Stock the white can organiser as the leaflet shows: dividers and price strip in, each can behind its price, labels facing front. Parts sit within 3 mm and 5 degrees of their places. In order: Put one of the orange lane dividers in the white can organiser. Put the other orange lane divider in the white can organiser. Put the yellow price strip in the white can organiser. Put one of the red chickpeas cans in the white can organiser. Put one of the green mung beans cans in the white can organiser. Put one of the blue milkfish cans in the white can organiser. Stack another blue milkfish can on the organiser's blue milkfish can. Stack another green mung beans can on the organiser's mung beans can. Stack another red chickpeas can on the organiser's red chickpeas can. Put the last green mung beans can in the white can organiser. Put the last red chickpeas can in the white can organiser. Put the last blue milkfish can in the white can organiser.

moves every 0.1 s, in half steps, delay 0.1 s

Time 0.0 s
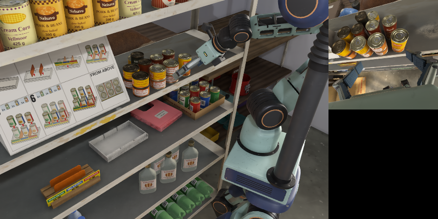C536 R527641504448575540563503578138e650581464

hold
B498502498
B494506493
B489513486
B484519479
B480525473
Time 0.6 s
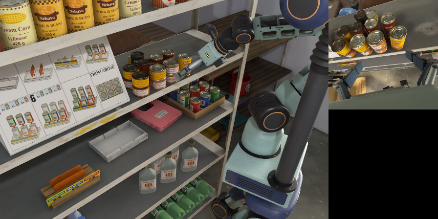C536 R529641502449575541565503576138e651581460

B476529468
B472533465
B470535462
B470536461
B471535462
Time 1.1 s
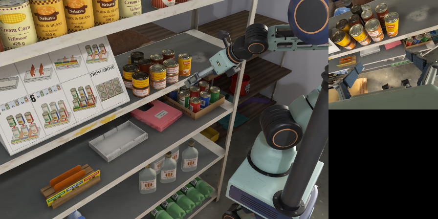C536 R540641488454575548574503567138e655581432

B472534463
B475531466
B478527470
B481523476
B485517481
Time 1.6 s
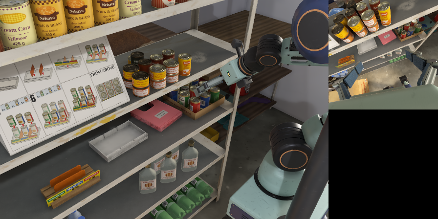C536 R548641473461575553582503557138e655581402

B491511488
hold
hold
hold
hold
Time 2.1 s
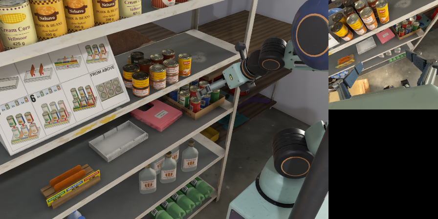C536 R549641470463575555584503554138e654581393

hold
hold
R500504500
R500510500e500510500
R500520500e500522500
R500528500e500532500
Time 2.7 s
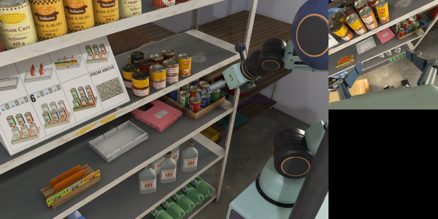C536 R549642470463575554584503554138e654581393

R500534500e500536500
R500542500e500540500
R500548500e498540499
R500552500e498540499
R500546500e500540500
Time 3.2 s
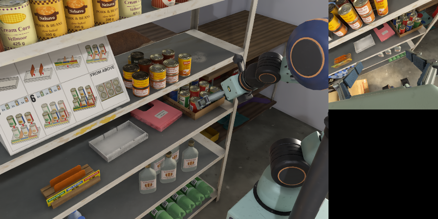C536 R549652469463575554584503554138e654591393

R500538500e500540500
R500538500e500540500
R500542500e500540500
R500540500e500540500
R500536500e500540500
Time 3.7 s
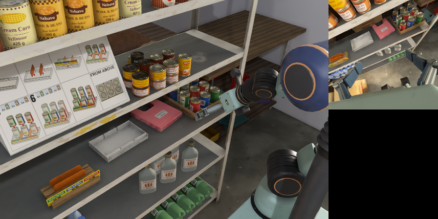C536 R549664469463575554584503554138e654602393

R500540500e500542500
R500544500e500542500
R500542500e500542500
R500542500e500542500
R500540500e500542500
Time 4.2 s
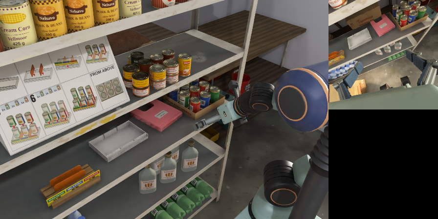C536 R549676469463575554584503554138e654613393

R500540500e500542500
R500540500e500542500
R500540500e500542500
R500542500e500542500
R500542500e500542500
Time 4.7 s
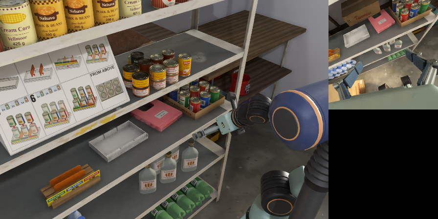C536 R549687469463575554584503554138e654625393

R500542500e500542500
R500542500e500542500
R500542500e500542500
R500540500e502542501
R500540500e502542501
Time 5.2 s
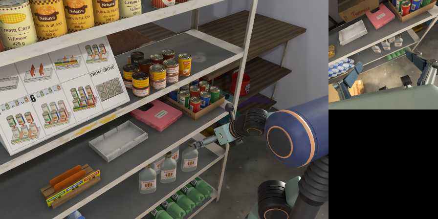C536 R549698470463575554584503554138e654636393

R500542500e500542500
R500544500e500542500
R500542500e500542500
R500538500e502542501
R500530500e502542501
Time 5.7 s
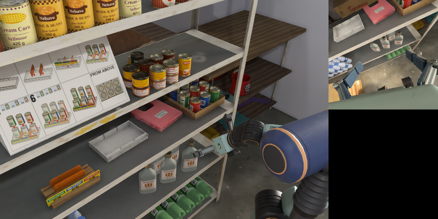C536 R549710470463575554584503554138e654648393

R500522500e502536501
R500512500e502520501
R500506500
hold
hold
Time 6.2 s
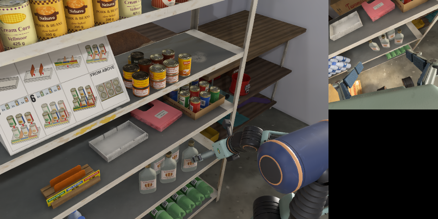C536 R549715470463575555584503554138e654655393

hold
hold
R497500505502500501500
R489496517503498504500
R479492534507496508500
R467488548513496511500
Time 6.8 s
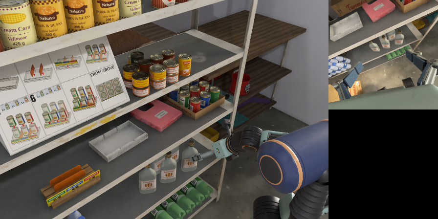C536 R548714471462574555584503555138e654654394

R459484560515494514500
R454482571517490515500
R455482574519486516500
R456482572522484515500e452470516
R459484565522482515500e447470516
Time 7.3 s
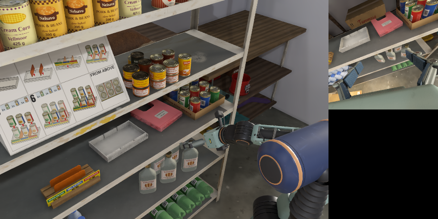C536 R537710487449561560578506562138e644647398

R462488555521480512500e444468515
R468494542519478512500
R475500528515478510500
R484502519513478506500e451480509
R490502511509480504500e462486510
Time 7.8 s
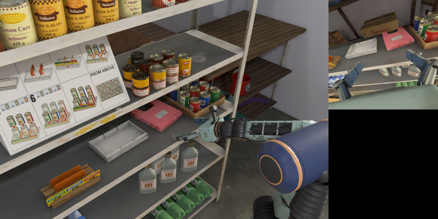C536 R527709500431545557564503576138e629639402

R494506504505484503500e470490507
R497506501504490502500
R498502499502496501500
hold
hold
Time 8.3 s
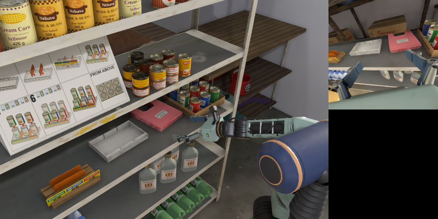C536 R526710501423541550554500584138e622637404

hold
R480500472500486500460
R459500439500472500460
R440498414500464500460
R429496400500456500460
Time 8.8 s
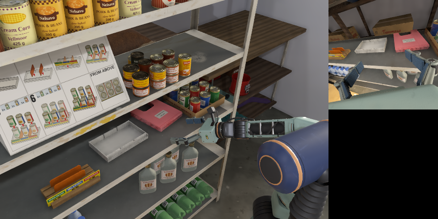C536 R521709495419541541545500589131e624637405

R422498397499452497460
R416498398499450497460
R406500411500452500460
R395502423500452500460
R389502440500452500464
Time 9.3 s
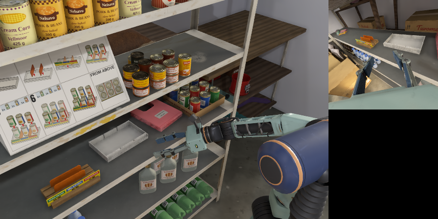C536 R500709468409542504504500600061e613634409

R386502455500456500500
R379504469500458500500
R373506477501460503500e307552511
R373510486499462502500
R373508491499462502500
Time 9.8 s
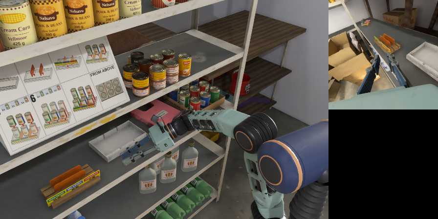C536 R469710457416543467464500593025e563638411

R373508495499464502500
R375510492499468502500
R379512478500474504500
R389516463500482504500
R412514456500492504500
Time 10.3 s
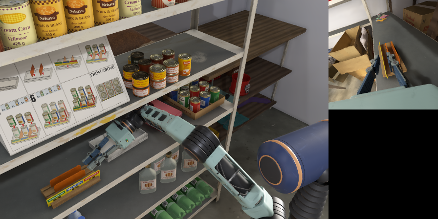C536 R435713453432543441435502576025e532662425

R435512459e472528488
R465504476
R488500492499502502500
hold
hold
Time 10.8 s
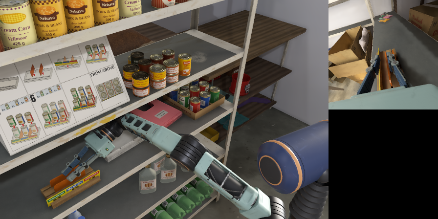C536 R421716444434542438431501573025e525670424

hold
hold
R499498502
hold
R501500503
hold
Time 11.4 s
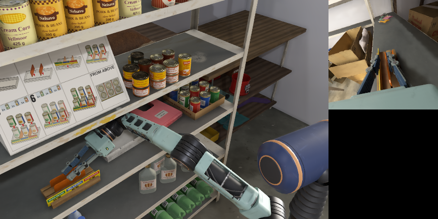C536 R421716444434542438432501573025e525670425

R499500502
hold
R499506502504502497488
R497516505505502494500
R492526503507502490500
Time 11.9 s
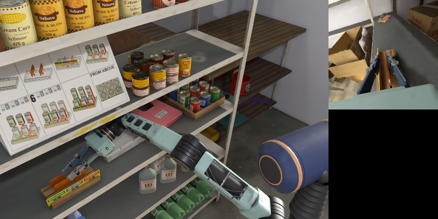C536 R420716445434543439432501573025e525670424

R487534498510502489500
R490528493509500491500
R496514496
hold
hold
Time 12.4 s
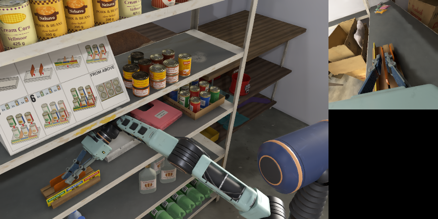C536 R418723445437552442433501574013e523672423

R500500500500500500486
hold
hold
hold
hold
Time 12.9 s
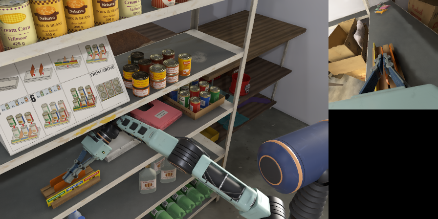C536 R418723445437552442433501574003e523672423

hold
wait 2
R502480501495500506500
R503458504489502513500
R509442509488504516500
R514440516486508515500
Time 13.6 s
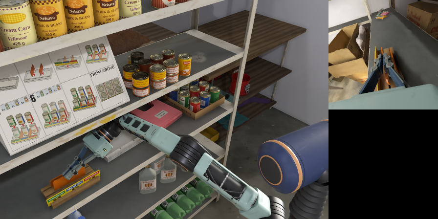C536 R419717445434545440434501575003e524671424

R533458545493526510500
R556484577499546502500
R573498592502556496500e561426450
R578508599504560491500e561434450
R576510600503562490500e560444456
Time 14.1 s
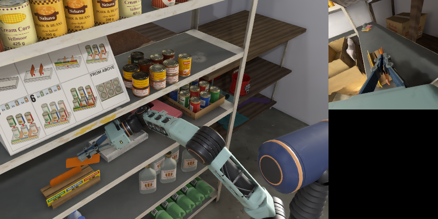C536 R432710462415539466464501593003e536656418

R576508603501562489500e558454460
R574510603501562489500e551464465
R576510604500564491500e546470469
R574508603500564491500e536478473
R573508605498564490500e522486478
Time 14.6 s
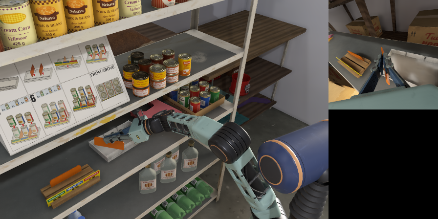C536 R452713490414547518521501598003e551644408

R566508606497564492500e503498481
R550508601498562495500
R515510579500550496500
R486510556501536498500
R480506528500520500500
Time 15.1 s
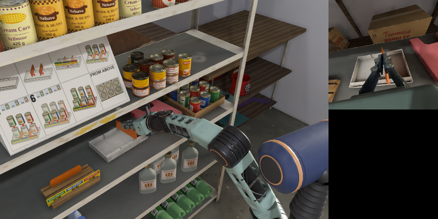C536 R465716515437553557567500574003e550644404

R489500508
hold
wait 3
R498500499
hold
hold
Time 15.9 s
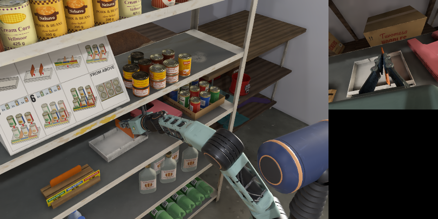C536 R463717517440553560571500570003e546647404

hold
R501504498
R503508499500502500500
R503510499
R500510500
R500512500
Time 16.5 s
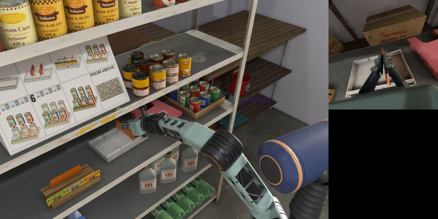C536 R463719516441553561572500570003e545647404

R500514500
hold
hold
hold
hold
R500510500
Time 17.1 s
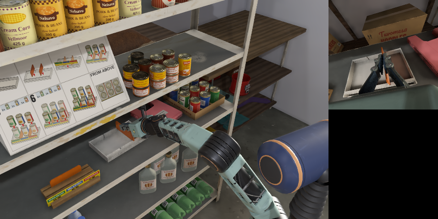C536 R463721517441553561572500570003e544648404

R500518500
R500520500
R500516500
R500510500
R500504500
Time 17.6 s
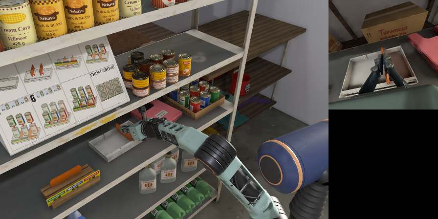C536 R463725517441553561572500570003e540651403

hold
hold
R500502500500498500510
R500502500500498500508
R500502500500500500500
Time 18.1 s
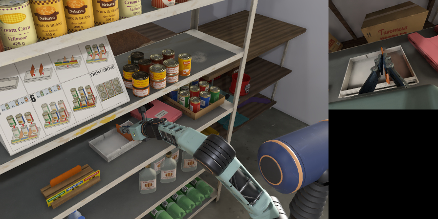C536 R463725517440553560571501570004e540651403

hold
R504486493504500504512
R512458481511498510500
R503450453512484512500
R479468420507462508500
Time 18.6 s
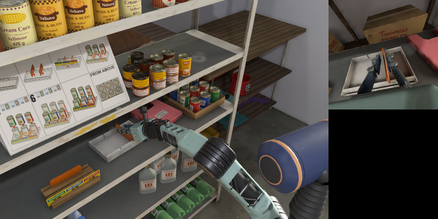C536 R464721515438548562571500571025e541651399

R459488399501444503500
R453498392498438499500
R450502393499438497500e508492524
R442504396500436500500e485508526
R434504403500434500500e468522538
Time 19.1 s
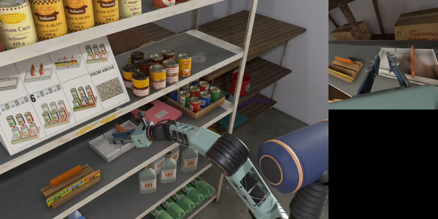C536 R455716489415544528531501595026e547646399

R430502412499436502500e453534546
R423502417499436502500e439548555
R417504425498434504500e430562566
R417504437496438504500e430576574
R415504442496440504500
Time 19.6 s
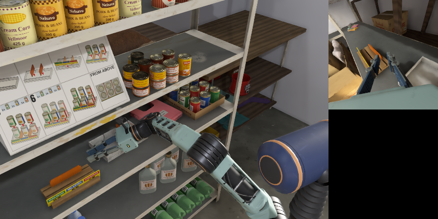C536 R435716466413542475472500596026e534656410

R422504450497446505500
R437502460497456505500
R460502473496470504500
R481500488496486503500
hold
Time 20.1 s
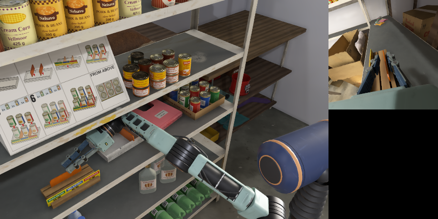C536 R417716454432539438434501575026e521678430

hold
hold
hold
R496514496499500502488
R490526493
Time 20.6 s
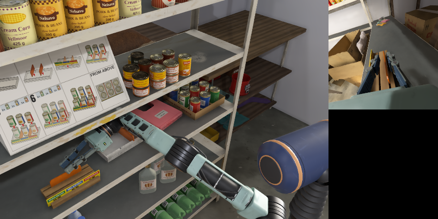C536 R416716453432538437433502574026e521680431

R487534489
R489530490
R492520494
hold
R500500500502502501500
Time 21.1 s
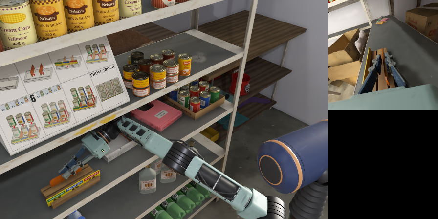C536 R414723451432537437432502574014e519683431

R500500500502502501486
R500498500500500500500
hold
hold
hold
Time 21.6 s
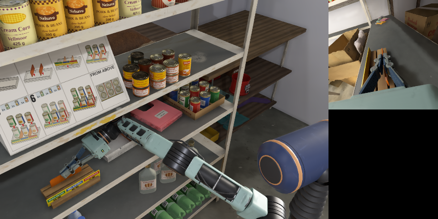C536 R414723451431537437433501574003e519682430

hold
R500480500
R503462504500504500500
R516468521500518500500
R531486542500536500500
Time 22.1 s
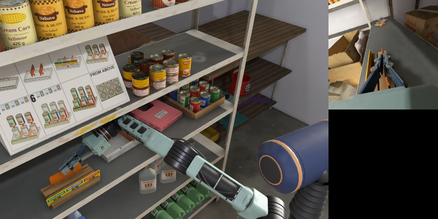C536 R414718452430537439435501576003e520680430

R543494562500552500500
R551496572501560498500e542422425
R554500576501564498500
R553500578501566498500
R557500579501566498500
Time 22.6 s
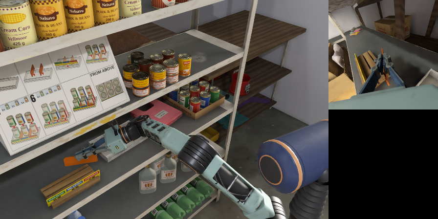C536 R426717470409536482481501598003e530661413

R555500579501566498500
R552500579501566498500e529476441
R552498579499566497500e516490441
R553498578500566500500e504502442
R550498574500564500500e490516444
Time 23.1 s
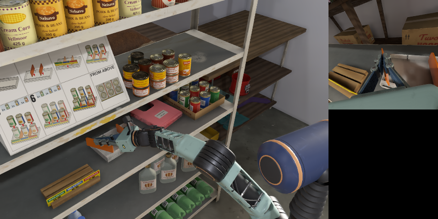C536 R441717491415538537541501591003e540652398

R542500563500554500500e479526452
R528496547502542501500e476526463
R514496527502524501500e482518478
hold
hold
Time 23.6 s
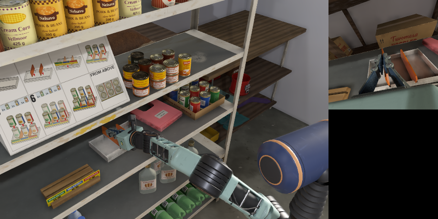C536 R450718504435538566571500570003e536656388

hold
hold
R501504498
R501508498
R501508498
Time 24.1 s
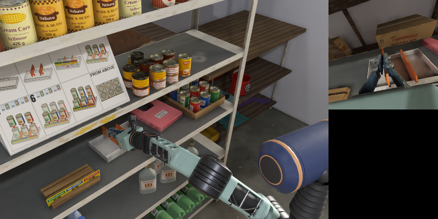C536 R450718503435538566571500570003e536656387

R500510500
R500512500
R500514500
R500510500
hold
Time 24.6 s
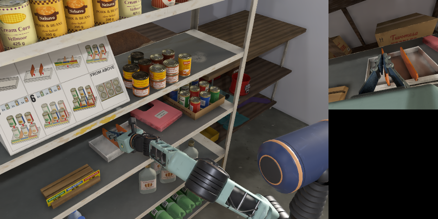C536 R450721503435538566571500570003e534659386

hold
hold
R500508500
R500516500
R498520499
R498518499
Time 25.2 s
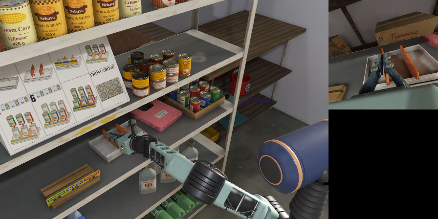C536 R450723503435538566571500570003e532660386

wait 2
R501502498
hold
R500502500500500500510
R500502500500500500508
hold
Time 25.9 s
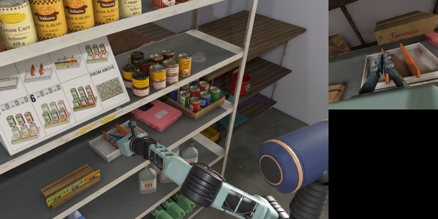C536 R450725503435538566571500570005e530662385

hold
R501494498
R509472487
R515452470500494500512
R508460439498472499500
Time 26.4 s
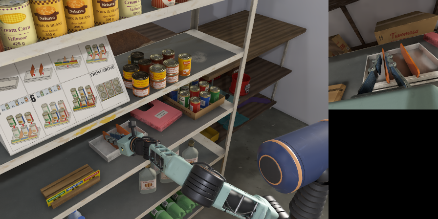C536 R451723502435538566571500570014e532660384

R493482410499452497500
R485496395499440497500
R479502389499436497500
R477504397499436497500
R471504396497434496500
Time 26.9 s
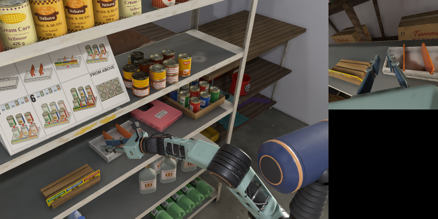C536 R449718479414539534537500593026e549646390

R466502407497436496500
R459504415499436497500
R452506425499434497500e434544543
R448504434499436497500e422558549
R442506438499436497500
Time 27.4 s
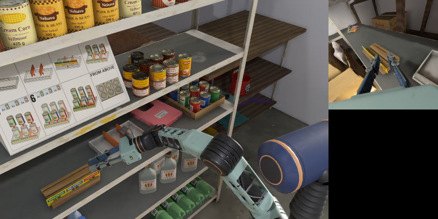C536 R440718454411541480479500598026e542649401

R443506443499438497500
R455506455500450500500
R467502468499464502500
R482500482499480502500
R494502495
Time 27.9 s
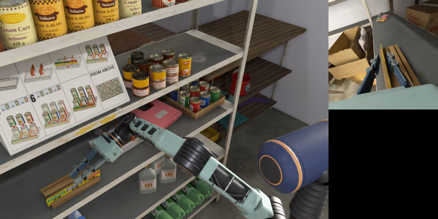C536 R427718441432543440435501576026e526666415

hold
hold
R496510496502500496489
R489520490505500494500
R486526488507502495500
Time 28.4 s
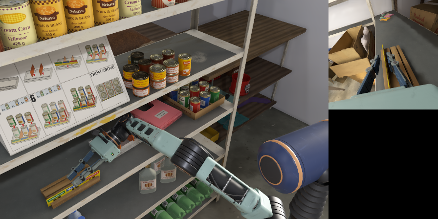C536 R426719440434543439432502574024e525668416

R489524490505502494500
R494516495
hold
hold
R500500500500500500485
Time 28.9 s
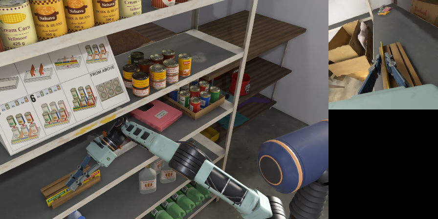C536 R423724438436548441433502574015e523669414

hold
hold
hold
hold
hold
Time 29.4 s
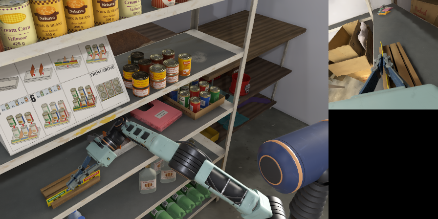C536 R423724438436548441433502574002e523669414

R500480500
R504462506
R525466530
R545484558499498502500
R563494585498498504500e507504548
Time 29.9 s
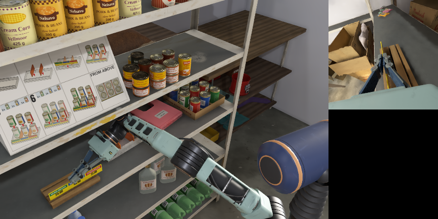C536 R427718442435548441433501574002e525667415

R574498599496498503500e508510560
R579498602496496503500e511514568
R580496604
R580498604496498503500
R580498604496498503500e543510593
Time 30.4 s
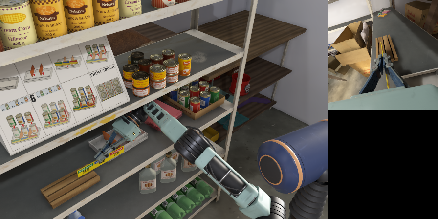C536 R447717469435545438432501573002e528669432

R579498602496498503500e561504602
R577494601499498502500e565512599
R563498585499498502500e552522579
R546500561499500502500e539520557
R525498530e522508529
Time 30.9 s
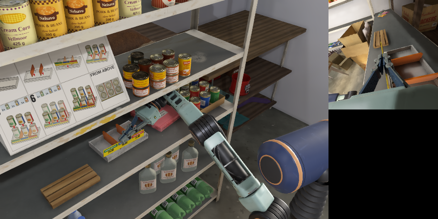C536 R466716494436542436430502571002e542673457

R508498511
hold
hold
R500506500
R499510497
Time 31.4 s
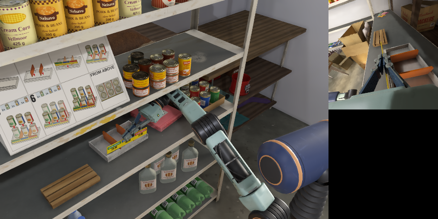C536 R468716497435542436430501572002e544674460

R499514497
R500514500
R504512504
R507508508
R503508504504500496500
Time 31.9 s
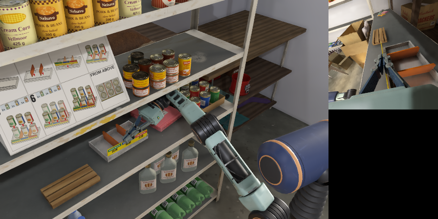C536 R468720497435542436430501572002e544675461

R498510499510500489500
R496508498
R496504500504500497500
hold
hold
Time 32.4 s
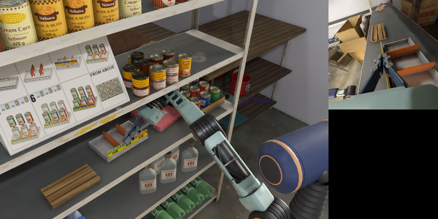C536 R468721497438548438430501572002e543675459

hold
R500508500
R500514500
R498516499
R498514499
hold
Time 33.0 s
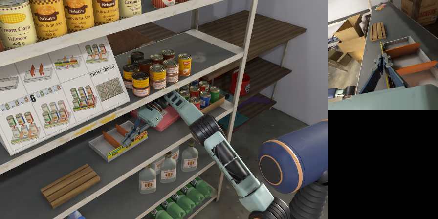C536 R468724497437548438430501572002e542676459

hold
R500504500500500500510
R500504500500500500509
R500502500
hold
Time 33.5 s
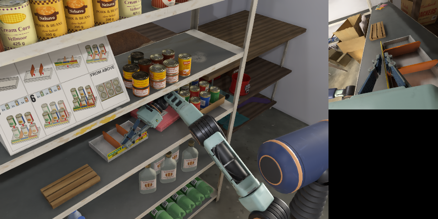C536 R468725497437548438430501572015e542676460

R504496502
R516476512496504504500
R537456525491510509540
R567456536494526508540
R593464542496542504540
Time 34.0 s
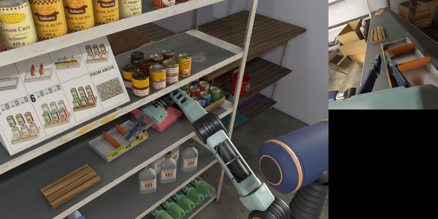C536 R473719501432543441435501576023e545674460

R607470544499550502535
R611476546500554500500
R611480546500556500500
R611482551500556500500e549442446
R608486558498558499500
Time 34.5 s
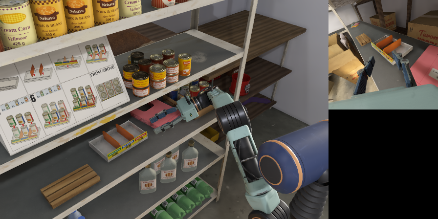C536 R502712513410540481479501598063e561652447

R605490563500558500500
R604494569500558500500
R601500575501560503500
R597504579501560503500
R593508582503560504500e512490479
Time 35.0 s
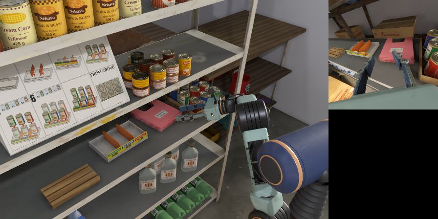C536 R530711532413538531534501594063e572641436

R592510586503562504500e503494486
R588512584503560504500e497498492
R571510569504548502500e493500496
R551508550503536499500
R525504526503520499500
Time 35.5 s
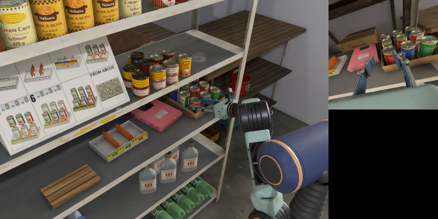C536 R552713552438535570575501566063e574640433

R506500510
R499500502500502500500
R497500501
hold
hold
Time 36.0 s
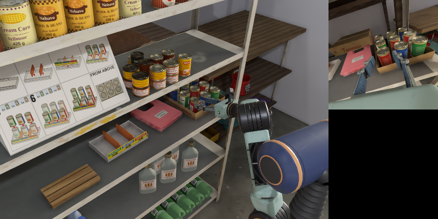C536 R555714554443535574579501561063e573640433

hold
R484510519
R470522539
R466528546
R474520539
R484512523
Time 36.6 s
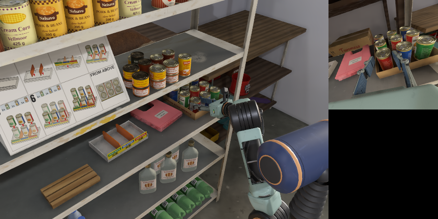C536 R550717561442535574579501561063e568645439

hold
R500498500
R500500500500500500477
hold
hold
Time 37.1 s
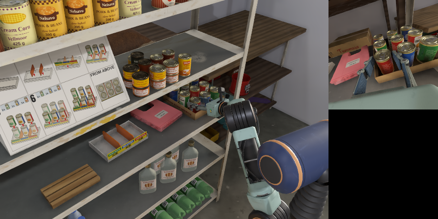C536 R547719564443535574579501561063e565647442

hold
hold
hold
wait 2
R500472500
R499444497500502500500
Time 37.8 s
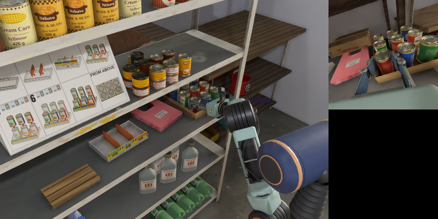C536 R548719564443535574579501561051e565647442

R495434487502514501500
R489446477502526501500
R487466471502534501500
R490486471500536500500
R489500468500536500500
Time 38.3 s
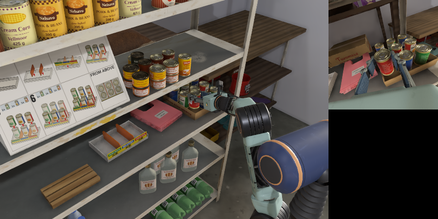C536 R546706560456534583588500547051e572638426

R487504467500536500500
R488502470498536499500
R487498471500536500500
R487492471502536501500
R486492469503542499500
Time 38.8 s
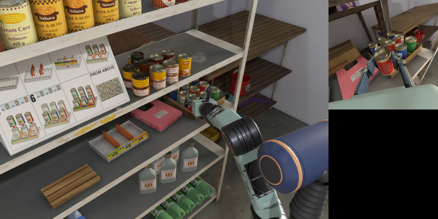C536 R544707552487536592599500514051e556642409

R484492465503548499500
R478492458503556499500
R479492456503560499500
R478504458504556500500
R484520465503548499500
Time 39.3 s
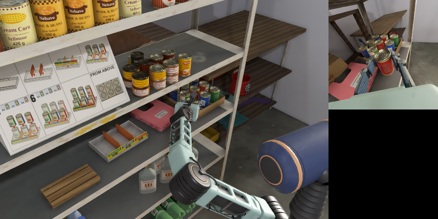C536 R540705541530536588595500468051e521673392

R493536479503532499500
R498548495503514499500
R504552502
R501550503e488532501
R502534501e492524503
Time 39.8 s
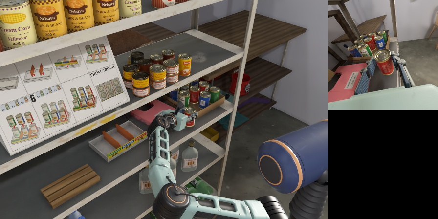C536 R538715536551534579584500446051e511692393

hold
R502500501
hold
R500500500500500500516
hold
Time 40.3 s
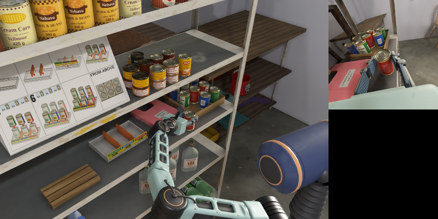C536 R538720536551534579584500446051e510695393

hold
hold
hold
R500500500500488500500
R500500500501472498500
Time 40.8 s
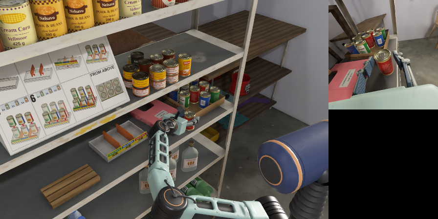C536 R538720536551534579584500446067e510695393

R503498499501458498500
R503500499503446499500
R505500498503440499500
R503500499503438499500
R502502501504438500500
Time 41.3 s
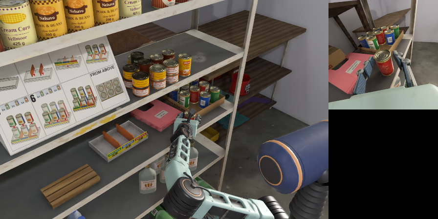C536 R538720536515533593599499484067e522673386

R502502501504438502500
R502502501502438501500e644388607
R501496503504438502500e628422610
R501494503505438503500e591460605
R503496504504442502500
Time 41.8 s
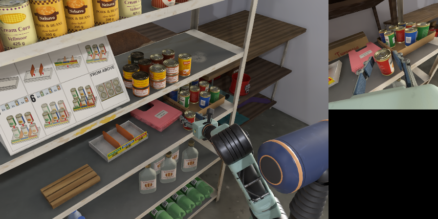C536 R538720535461530587591500541067e554642409

R504498504501444503500
R504500506499440502500
R505504507500438500500e488554628
R508506506501438503500e494566633
R506506505501444503500
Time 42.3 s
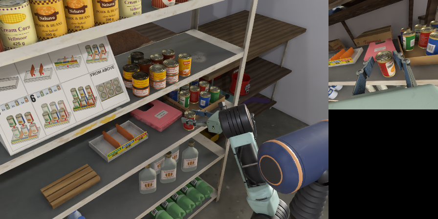C536 R538719535420526554556500583067e560647437

R506504505499456502500
R503502504499470502473e523530556
hold
hold
hold
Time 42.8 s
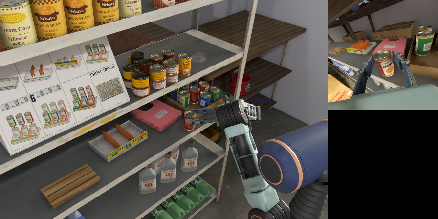C536 R539719536406524523524502597061e564657457

hold
hold
hold
hold
R500474500
R497448501
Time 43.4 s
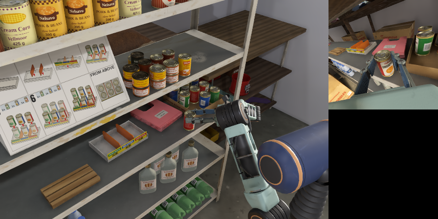C536 R539719536406524524525502597051e564657457

R486436497502506501500
R464444496502516501500
R427466490502530501500
R397488487500542500500
R386504486500548500500e495454370
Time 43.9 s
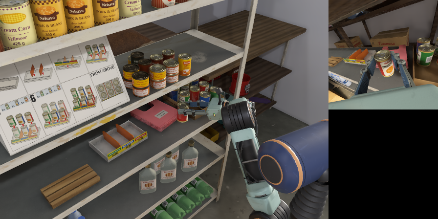C536 R527707535411524539540501592051e564647441

R389506485500550500500e499468386
R387508484498548499500e488484403
R390510483498548499500
R390512483498548499500
R392510484500546500500
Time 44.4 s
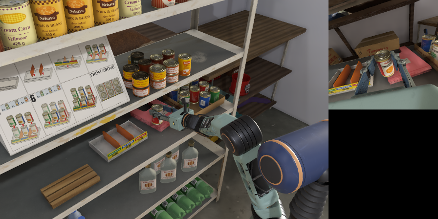C536 R498709531437525574576500565051e559640412

R396506484500542500500
R402504485502540501500
R404502486502538501500
R415502487502532501500
R431504490503526499500
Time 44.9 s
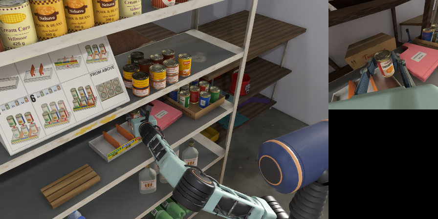C536 R472711529470526592595500531051e526667386

R458504495503514499500
R485502499502504501500
hold
hold
hold
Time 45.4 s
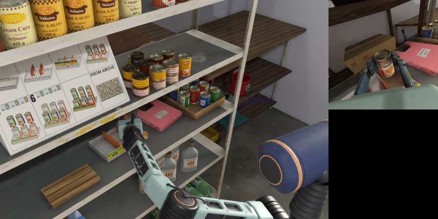C536 R465711528479525594598500521051e516685382

hold
hold
R503498499
hold
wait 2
R500520500500502500500
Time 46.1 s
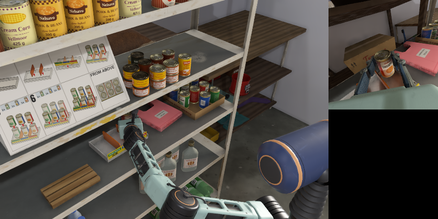C536 R465711528479525594598500522051e516684382

R503538499500504500500
R501540498
R501528498
R500514500
hold
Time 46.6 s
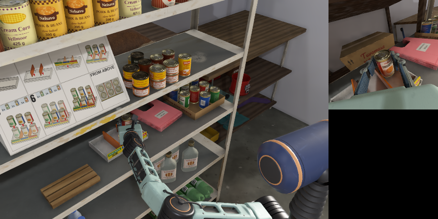C536 R466719527481525595598500520051e514690381

hold
R500504500500500500512
hold
hold
hold
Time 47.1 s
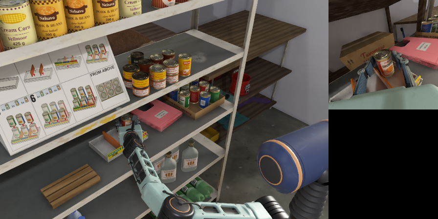C536 R466719527481525595598500520063e514691381

R504488488
R507468463
R521450448500502500500
R537444452500504500500e529474450
R561458490500508500500
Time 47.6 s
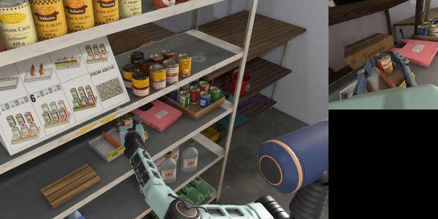C536 R469712519481525595598500519063e517687375

R582488541500514500500
R596508577500516500500
R601514584500516500500
R601512584502516501500
R601512584501518498500
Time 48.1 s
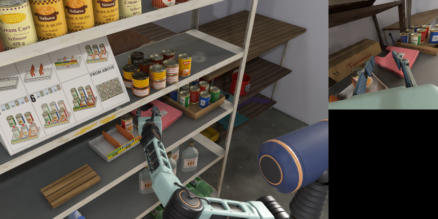C536 R493710533493525597600500507063e518681379

R598512582501518498500
R600512581500516500500
R599514580500516500500
R599512580500516500500
R585510571500514500500
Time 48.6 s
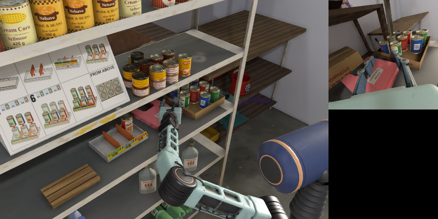C536 R520714556509525596600500491063e515680400

R572508558500512500500
R545506536500508500500
R519502516
hold
hold
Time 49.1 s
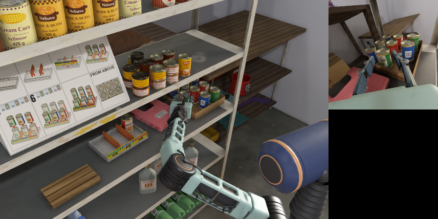C536 R533715567516525596599500484063e516681414

hold
R505508522
R508518546502500501500
R511522555
R508516546
R505508529500500500500
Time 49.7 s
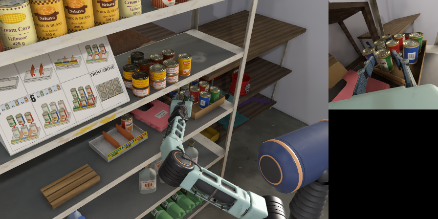C536 R534718574516524596599500483063e516684422

hold
hold
R499500497500500500477
hold
R500500500
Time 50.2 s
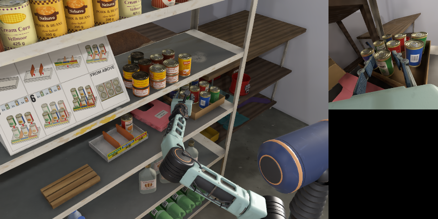C536 R535719578516524596599500483062e516685425

hold
hold
hold
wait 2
R500472500
R500444500
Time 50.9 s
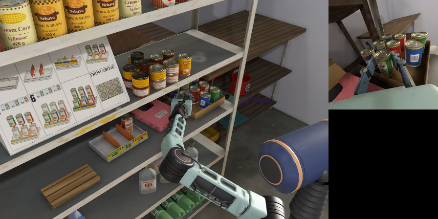C536 R535719578516524596599500483051e516685425

R496430494500496500500
R486436484500492500500
R463460457502478501500
R438486431502464501500
R428498415500458500500
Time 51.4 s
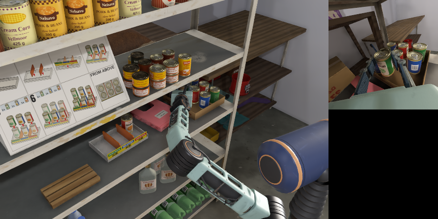C536 R531705574508524597600500491051e523670420

R422500410498456499500e570416448
R422500410500454500500e581418462
R420500409500452500500
R419500411498454499500
R419500411498452499500
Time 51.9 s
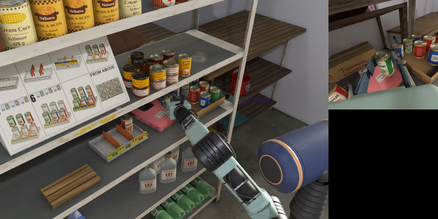C536 R510705550468524592595500532051e541650407

R419500411500452500500
R419498411500452500500
R417498410500452500500
R422498414500454500500
R418498417500452500500
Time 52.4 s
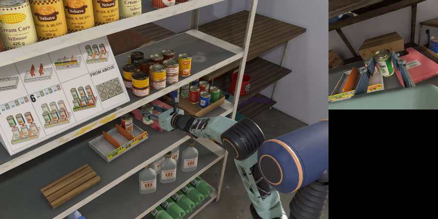C536 R488705525433524570572500570051e560639407

R413498423500452500500
R400498440500452500500
R391500459500452500500
R386504473500454500500
R385504479500456500500
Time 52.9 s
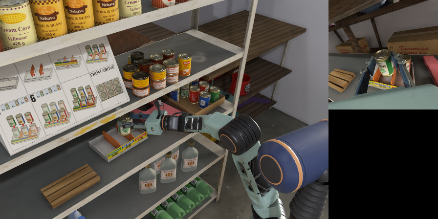C536 R463704506409524533534500594051e556641414

R399508483500462500500
R419516487499470502500
R456530494499482502500
R485542499
R501528503
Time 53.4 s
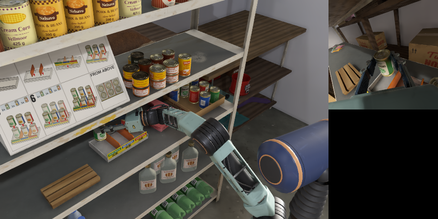C536 R440708502403525503504501600051e540655426

R502510501
hold
hold
R500518500e487512498
R500538500500502500500
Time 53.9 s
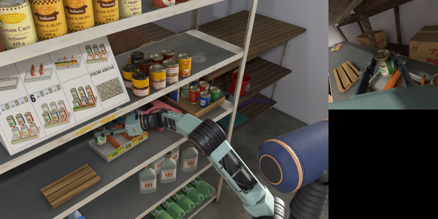C536 R440712502403524503504501600051e539656427

R500542500
R502526501
R502514501
R500504500
hold
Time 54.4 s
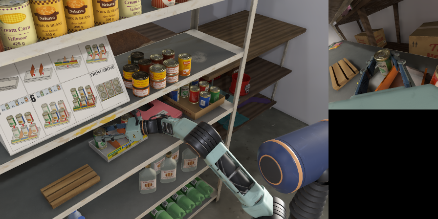C536 R440719502403524504504501600051e535659428

hold
R500504500500500500512
hold
hold
hold
hold
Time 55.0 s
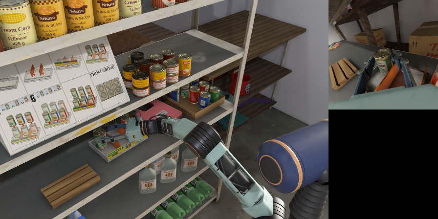C536 R440720502403524504504501600063e535660428

hold
R513488500
R538468499
R562450502
R574446508500504500500
R584460533500512500500
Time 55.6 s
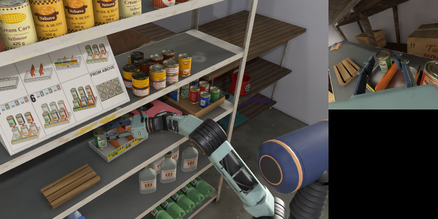C536 R447714502403524504505501600063e540654426

R590482562500522500500
R591502587498528499500
R589506595500530500500e509498513
R588510597501532498500e504502515
R589512595501534498500e503504517
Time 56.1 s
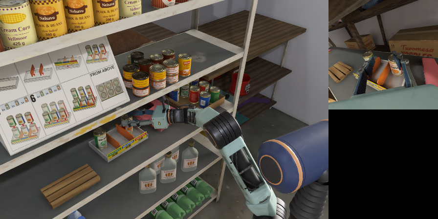C536 R471709519406524524525501597063e549649427

R591510596500534500500
R590510598500534500500
R591508596500534500500
R588508593500534500500
R589508595500534500500
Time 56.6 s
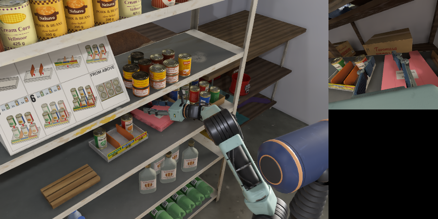C536 R495712546418525552553501585063e550651434

R589510595500534500500e487524531
R591510596500534500500
R589510595501534498500
R581508585501532498500
R562506564500524500500
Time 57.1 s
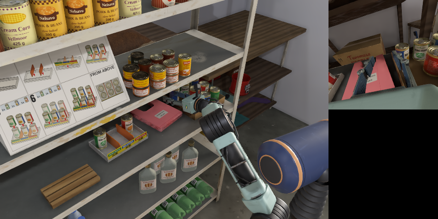C536 R520714572438525574577501564063e548657444

R541504543500516500500
R518502518
hold
hold
hold
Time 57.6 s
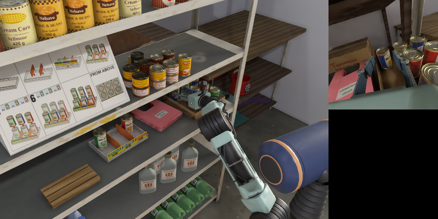C536 R529716582447525581584501554063e548660448

hold
hold
R498500499
hold
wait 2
R488508521502502501500
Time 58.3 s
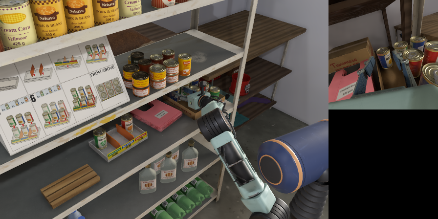C536 R529716582448525581584501554063e547660448

R473516540
R469522549
R474516543499500502500
R486510524
hold
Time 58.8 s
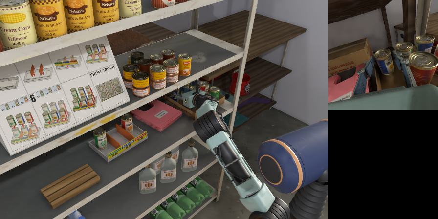C536 R523719591448525582584501554063e545667454

R500500500
R498500499500500500476
hold
hold
hold
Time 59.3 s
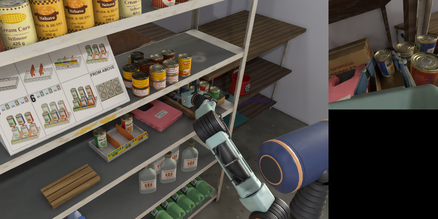C536 R523719592448525582584501554052e545668455

hold
hold
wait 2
R512492486501514498500
R527486469501528498500
R538486450500542500500
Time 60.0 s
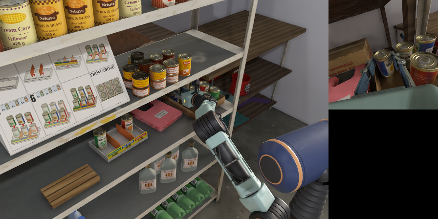C536 R524719591451525584587501550051e544667453

R550494440500554500500
R553498433500560500500
R557500430500560500500
R557498435502558501500
R553496439503556499500
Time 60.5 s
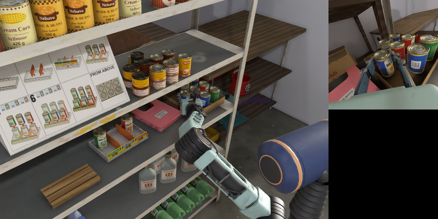C536 R537718575495526597600500505051e527668427

R540502451503546499500
R526508466502532501500
R515506483502518501500
hold
hold
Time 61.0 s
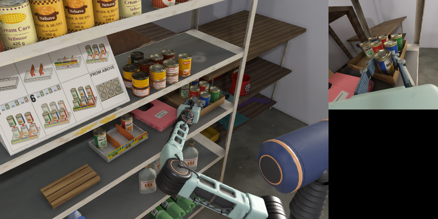C536 R547719564530525592595500470051e513686414

hold
R500500500500498500516
hold
hold
hold
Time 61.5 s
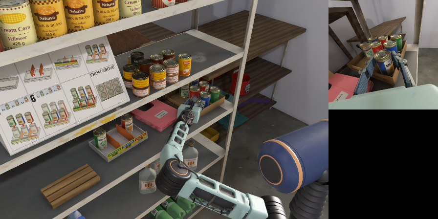C536 R547719564529524593595500470062e513686414

R500500500500498500500
R502500501500486500500
R504500500500472500500
R506500501500458500500
R504502500498448499500
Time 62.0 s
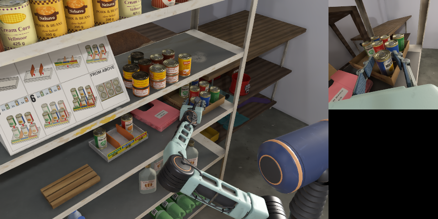C536 R547719564519524595598500480067e516680414

R504500500498442499500
R502500501500442500500
R501500503499442502500
R499498502499440502500
R504498502500440500500
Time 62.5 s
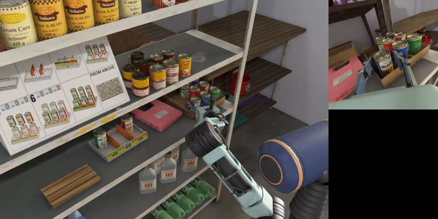C536 R547720564471524592595500530067e539657430

R504500502498446499500
R504502502498456499500
R504502502498466499473
R502502501498482499500
R502500501500494500500
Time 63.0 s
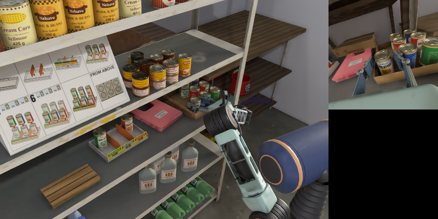C536 R548719564433525570573501569065e553658451

hold
hold
hold
hold
hold
R502474501
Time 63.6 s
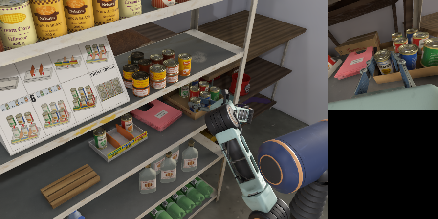C536 R548719564431525568571501571051e554658452

R500446500
R494428495
R482434487
R454456466
R425480445e487470427
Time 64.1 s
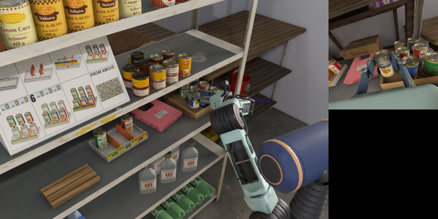C536 R545705562432525569571501570051e556652445

R406494433502498501500e484472419
R405498431e493474419
R404500428499496502500e502474420
R402500427e506478425
R403498430e507482428
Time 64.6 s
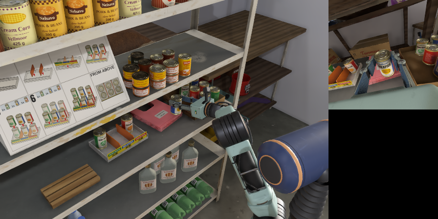C536 R520704544431524568570501571051e554644423

R403498430500498500500e505486431
R404500428e501492436
R402500427500496500500e496498436
R403500430e488506438
R401498429e481510439
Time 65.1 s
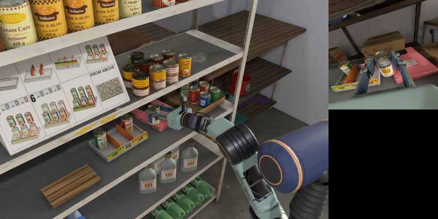C536 R494704524430525567569501572051e555642404

R400498435e473518442
R396500444500498500500e464526451
R390500470e450534475
R386500497e439540497
R401510516e441540515
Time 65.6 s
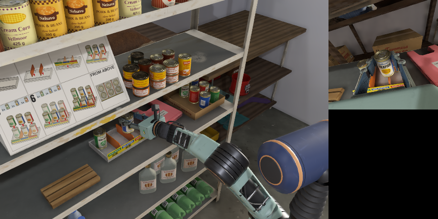C536 R466704511430525566569500573051e546648391

R428518520
R459530515
R488538507
R501526503
hold
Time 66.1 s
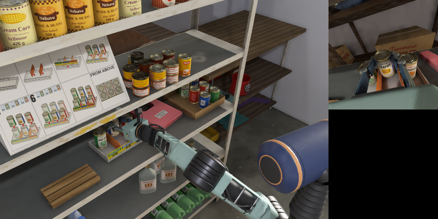C536 R452712514429525566568500573051e533658394

hold
hold
R502518501
R503536499500502500500
R503538499
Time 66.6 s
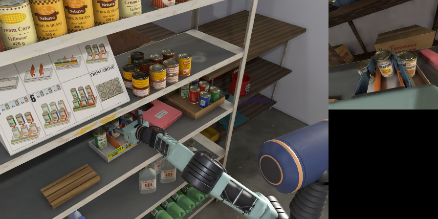C536 R452715514429525566569500573051e531659394

R501528498
R502514501
hold
hold
R500502500500500500512
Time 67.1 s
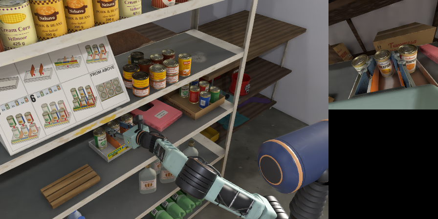C536 R453719514430525567569501572051e527664393

hold
hold
R500500500
R512494488
R534484468
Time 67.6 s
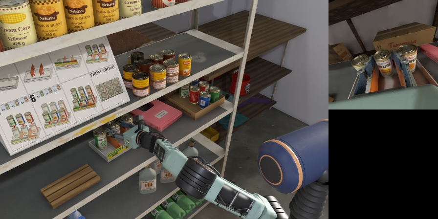C536 R453720514430525567569501572063e527664393

R560478465500504500500
R584482484502512501500
R599488516504520502500
R607496546503526504500
R610502566503530504500
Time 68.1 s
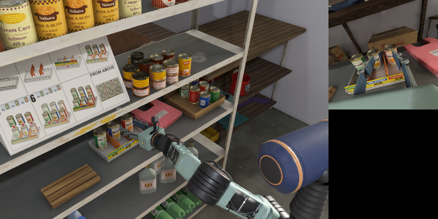C536 R473715512437523574576500565063e534658384

R610504570505532503500e474522512
R608504569505532503500e471526517
R608504569504532502500
R610504570504532502500
R609504568506532501500
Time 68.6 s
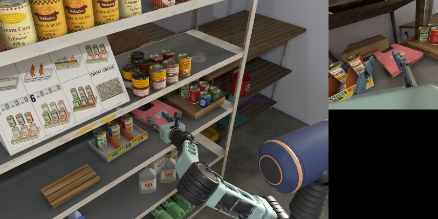C536 R503716531460519590591500540063e528664388

R608506567506532501500
R608504567506532501500e468536551
R608504567506530501500e473534558
R609504568504532500500e472542562
R609506568504532500500e473548565
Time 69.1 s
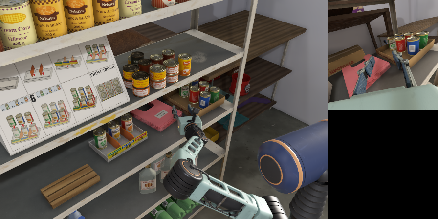C536 R533717549487513598599500513063e519673401

R606504566504530500500e479548570
R594506558504528500500e484546564
R575502546504522500500
R548502528503514499500
R522500511
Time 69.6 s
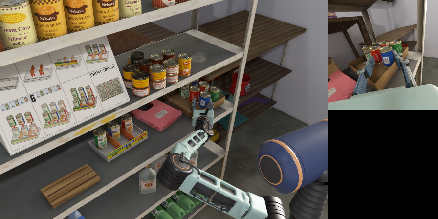C536 R558718565512510599599500488063e514685418

hold
hold
hold
R503506526
R506510550502502501500
R507512557
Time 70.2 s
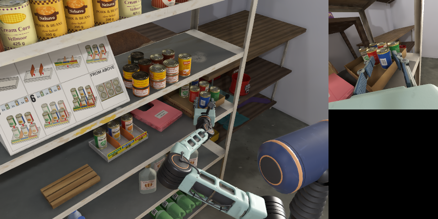C536 R559719567513509599599500487063e514687422

R506508547
R505506529
hold
hold
R498498499499500502477
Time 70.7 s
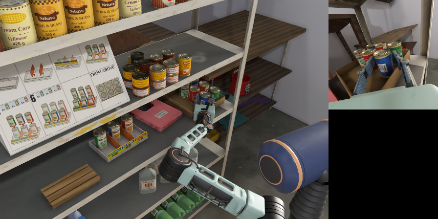C536 R561721578514509599599500486063e515691432

hold
hold
hold
hold
hold
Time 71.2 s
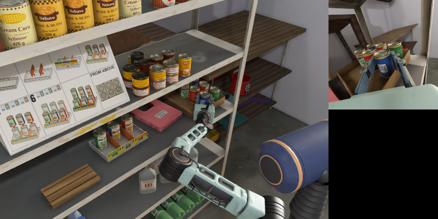C536 R561720577514509599599501486051e516690432

hold
hold
R496492496501484498500
R490486488501466498500
R489488481500452500500
R482494478498440499500e576420558
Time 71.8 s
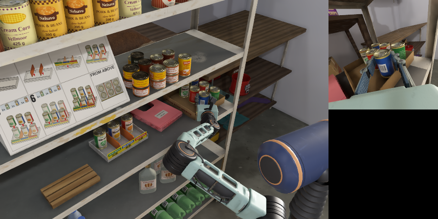C536 R559719576498509600600500502051e519684433

R480498477498436499500
R481498475499434502500
R478498476499432502500
R480498477500432500500
R480500477500434500500
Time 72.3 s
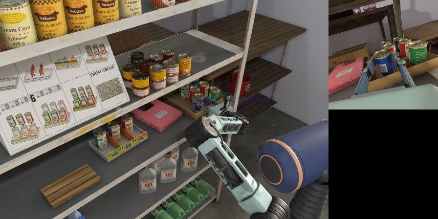C536 R553718569442509581581501558051e538672452

R482502478500438500500
R485506481500448500500
R491510487502464501500e547526545
R496508494502482501500e529512523
hold
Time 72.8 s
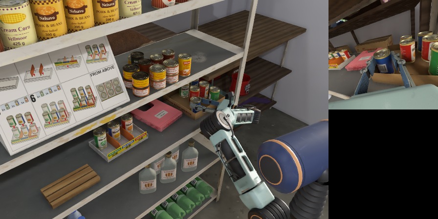C536 R549720565412508547547501588051e555680472

hold
R500500500500500500500
R500500500500500500516
hold
hold
hold
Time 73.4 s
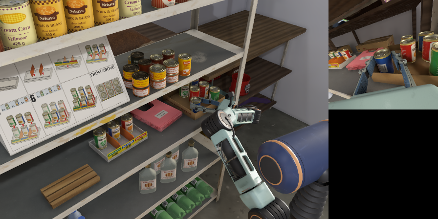C536 R549720565412508546547501588062e556680473

R498500499500502500500
R498500499500518500500
R497500501500536500500
R496498498500552500500
R496500498500560500500
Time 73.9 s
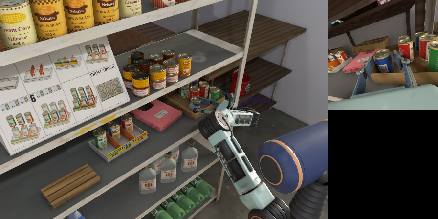C536 R549720565419508558558501582067e551676467

R495500497501566498500
R496500498500568500500
R496498498500568500500
R498500499498568499500
R496500498500568500500
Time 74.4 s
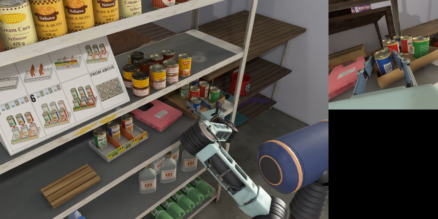C536 R548720564465509593593500535067e531668437

R496500500500566500500
R493500501500560500500
R491498500502552501500
R491500500502546501500
R490502502500540500500
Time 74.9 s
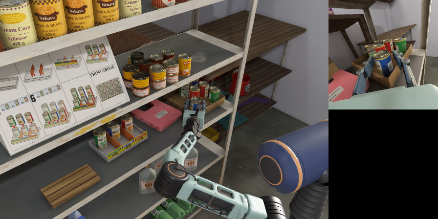C536 R548720564521509597598500479067e510695414

R490502502500532500473
R496502500501518498500e496582513
hold
hold
hold
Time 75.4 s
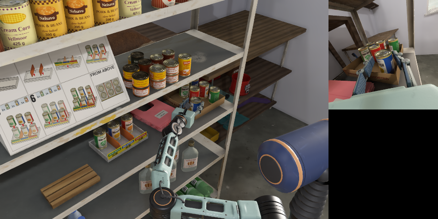C536 R547720564543509590590500457067e505722415

hold
hold
hold
hold
hold
R500472500
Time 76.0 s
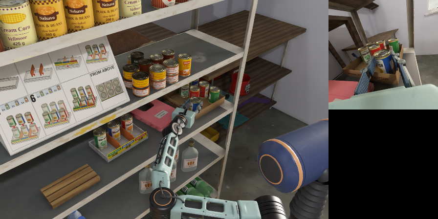C536 R547720564543509590590500457051e505722415

R498446499
R492430494502496501500
R480436486502486501500
R455450464500468500500
R432470444500454500500
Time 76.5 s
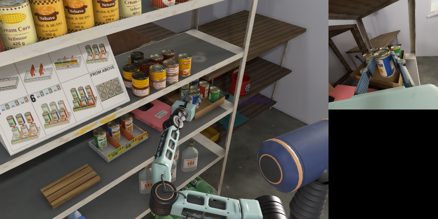C536 R545707563539508592592500461051e506709412

R417482432500444500500
R410490433498440499500e593328443
R409492435498440499500e604350471
R406492433500438500500
R408490434500438500500
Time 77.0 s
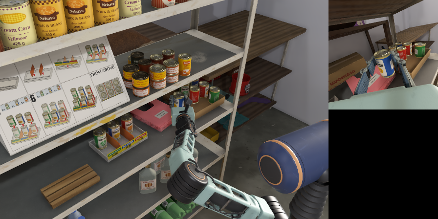C536 R523703546489509599599499511051e525667394

R409492435498438499500
R409490435499438502500
R410488438499438502500e585444553
R410488438500438500500
R412486439501438498500
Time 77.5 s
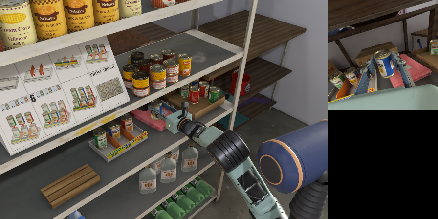C536 R497701527436509576577501564051e551644402

R409488440500438500500e509500554
R410490442500440500500
R412492452501440498500
R412494465501440498500
R413498495500440500500
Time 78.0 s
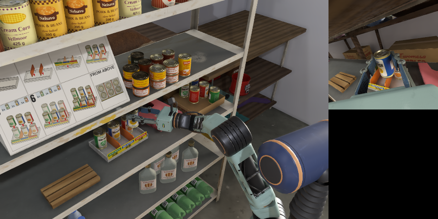C536 R472697510405509529529501596051e552644416

R419502524500442500500
R438506543498454499500
R456506548498468499500
R477504533499484502500
hold
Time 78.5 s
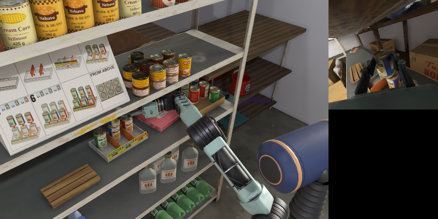C536 R454696514402510481481501598051e538665444

hold
hold
hold
R501500503
R503500504
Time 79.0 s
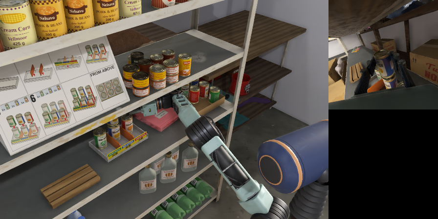C536 R453697516402509480480501598051e538668447

R503500504
hold
hold
R501510498
R504518497
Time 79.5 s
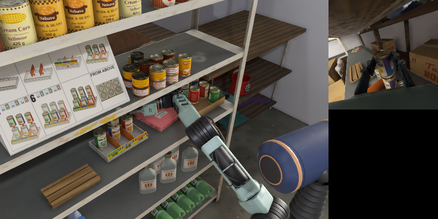C536 R453697516402509480480501598051e538668447

R501514498
R500504500
hold
hold
R500504500500500500512
hold
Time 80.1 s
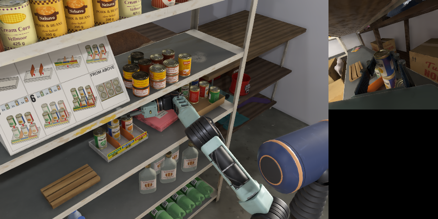C536 R453699516402509480480501598051e538669447

hold
hold
R516496504
R544492511
R571490519500504500500
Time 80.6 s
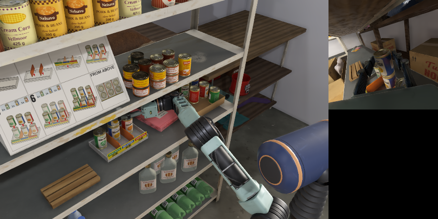C536 R454699516402509480480501598063e538668447

R584494524500508500500e520482501
R595500534500516500500
R599512547500526500500
R605516554500534500500
R605520554500536500500
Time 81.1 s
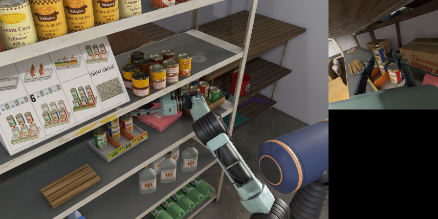C536 R477699524401508493493501600063e544663447

R605520554500536500500
R604520556500536500500e516486499
R606520557499536497500e513492502
R604518556499536497500e513494504
R606518557500538500500
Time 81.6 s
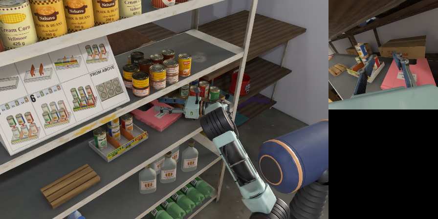C536 R506704539404508527527501596063e549658447

R604520556500538500500
R604520556500538500500
R604520556500536500500
R606522557500538500500
R607520555498538499500e502512519
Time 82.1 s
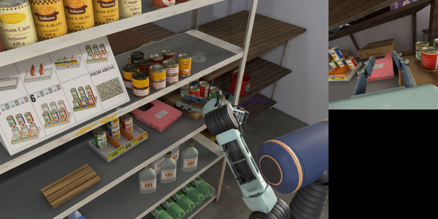C536 R535710555419508558558501581063e554657450

R605518554500538500500e501514521
R607520555501538498500e505514522
R607522555501538498500e505516522
R605520554500538500500e504520524
R591518547500534500500e501520521
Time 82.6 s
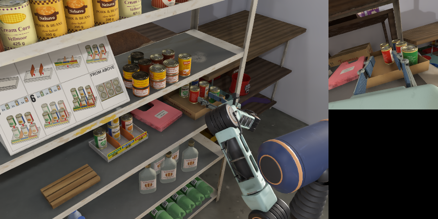C536 R564715570444509582583501556063e555661456

R573512536500526500500e500516518
R546508525500518500500
R519504512
hold
hold
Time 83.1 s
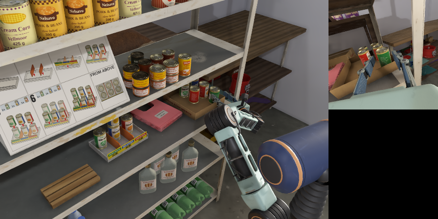C536 R580719578462509592592501539063e556665461

hold
hold
R499498497
hold
R498500499
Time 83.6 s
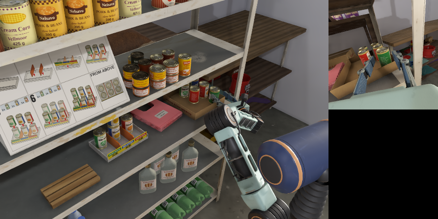C536 R580718578462509592592501538063e555665460

hold
hold
hold
R491504522
R482508545
R479512552
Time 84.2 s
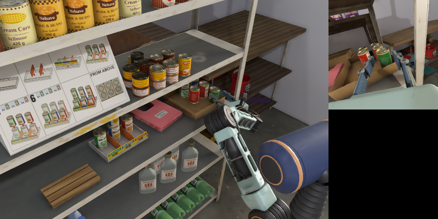C536 R578719581462509592592501539063e555666461

R480508544
R489504526
R497500510
R500498500
R498500499499500502477
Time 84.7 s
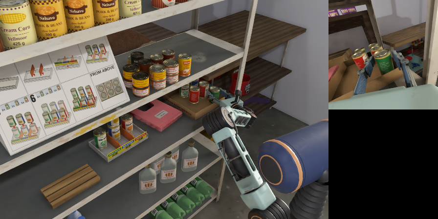C536 R575720589462509592592501538063e555671465

hold
hold
hold
hold
hold
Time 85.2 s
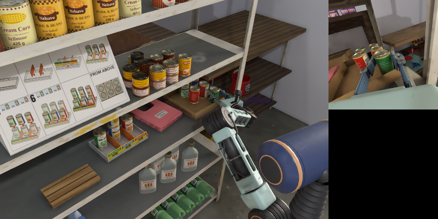C536 R575720589462509592592502538051e555670465

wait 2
R484492488501514498500
R467486472501528498500
R446486455500544500500
R439494447500554500500
R435498443500556500500
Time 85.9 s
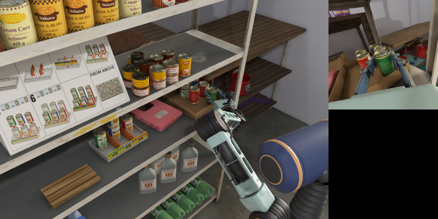C536 R569719584480509598598501520051e544666452

R439500443500556500500
R444498450502548501500
R451496460503536499500
R460498469503530499500
R459500471502530501500
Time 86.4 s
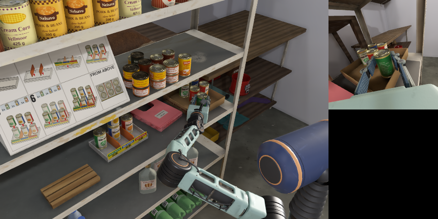C536 R555718571526510596597499474051e512691422

R460506473502528501500
R468510475503522499500e493640496
R483508485503514499500e501580503
Re502526501
hold
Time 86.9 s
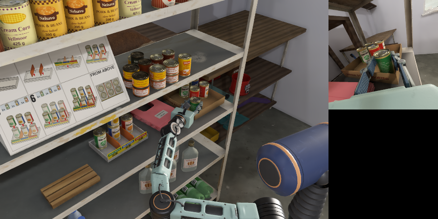C536 R547719564547508588588501453051e506729416

hold
hold
hold
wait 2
R500500500500500500516
hold
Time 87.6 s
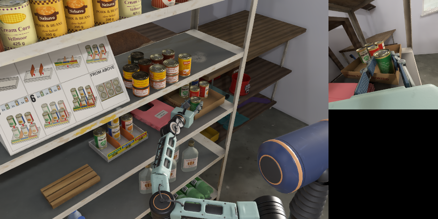C536 R547719564547509588588501453051e506728416

hold
hold
R502500501500496500500
R504500502500482500500
R504498500500470500500
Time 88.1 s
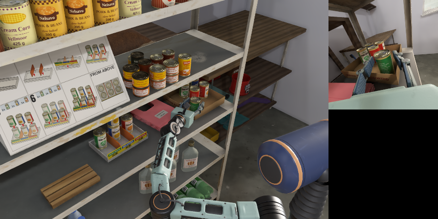C536 R547719564546509588589501454067e506727416

R505498498500466500500
R504502497498466499500
R501502498500464500500e565324527
R502500501500458500500
R501500503500450500500
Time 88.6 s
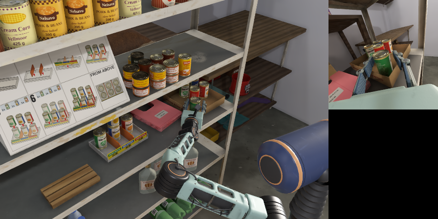C536 R548720564517509598599500483067e514685415

R501496503500444500500
R501498503498440499500
R504500502497438501500
R505500503499438502500
R506500505500438500500
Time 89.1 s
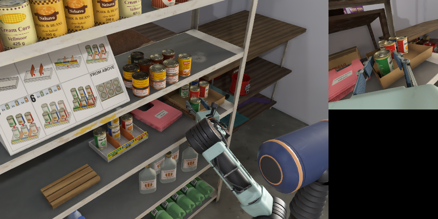C536 R547720564467509594594500533067e539660436

R508502506498438499500
R511504505498438499500
R509506504498440499500
R508506506498448499500
R506504505500460500500
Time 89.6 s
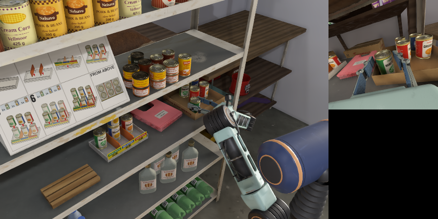C536 R548719564421508561561501579067e556668463

R504502502500474500473
hold
R502500501501498498500
hold
hold
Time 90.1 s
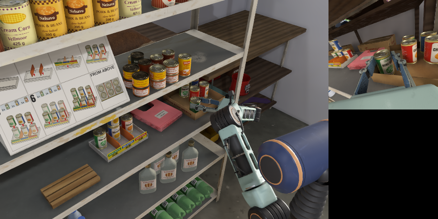C536 R549720565410509543543501590051e563674473

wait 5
R502504501
hold
hold
R501476503
R500446500
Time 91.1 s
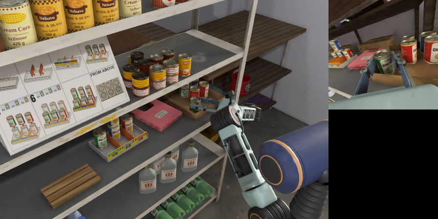C536 R549720565410509543543501590051e563674473

R489428490500502500500
R474434480500506500500
R443454458502512501500
R416474436502518501500e440436392
R400486422502520501500e440436372
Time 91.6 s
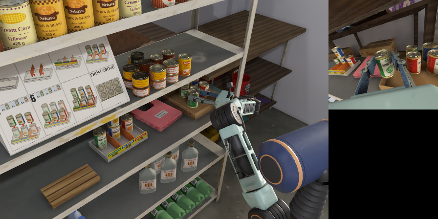C536 R543706561412509547548501588051e559663461

R400488422500520500500e460438364
R400488422500520500500e481444363
R399488421500520500500e494450363
R400490423499520502500e506462371
R400490423499520502500e509474379
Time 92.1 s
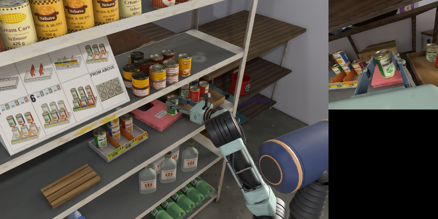C536 R516703539424509565565500576051e550647424

R402490423498518499500e501490385
R402490423500518500500e483508385
R400490423500520500500
R396488422500522500500
R395486419502522501500
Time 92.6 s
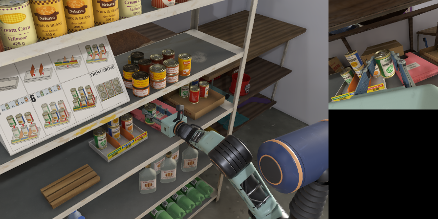C536 R491701520439510578579500562051e548646392

R395486419502520501500
R395486428502522501500
R394488439501526503500
R392494462501530503500
R392496489502532501500
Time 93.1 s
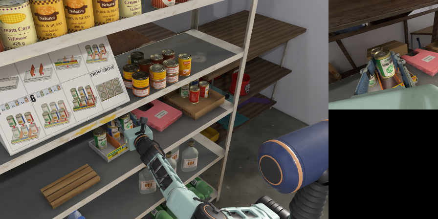C536 R463697501458510590591500542051e530678359

R403502510502532501500
R419504515502528501500
R441504515500522500500
R473500509
hold
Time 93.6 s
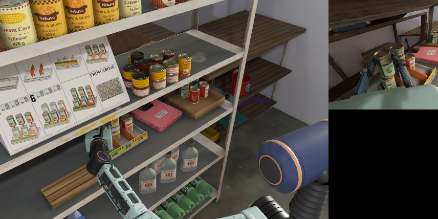C536 R439696502486509599599501514051e511711373

R501496498
hold
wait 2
R499498497
hold
hold
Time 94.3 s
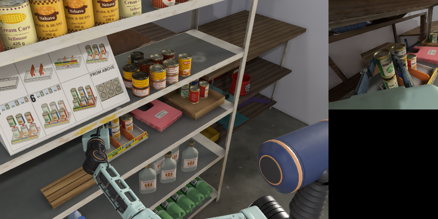C536 R439696502486509599599501514051e510710374

hold
R501510498503502499500
R503520499
R501516498
hold
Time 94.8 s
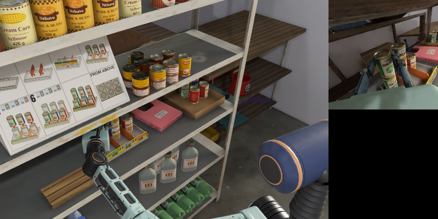C536 R439698502487508599599500513051e510713374

hold
hold
R500502500500500500512
hold
hold
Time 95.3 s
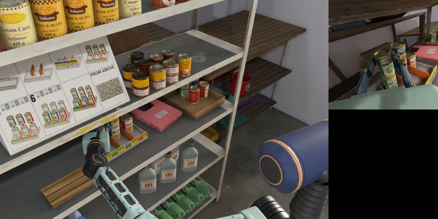C536 R439699502487508599599500513056e510713374

hold
R503496486
R506492456
R527490442
R557494452500496500500
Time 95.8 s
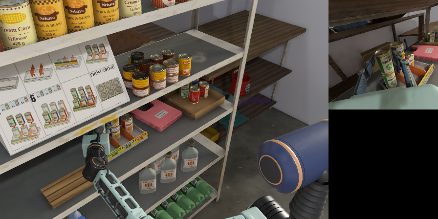C536 R440698495486508599599500514063e512713370

R587498483498492499500
R602506515498490499500
R611512537500488500500
R616512542500488500500
R616510542500490500500
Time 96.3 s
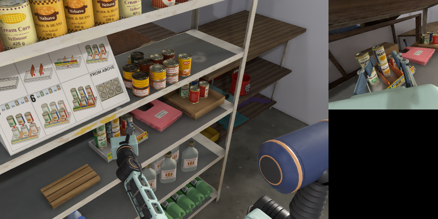C536 R465699496477508597597500523063e523703352

R616512542500490500500
R614514545500488500500e540386531
R609512550498488499500
R608514556498488499500
R602514560500488500500
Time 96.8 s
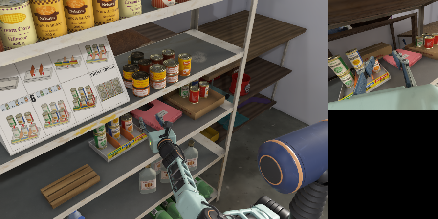C536 R496703508465509593594500535063e534674358

R600516565500488500500e527410616
R594516571500486500500e530418633
R590516576500486500500e528438641
R583516579500488500500e516464639
R577516583500488500500e503488638
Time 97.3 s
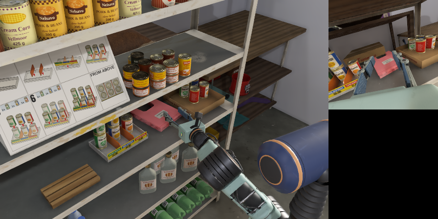C536 R521708526454509588589500547063e542651390

R572516585498488499500e500506636
R569518590498488499500e502520635
R565518595500488500500e503534638
R565520599500488500500e509546639
R567522603500488500500e517554636
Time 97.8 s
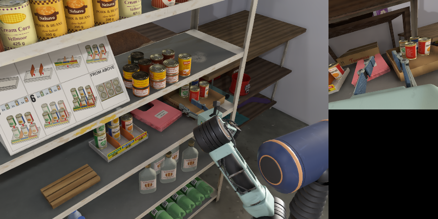C536 R538712550443509582582501557063e542654427

R567522603500488500500e529560630
R566520602498488499500e541562621
R562518595500490500500
R549514578500494500500
R533510554500496500500
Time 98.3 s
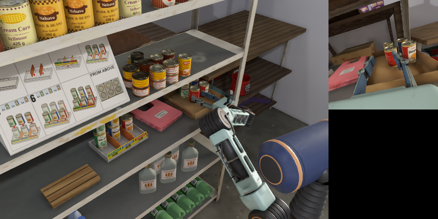C536 R555718577433509574574502567063e551669462

R517502529
hold
hold
R500500500
R495500506
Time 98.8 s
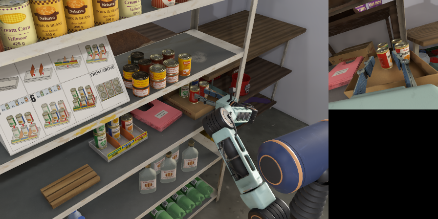C536 R558718582433509573574502568063e556674469

R480504523
R466510537
R463510539502502501500
R470508534
R484504519
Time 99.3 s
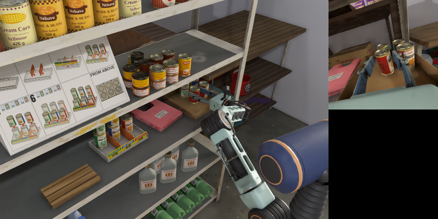C536 R551720589433508574574501567063e555678470

hold
R500500500
R500500500501500498477
hold
hold
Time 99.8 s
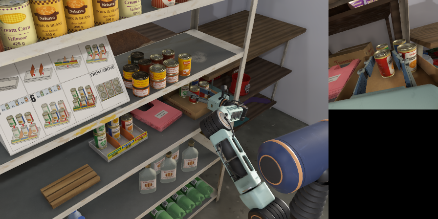C536 R550720591433508574574500567059e554679471

hold
hold
hold
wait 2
R496492489500516500500
R495486475500532500500
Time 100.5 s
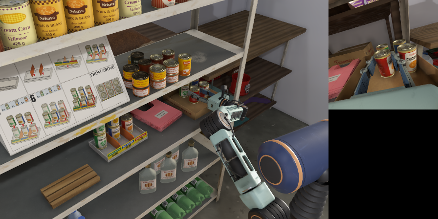C536 R550720591434509575575500566051e554679471

R493484461500548500500
R496490454500558500500
R493496447500564500500e404484370
R494500448499566502500
R494500450500566500500
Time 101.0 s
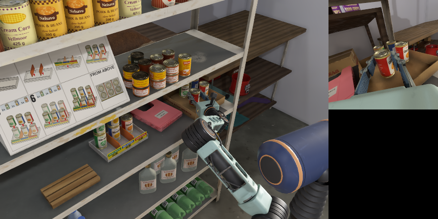C536 R549718580478510597597500522051e535669445

R495498451502566501500
R493496456502558501500
R489496463502548501500
R489498468502542501500
R487506471504536500500
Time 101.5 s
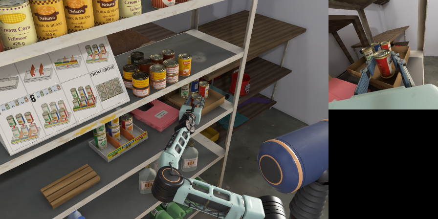C536 R549718568531510595595499469051e509699417

R491510478504528500500
R496508489503516499500
hold
R500500500
hold
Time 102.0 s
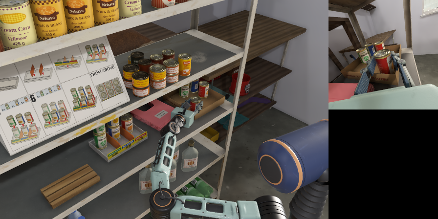C536 R547719564547508588588500453051e506724416

hold
R500498500500500500516
hold
hold
R499502502
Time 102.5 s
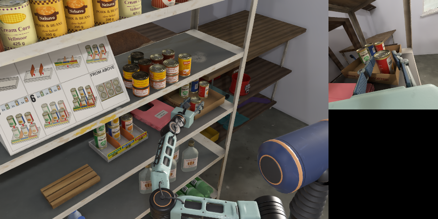C536 R547719564547508588588500453066e506724416

hold
R502500501500490500500
R504500500500474500500
R507498499500462500500
R505500498500458500500
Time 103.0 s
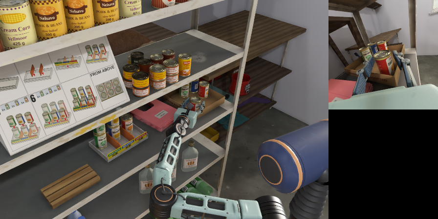C536 R548719564535508593594500465067e506716414

R503502499498456499500
R502502501498450499500
R501500503500440500500
R499500502499436502500
R502500501497436501500
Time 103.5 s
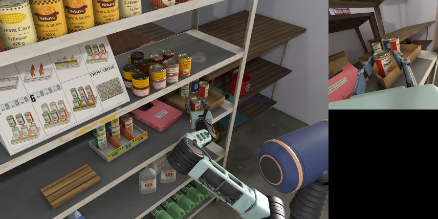C536 R548720564489508599599499511067e523672423

R504500502498434499500
R504500504500436500500
R506502505498438499500
R507504504498436499500
R509504504498446499500
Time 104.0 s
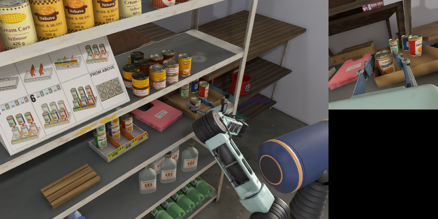C536 R547719564435508576576500565067e544665451

R509506504498460499473
R504504502498476499500
hold
hold
hold
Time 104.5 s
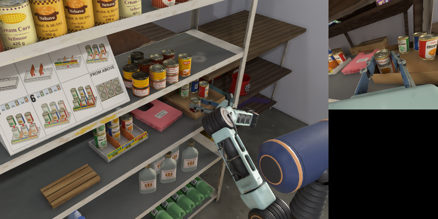C536 R548720564418509557557501582051e555672466

hold
hold
R501502503
hold
R501502503
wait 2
R501474503
R499446502
R489428495
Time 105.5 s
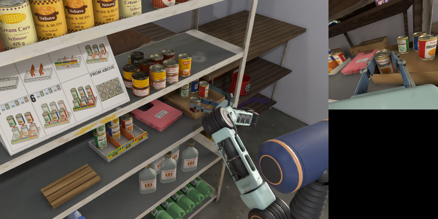C536 R549719565418509557557502582051e555671466

R471434486502502501500
R437452473502504501500e465464436
R406470460500506500500
R387482453500506500500
R386482450502506501500
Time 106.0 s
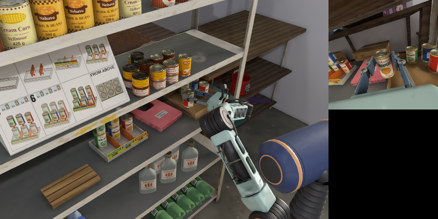C536 R536704560420509559559501580051e549661451

R386482450500506500500
R386482450500506500500
R386482450500506500500e474486409
R385484452499506502500
R384484449500506500500
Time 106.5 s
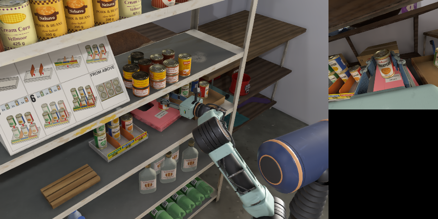C536 R505700546424510564564501576051e541654425

R389486449500504500500
R386490446500502500500
R391494446
R413498455
R438498467
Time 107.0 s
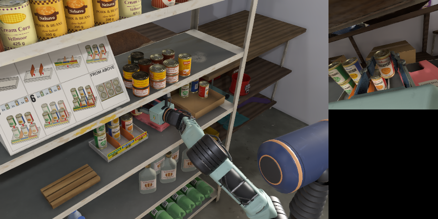C536 R474697532427510567568500574051e535655405

R466500483
R487498494
hold
hold
hold
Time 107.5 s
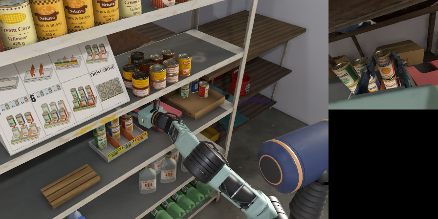C536 R466697528426510567567500574051e533657401

hold
hold
R501498498500502500500
hold
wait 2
R500508500501500503500
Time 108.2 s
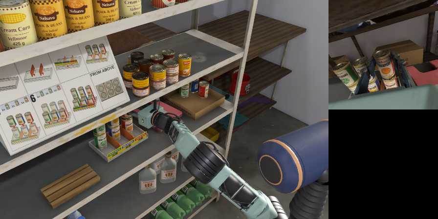C536 R466697528427510568568500573051e533657401

R501518498
R501516498
hold
hold
R500502500501500498512
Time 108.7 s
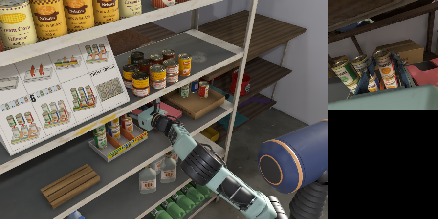C536 R466699527427509568568501573051e531658401

hold
hold
hold
R504498496
R524494478
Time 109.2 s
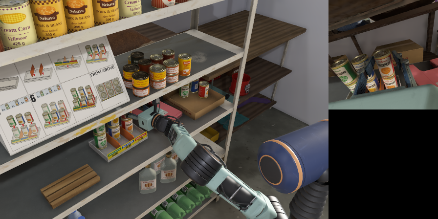C536 R466700527427509568568500573063e531659401

R549490464500502500500
R573494483498506499500
R584504519496510498500
R589514560496516498500
R585520585496518496500
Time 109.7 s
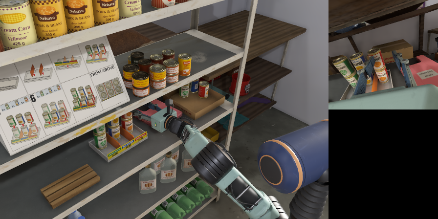C536 R483699526431511571572501569063e538653397

R582524596496518496500
R582522596496518496500
R582524596496520496500
R582524596495520497500
R582524596495520497500
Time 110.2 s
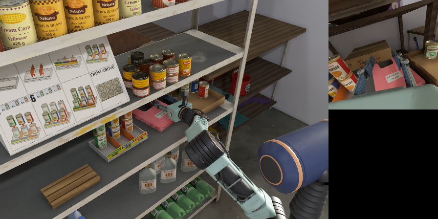C536 R505705552445516582583500556063e535656414

R582522596495520497500
R581522594495520497500
R582522596495520497500
R579522593495520497500
R576522589495520497500
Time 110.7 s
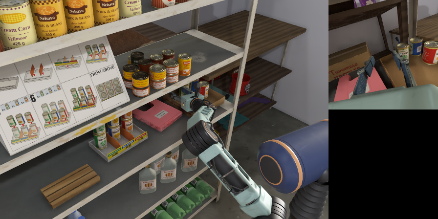C536 R527712578461522589592501540063e534663435

R564518574496516498500
R548512557498512499500
R523506529
R505502507
hold
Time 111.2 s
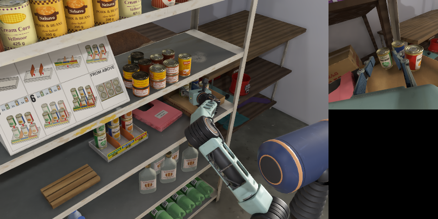C536 R540715594470525592595501530063e538670449

hold
hold
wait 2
R497500501
hold
hold
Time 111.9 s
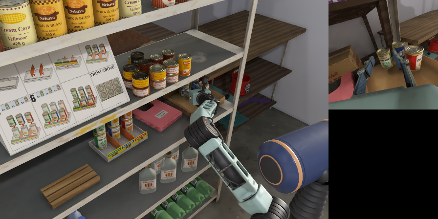C536 R540715593470524592595501530063e538670449

hold
R496508522498502499500
R489516544
R485522553
R486518547
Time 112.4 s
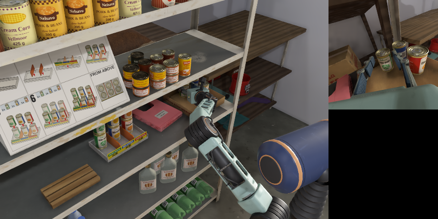C536 R538718600471526592596501529063e538672452

R492510530
hold
hold
R499500497500500500477
hold
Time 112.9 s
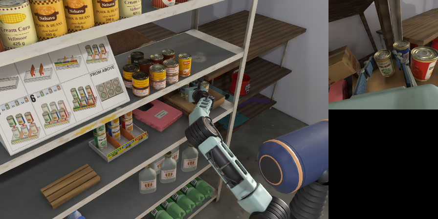C536 R537719605471525592596501529063e539677458

R500500500
hold
hold
hold
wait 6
R501472503
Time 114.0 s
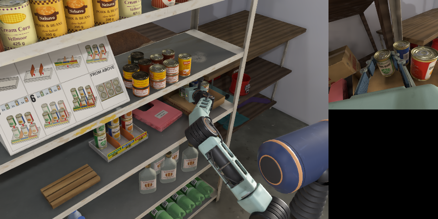C536 R537719605471525592596501529051e539677457

R500442500
R498424495
R493432483500498500500
R482458446502492501500
R470482407502488501500
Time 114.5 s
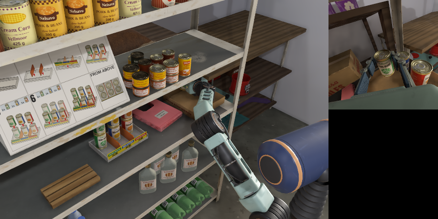C536 R536705602470526592595501530051e544668454

R455496388500488500500
R444500388500486500500
R433500391500486500500
R428500397500486500500
R422500397500484500500
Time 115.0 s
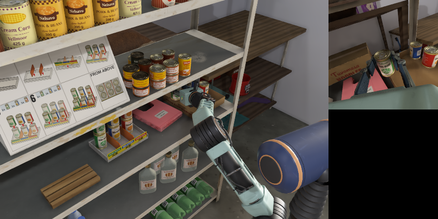C536 R521704573459525588591501542051e540657432

R424500400500486500500
R423500399500486500500
R421498398500484500500
R421500398500484500500
R424500400500486500500
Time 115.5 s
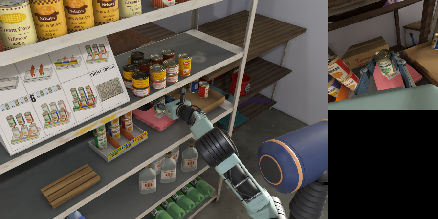C536 R501704545448525581584501554051e541650410

R423498399500486500500
R424498397500486500500
R424498397500486500500
R424498400500484500500
R422500401500484500500
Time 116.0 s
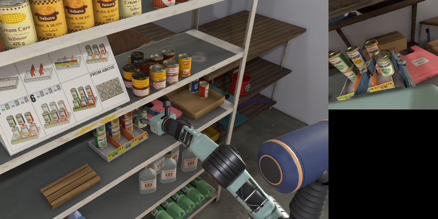C536 R481704517438526574577500564051e544649391

R417500405502486501500
R406500415500486500500
R400500428500484500500
R412506448500486500500
R427514459500490500500
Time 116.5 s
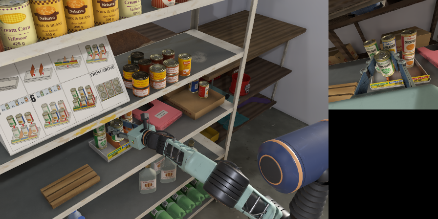C536 R457705495428526565567500574051e544652378

R460530478
R487542494
R502530501
hold
hold
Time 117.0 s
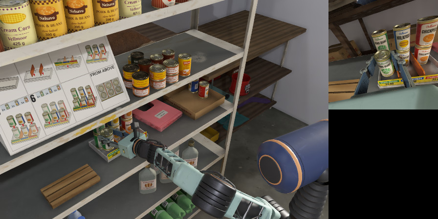C536 R450712491427526563565500576051e537659375

hold
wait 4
R499498497
hold
hold
hold
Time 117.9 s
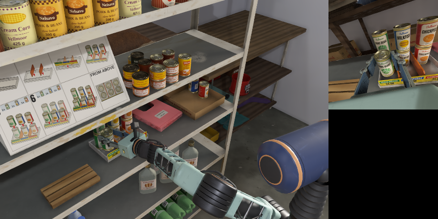C536 R449712491427526563565500576051e537659375

R502520501e488510501
R504538502e477524497
R502540501501500503500e474530494
R501530498e482522496
Re490510497
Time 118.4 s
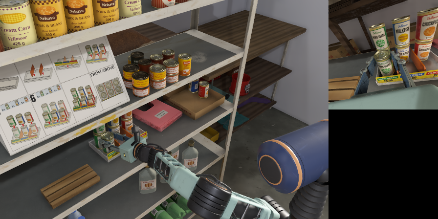C536 R450718491426525563565500576051e534663374

R500504500
R500502500
hold
R500502500500500500512
hold
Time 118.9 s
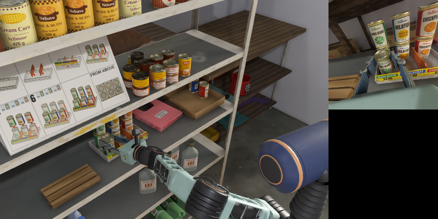C536 R450719491426525563565501576051e532664374

hold
hold
R504498496
R524490478
R548480466
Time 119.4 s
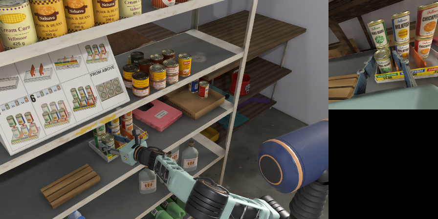C536 R451719490426525563565501576063e533664373

R573478483500502500500
R590482516500504500500
R594490553500504500500
R593498582501506498500
R590502594501508498500e500472576
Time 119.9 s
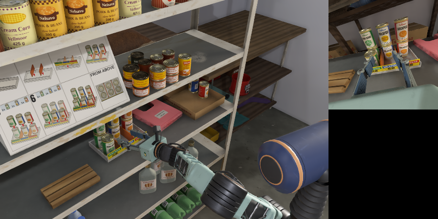C536 R472715494428525565567501574063e542656372

R591500592500508500500e503474580
R592500593498508499500e499480582
R590500589498506499500e496488581
R589500591500508500500e497494583
R589500591500508500500e498498586
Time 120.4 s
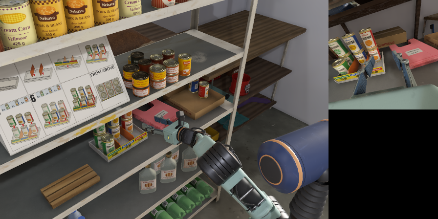C536 R497715519432525569572501570063e542650394

R591500592500508500500
R591500592500508500500
R589500591500508500500
R591500592500508500500
R593500591500508500500
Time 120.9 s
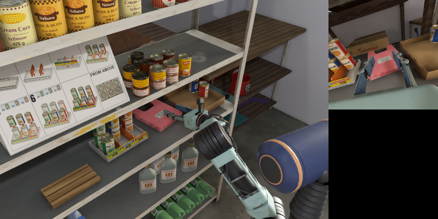C536 R521715544437525574576501565063e541651418

R592500590500508500500
R591500592500508500500
R592500593501508498500e516538590
R592500590501508498500e520542586
R591500592502508501500
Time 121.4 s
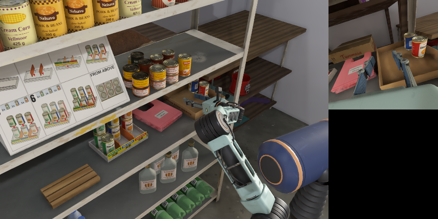C536 R545715569442525577580501560063e545659444

R591500592502510501500
R585500585500508500500
R570498570500508500500
R556500554
R526498529
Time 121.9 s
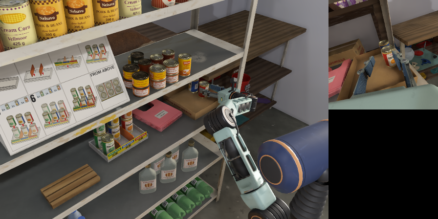C536 R567715591447525581584502555063e556670465

hold
R498498499
hold
R498502504
R486508520502502501500
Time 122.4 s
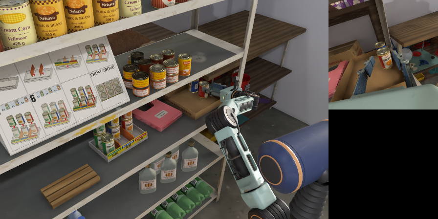C536 R569715593447525581584501554063e558671468

R474518539
R471522546
R475516541
R483508525
hold
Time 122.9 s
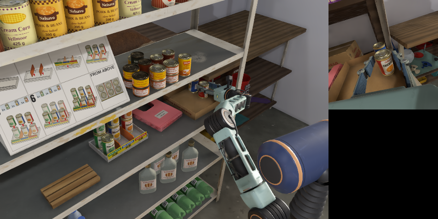C536 R563719603448524582584501554063e558677472

hold
R500500500500502500477
R500500500
hold
hold
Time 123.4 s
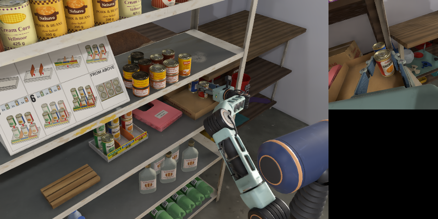C536 R563719603449524582585501553051e558678472

hold
hold
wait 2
R500472500
R499444497
R486434479e486468471
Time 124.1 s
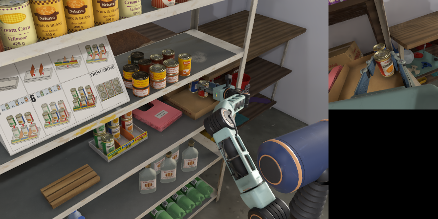C536 R563716604449524582585501553051e558677472

R469450460500504500500
R445468435500506500500
R433486415500508500500
R425496405500510500500
R421500403500510500500
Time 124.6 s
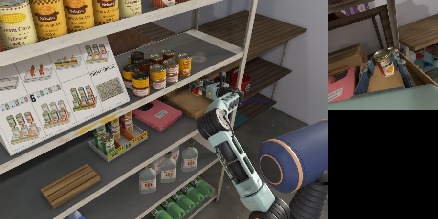C536 R551706588453524585588501548051e548665456

R423500404500508500500
R425500405500508500500e461476385
R423498404500508500500
R420498405500510500500
R424498406500510500500
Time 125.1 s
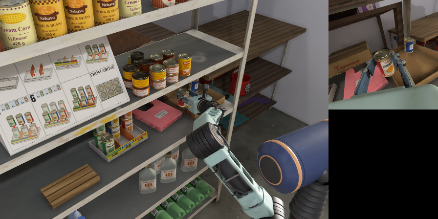C536 R530706561461524589592501540051e537657424

R423498404500508500500
R423498404500508500500
R422498405500510500500
R419498402500510500500
R421498403501510498500
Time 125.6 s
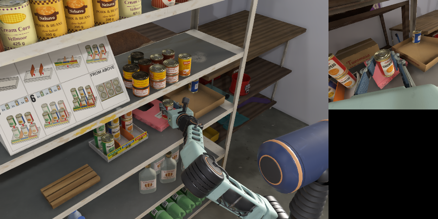C536 R510706536469525592595501531051e531660391

R422496405503510499500
R420496409502510501500
R409498422500510500500
R403500448500510500500
R411504496500508500500
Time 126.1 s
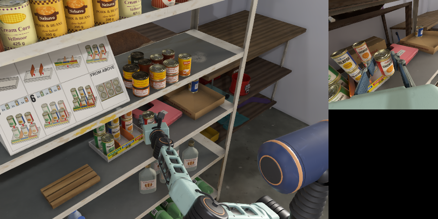C536 R488706512479525595598499521051e531671365

R431510535500506500500
R461526539
R484536519502500501500
R495524506502500501500
hold
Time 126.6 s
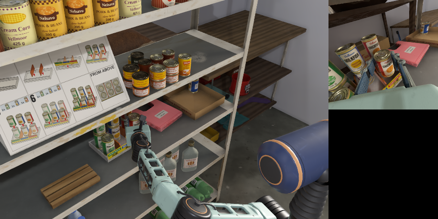C536 R475712517484524596599499517051e523679371

hold
R503518499
R505538498
R503540499500500500500
R501528498
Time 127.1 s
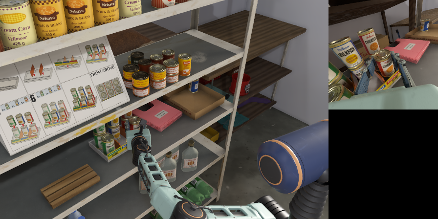C536 R476717517484524596599500517051e521683371

R500514500
R502504501
hold
hold
R500502500500502500512
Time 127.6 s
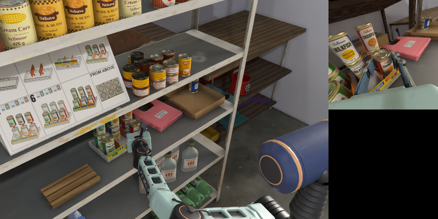C536 R476720517484524596599500517051e519686370

hold
hold
hold
R503488486
R505466462
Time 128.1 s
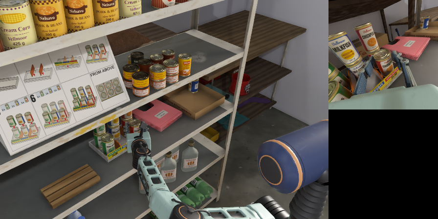C536 R476720517485525596599500516063e519686370

R517450453
R532446462
R548458502500504500500
R563482558503506499500
R572504598503506499500
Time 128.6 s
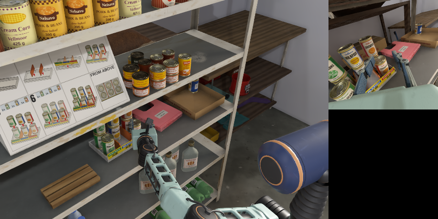C536 R484708511486524596599500515063e528677363

R573510605502506501500
R574508603502506501500
R573510605502506501500
R575510606502506501500
R573510605503506499500e479506597
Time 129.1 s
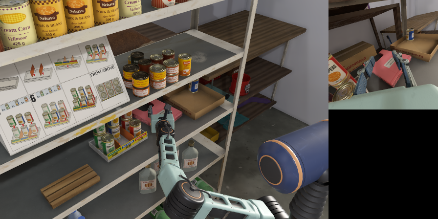C536 R504711540491523597600500509063e519678384

R573508605503506499500e487506603
R573508605502506501500e492508606
R573510605503506499500e498512608
R573510605503506499500
R573510605502506501500
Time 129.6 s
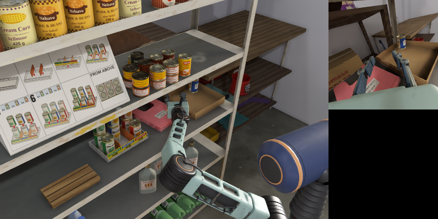C536 R524713568498521598600500503063e516680412

R575508606502506501500
R572510607503506499500
R569510604503504499500
R564510592502504501500
R551506572502504501500
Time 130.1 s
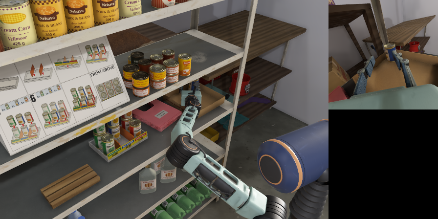C536 R544715597503519598600500497063e522684441

R529504546
R512502521
hold
hold
hold
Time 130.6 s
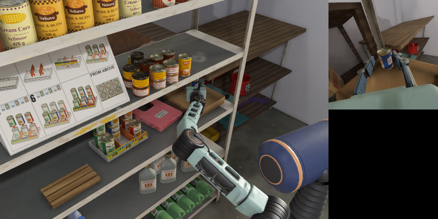C536 R549716605504518598600500496063e528687452

R502508523500502500500
R503516548
R505518558
R503512548502500501500
R502508528
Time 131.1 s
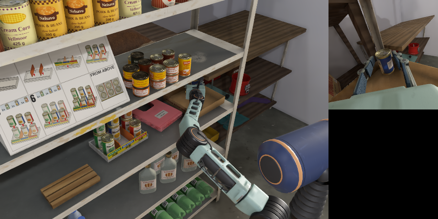C536 R550718615505518598600500494063e532691460

hold
hold
R498500499500500500477
hold
hold
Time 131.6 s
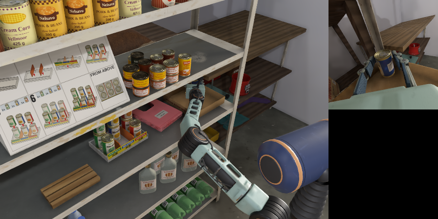C536 R550719617505518598600501494059e534693463

R500500500
hold
hold
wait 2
R500484482500488500500
R500472460500476500500
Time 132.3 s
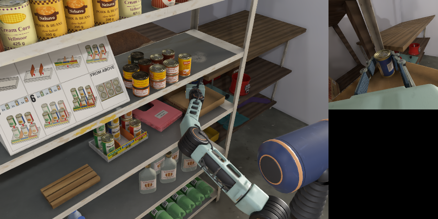C536 R550719617504518598600500495051e534693463

R502474432500460500500e512428466
R500492411500448500500e524426474
R501498395500440500500
R498498392498438499500
R499500394498438499500
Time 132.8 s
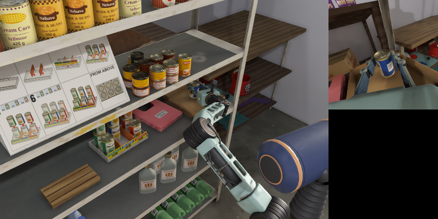C536 R550716595462518591592500538051e538677456

R499500394500438500500
R500500397500438500500
R499500403499442502500
R499512430499458502500
R500522460500474500500
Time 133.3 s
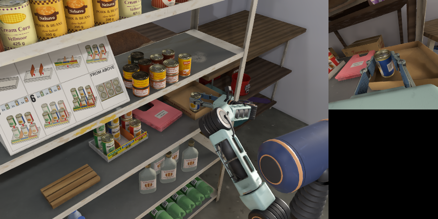C536 R549716568421517559561501580051e551670463

R499518484
R500506496500496500500
hold
hold
R500500500500500500516
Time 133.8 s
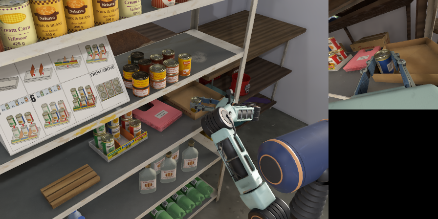C536 R549719564417517553554501584051e554672466

hold
hold
hold
R500500500500502500500
R497500501500518500500
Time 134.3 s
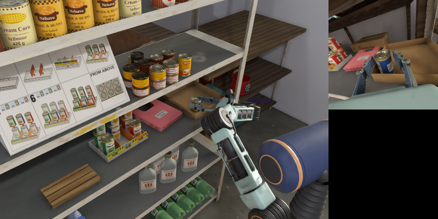C536 R549719564417517553554501584067e554672466

R496500500500534500500
R495498497500550500500
R496498498500560500500e425468389
R495500497501566498500
R496502498501566498500
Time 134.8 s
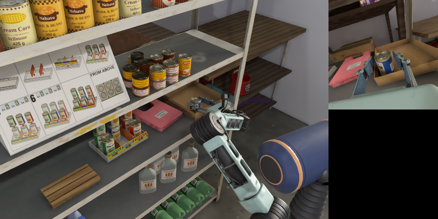C536 R548719564444517581583501556067e542665449

R496500498500568500500
R496500498500568500500
R494500499500568500500
R494498499500566500500
R491498500500566500500
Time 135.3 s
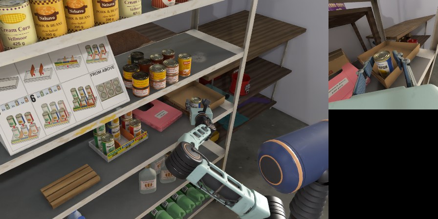C536 R548719564502518598600500498067e521673420

R491498500502564501500
R490502502502552501500
R493502501501538498473
R499502502501522498500
hold
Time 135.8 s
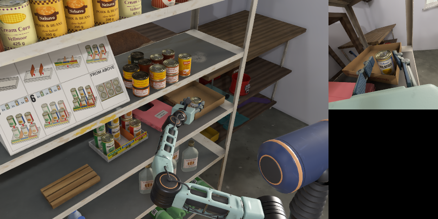C536 R547719564547518587588500453063e508703415

R500500500
hold
hold
hold
hold
R500472500
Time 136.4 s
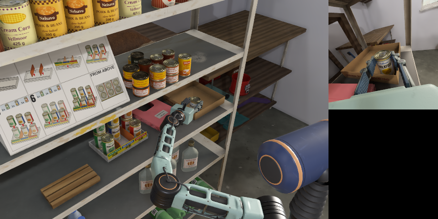C536 R547719564548517586587500452051e507706416

R498444499
R496430494499498502500
R487434487500492500500
R461456461503478499500
R439480434503464499500
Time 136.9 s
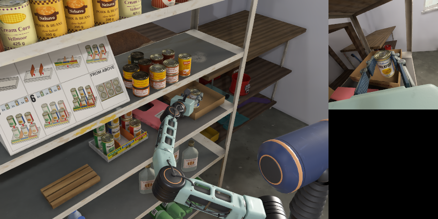C536 R544705562543518588590500456051e510695414

R426494419500458500500
R423498417500456500500
R421500416500454500500
R419500415500454500500
R419498415498454499500e570424432
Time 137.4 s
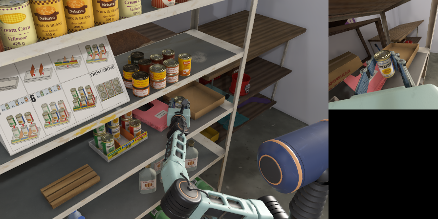C536 R524704540504517598600500496051e518679387

R417500416498454499500e576422446
R420498418500454500500
R418500417500452500500
R418498417500452500500
R417498419500454500500e569442501
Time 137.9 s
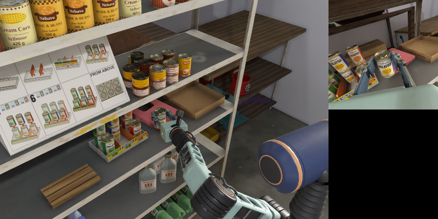C536 R502705516461518590592500540051e537661372

R412498425500454500500e561448517
R406498438500458500500e540460527
R394498466500468500500e504484533
R391498495500482500500
R402506514500490500500
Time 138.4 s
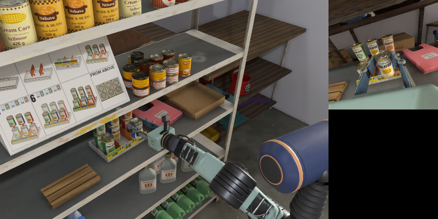C536 R476705501432518571572500569051e548650376

R425514521
R458530517
R485540508
R501526503
R503508504
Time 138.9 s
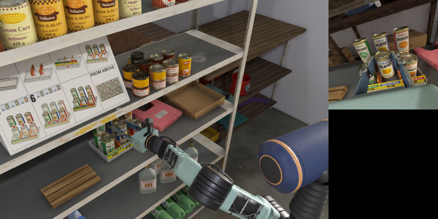C536 R462711504430518569570500571051e535659380

hold
hold
R501518498500502500500
R503538499
R500540500499502502500
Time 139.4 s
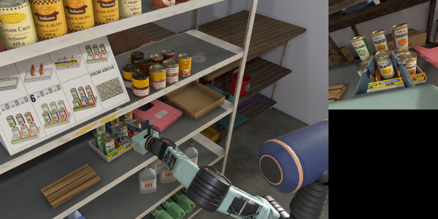C536 R463714504431518570571500570051e534660380

R500528500
R502514501
hold
hold
R500502500501500498512
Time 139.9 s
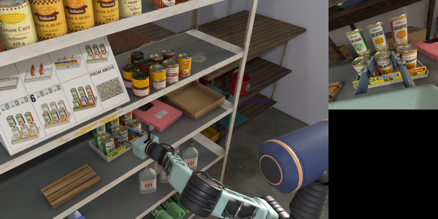C536 R463719504431518570571501570051e529665380

hold
R500502500500500500500
R500500500
R510496489
R529488469
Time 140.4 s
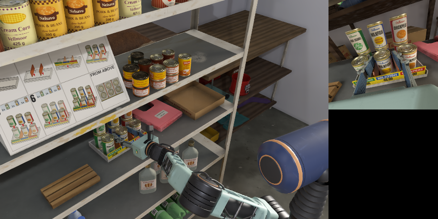C536 R463720504431518570571500570063e529665380

R541484449e545470458
R543484432e557472443
R533486416e562484424
R520488401e566500408
R509490404e560512409
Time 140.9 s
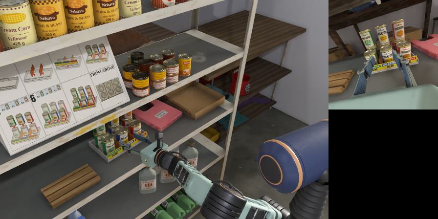C536 R473716486431518570571500570063e542659367

R504494424e550516426
R503496454e531514455
R500498478e512508479
Re503502495
hold
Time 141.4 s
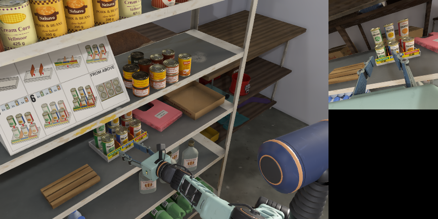C536 R474714472431518570572500570063e553662351

hold
hold
R500500500
hold
hold
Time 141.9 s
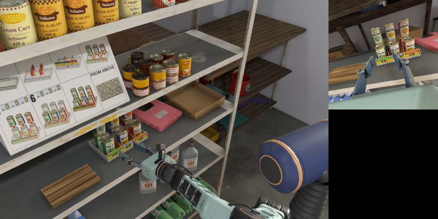C536 R474715472431518570571500570063e553662351

hold
hold
hold
hold
hold
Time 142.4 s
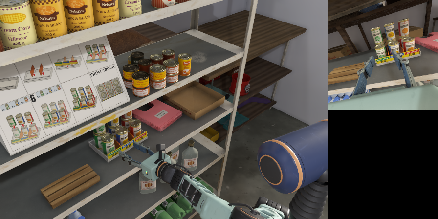C536 R474715472431518570571500570063e553662351

done
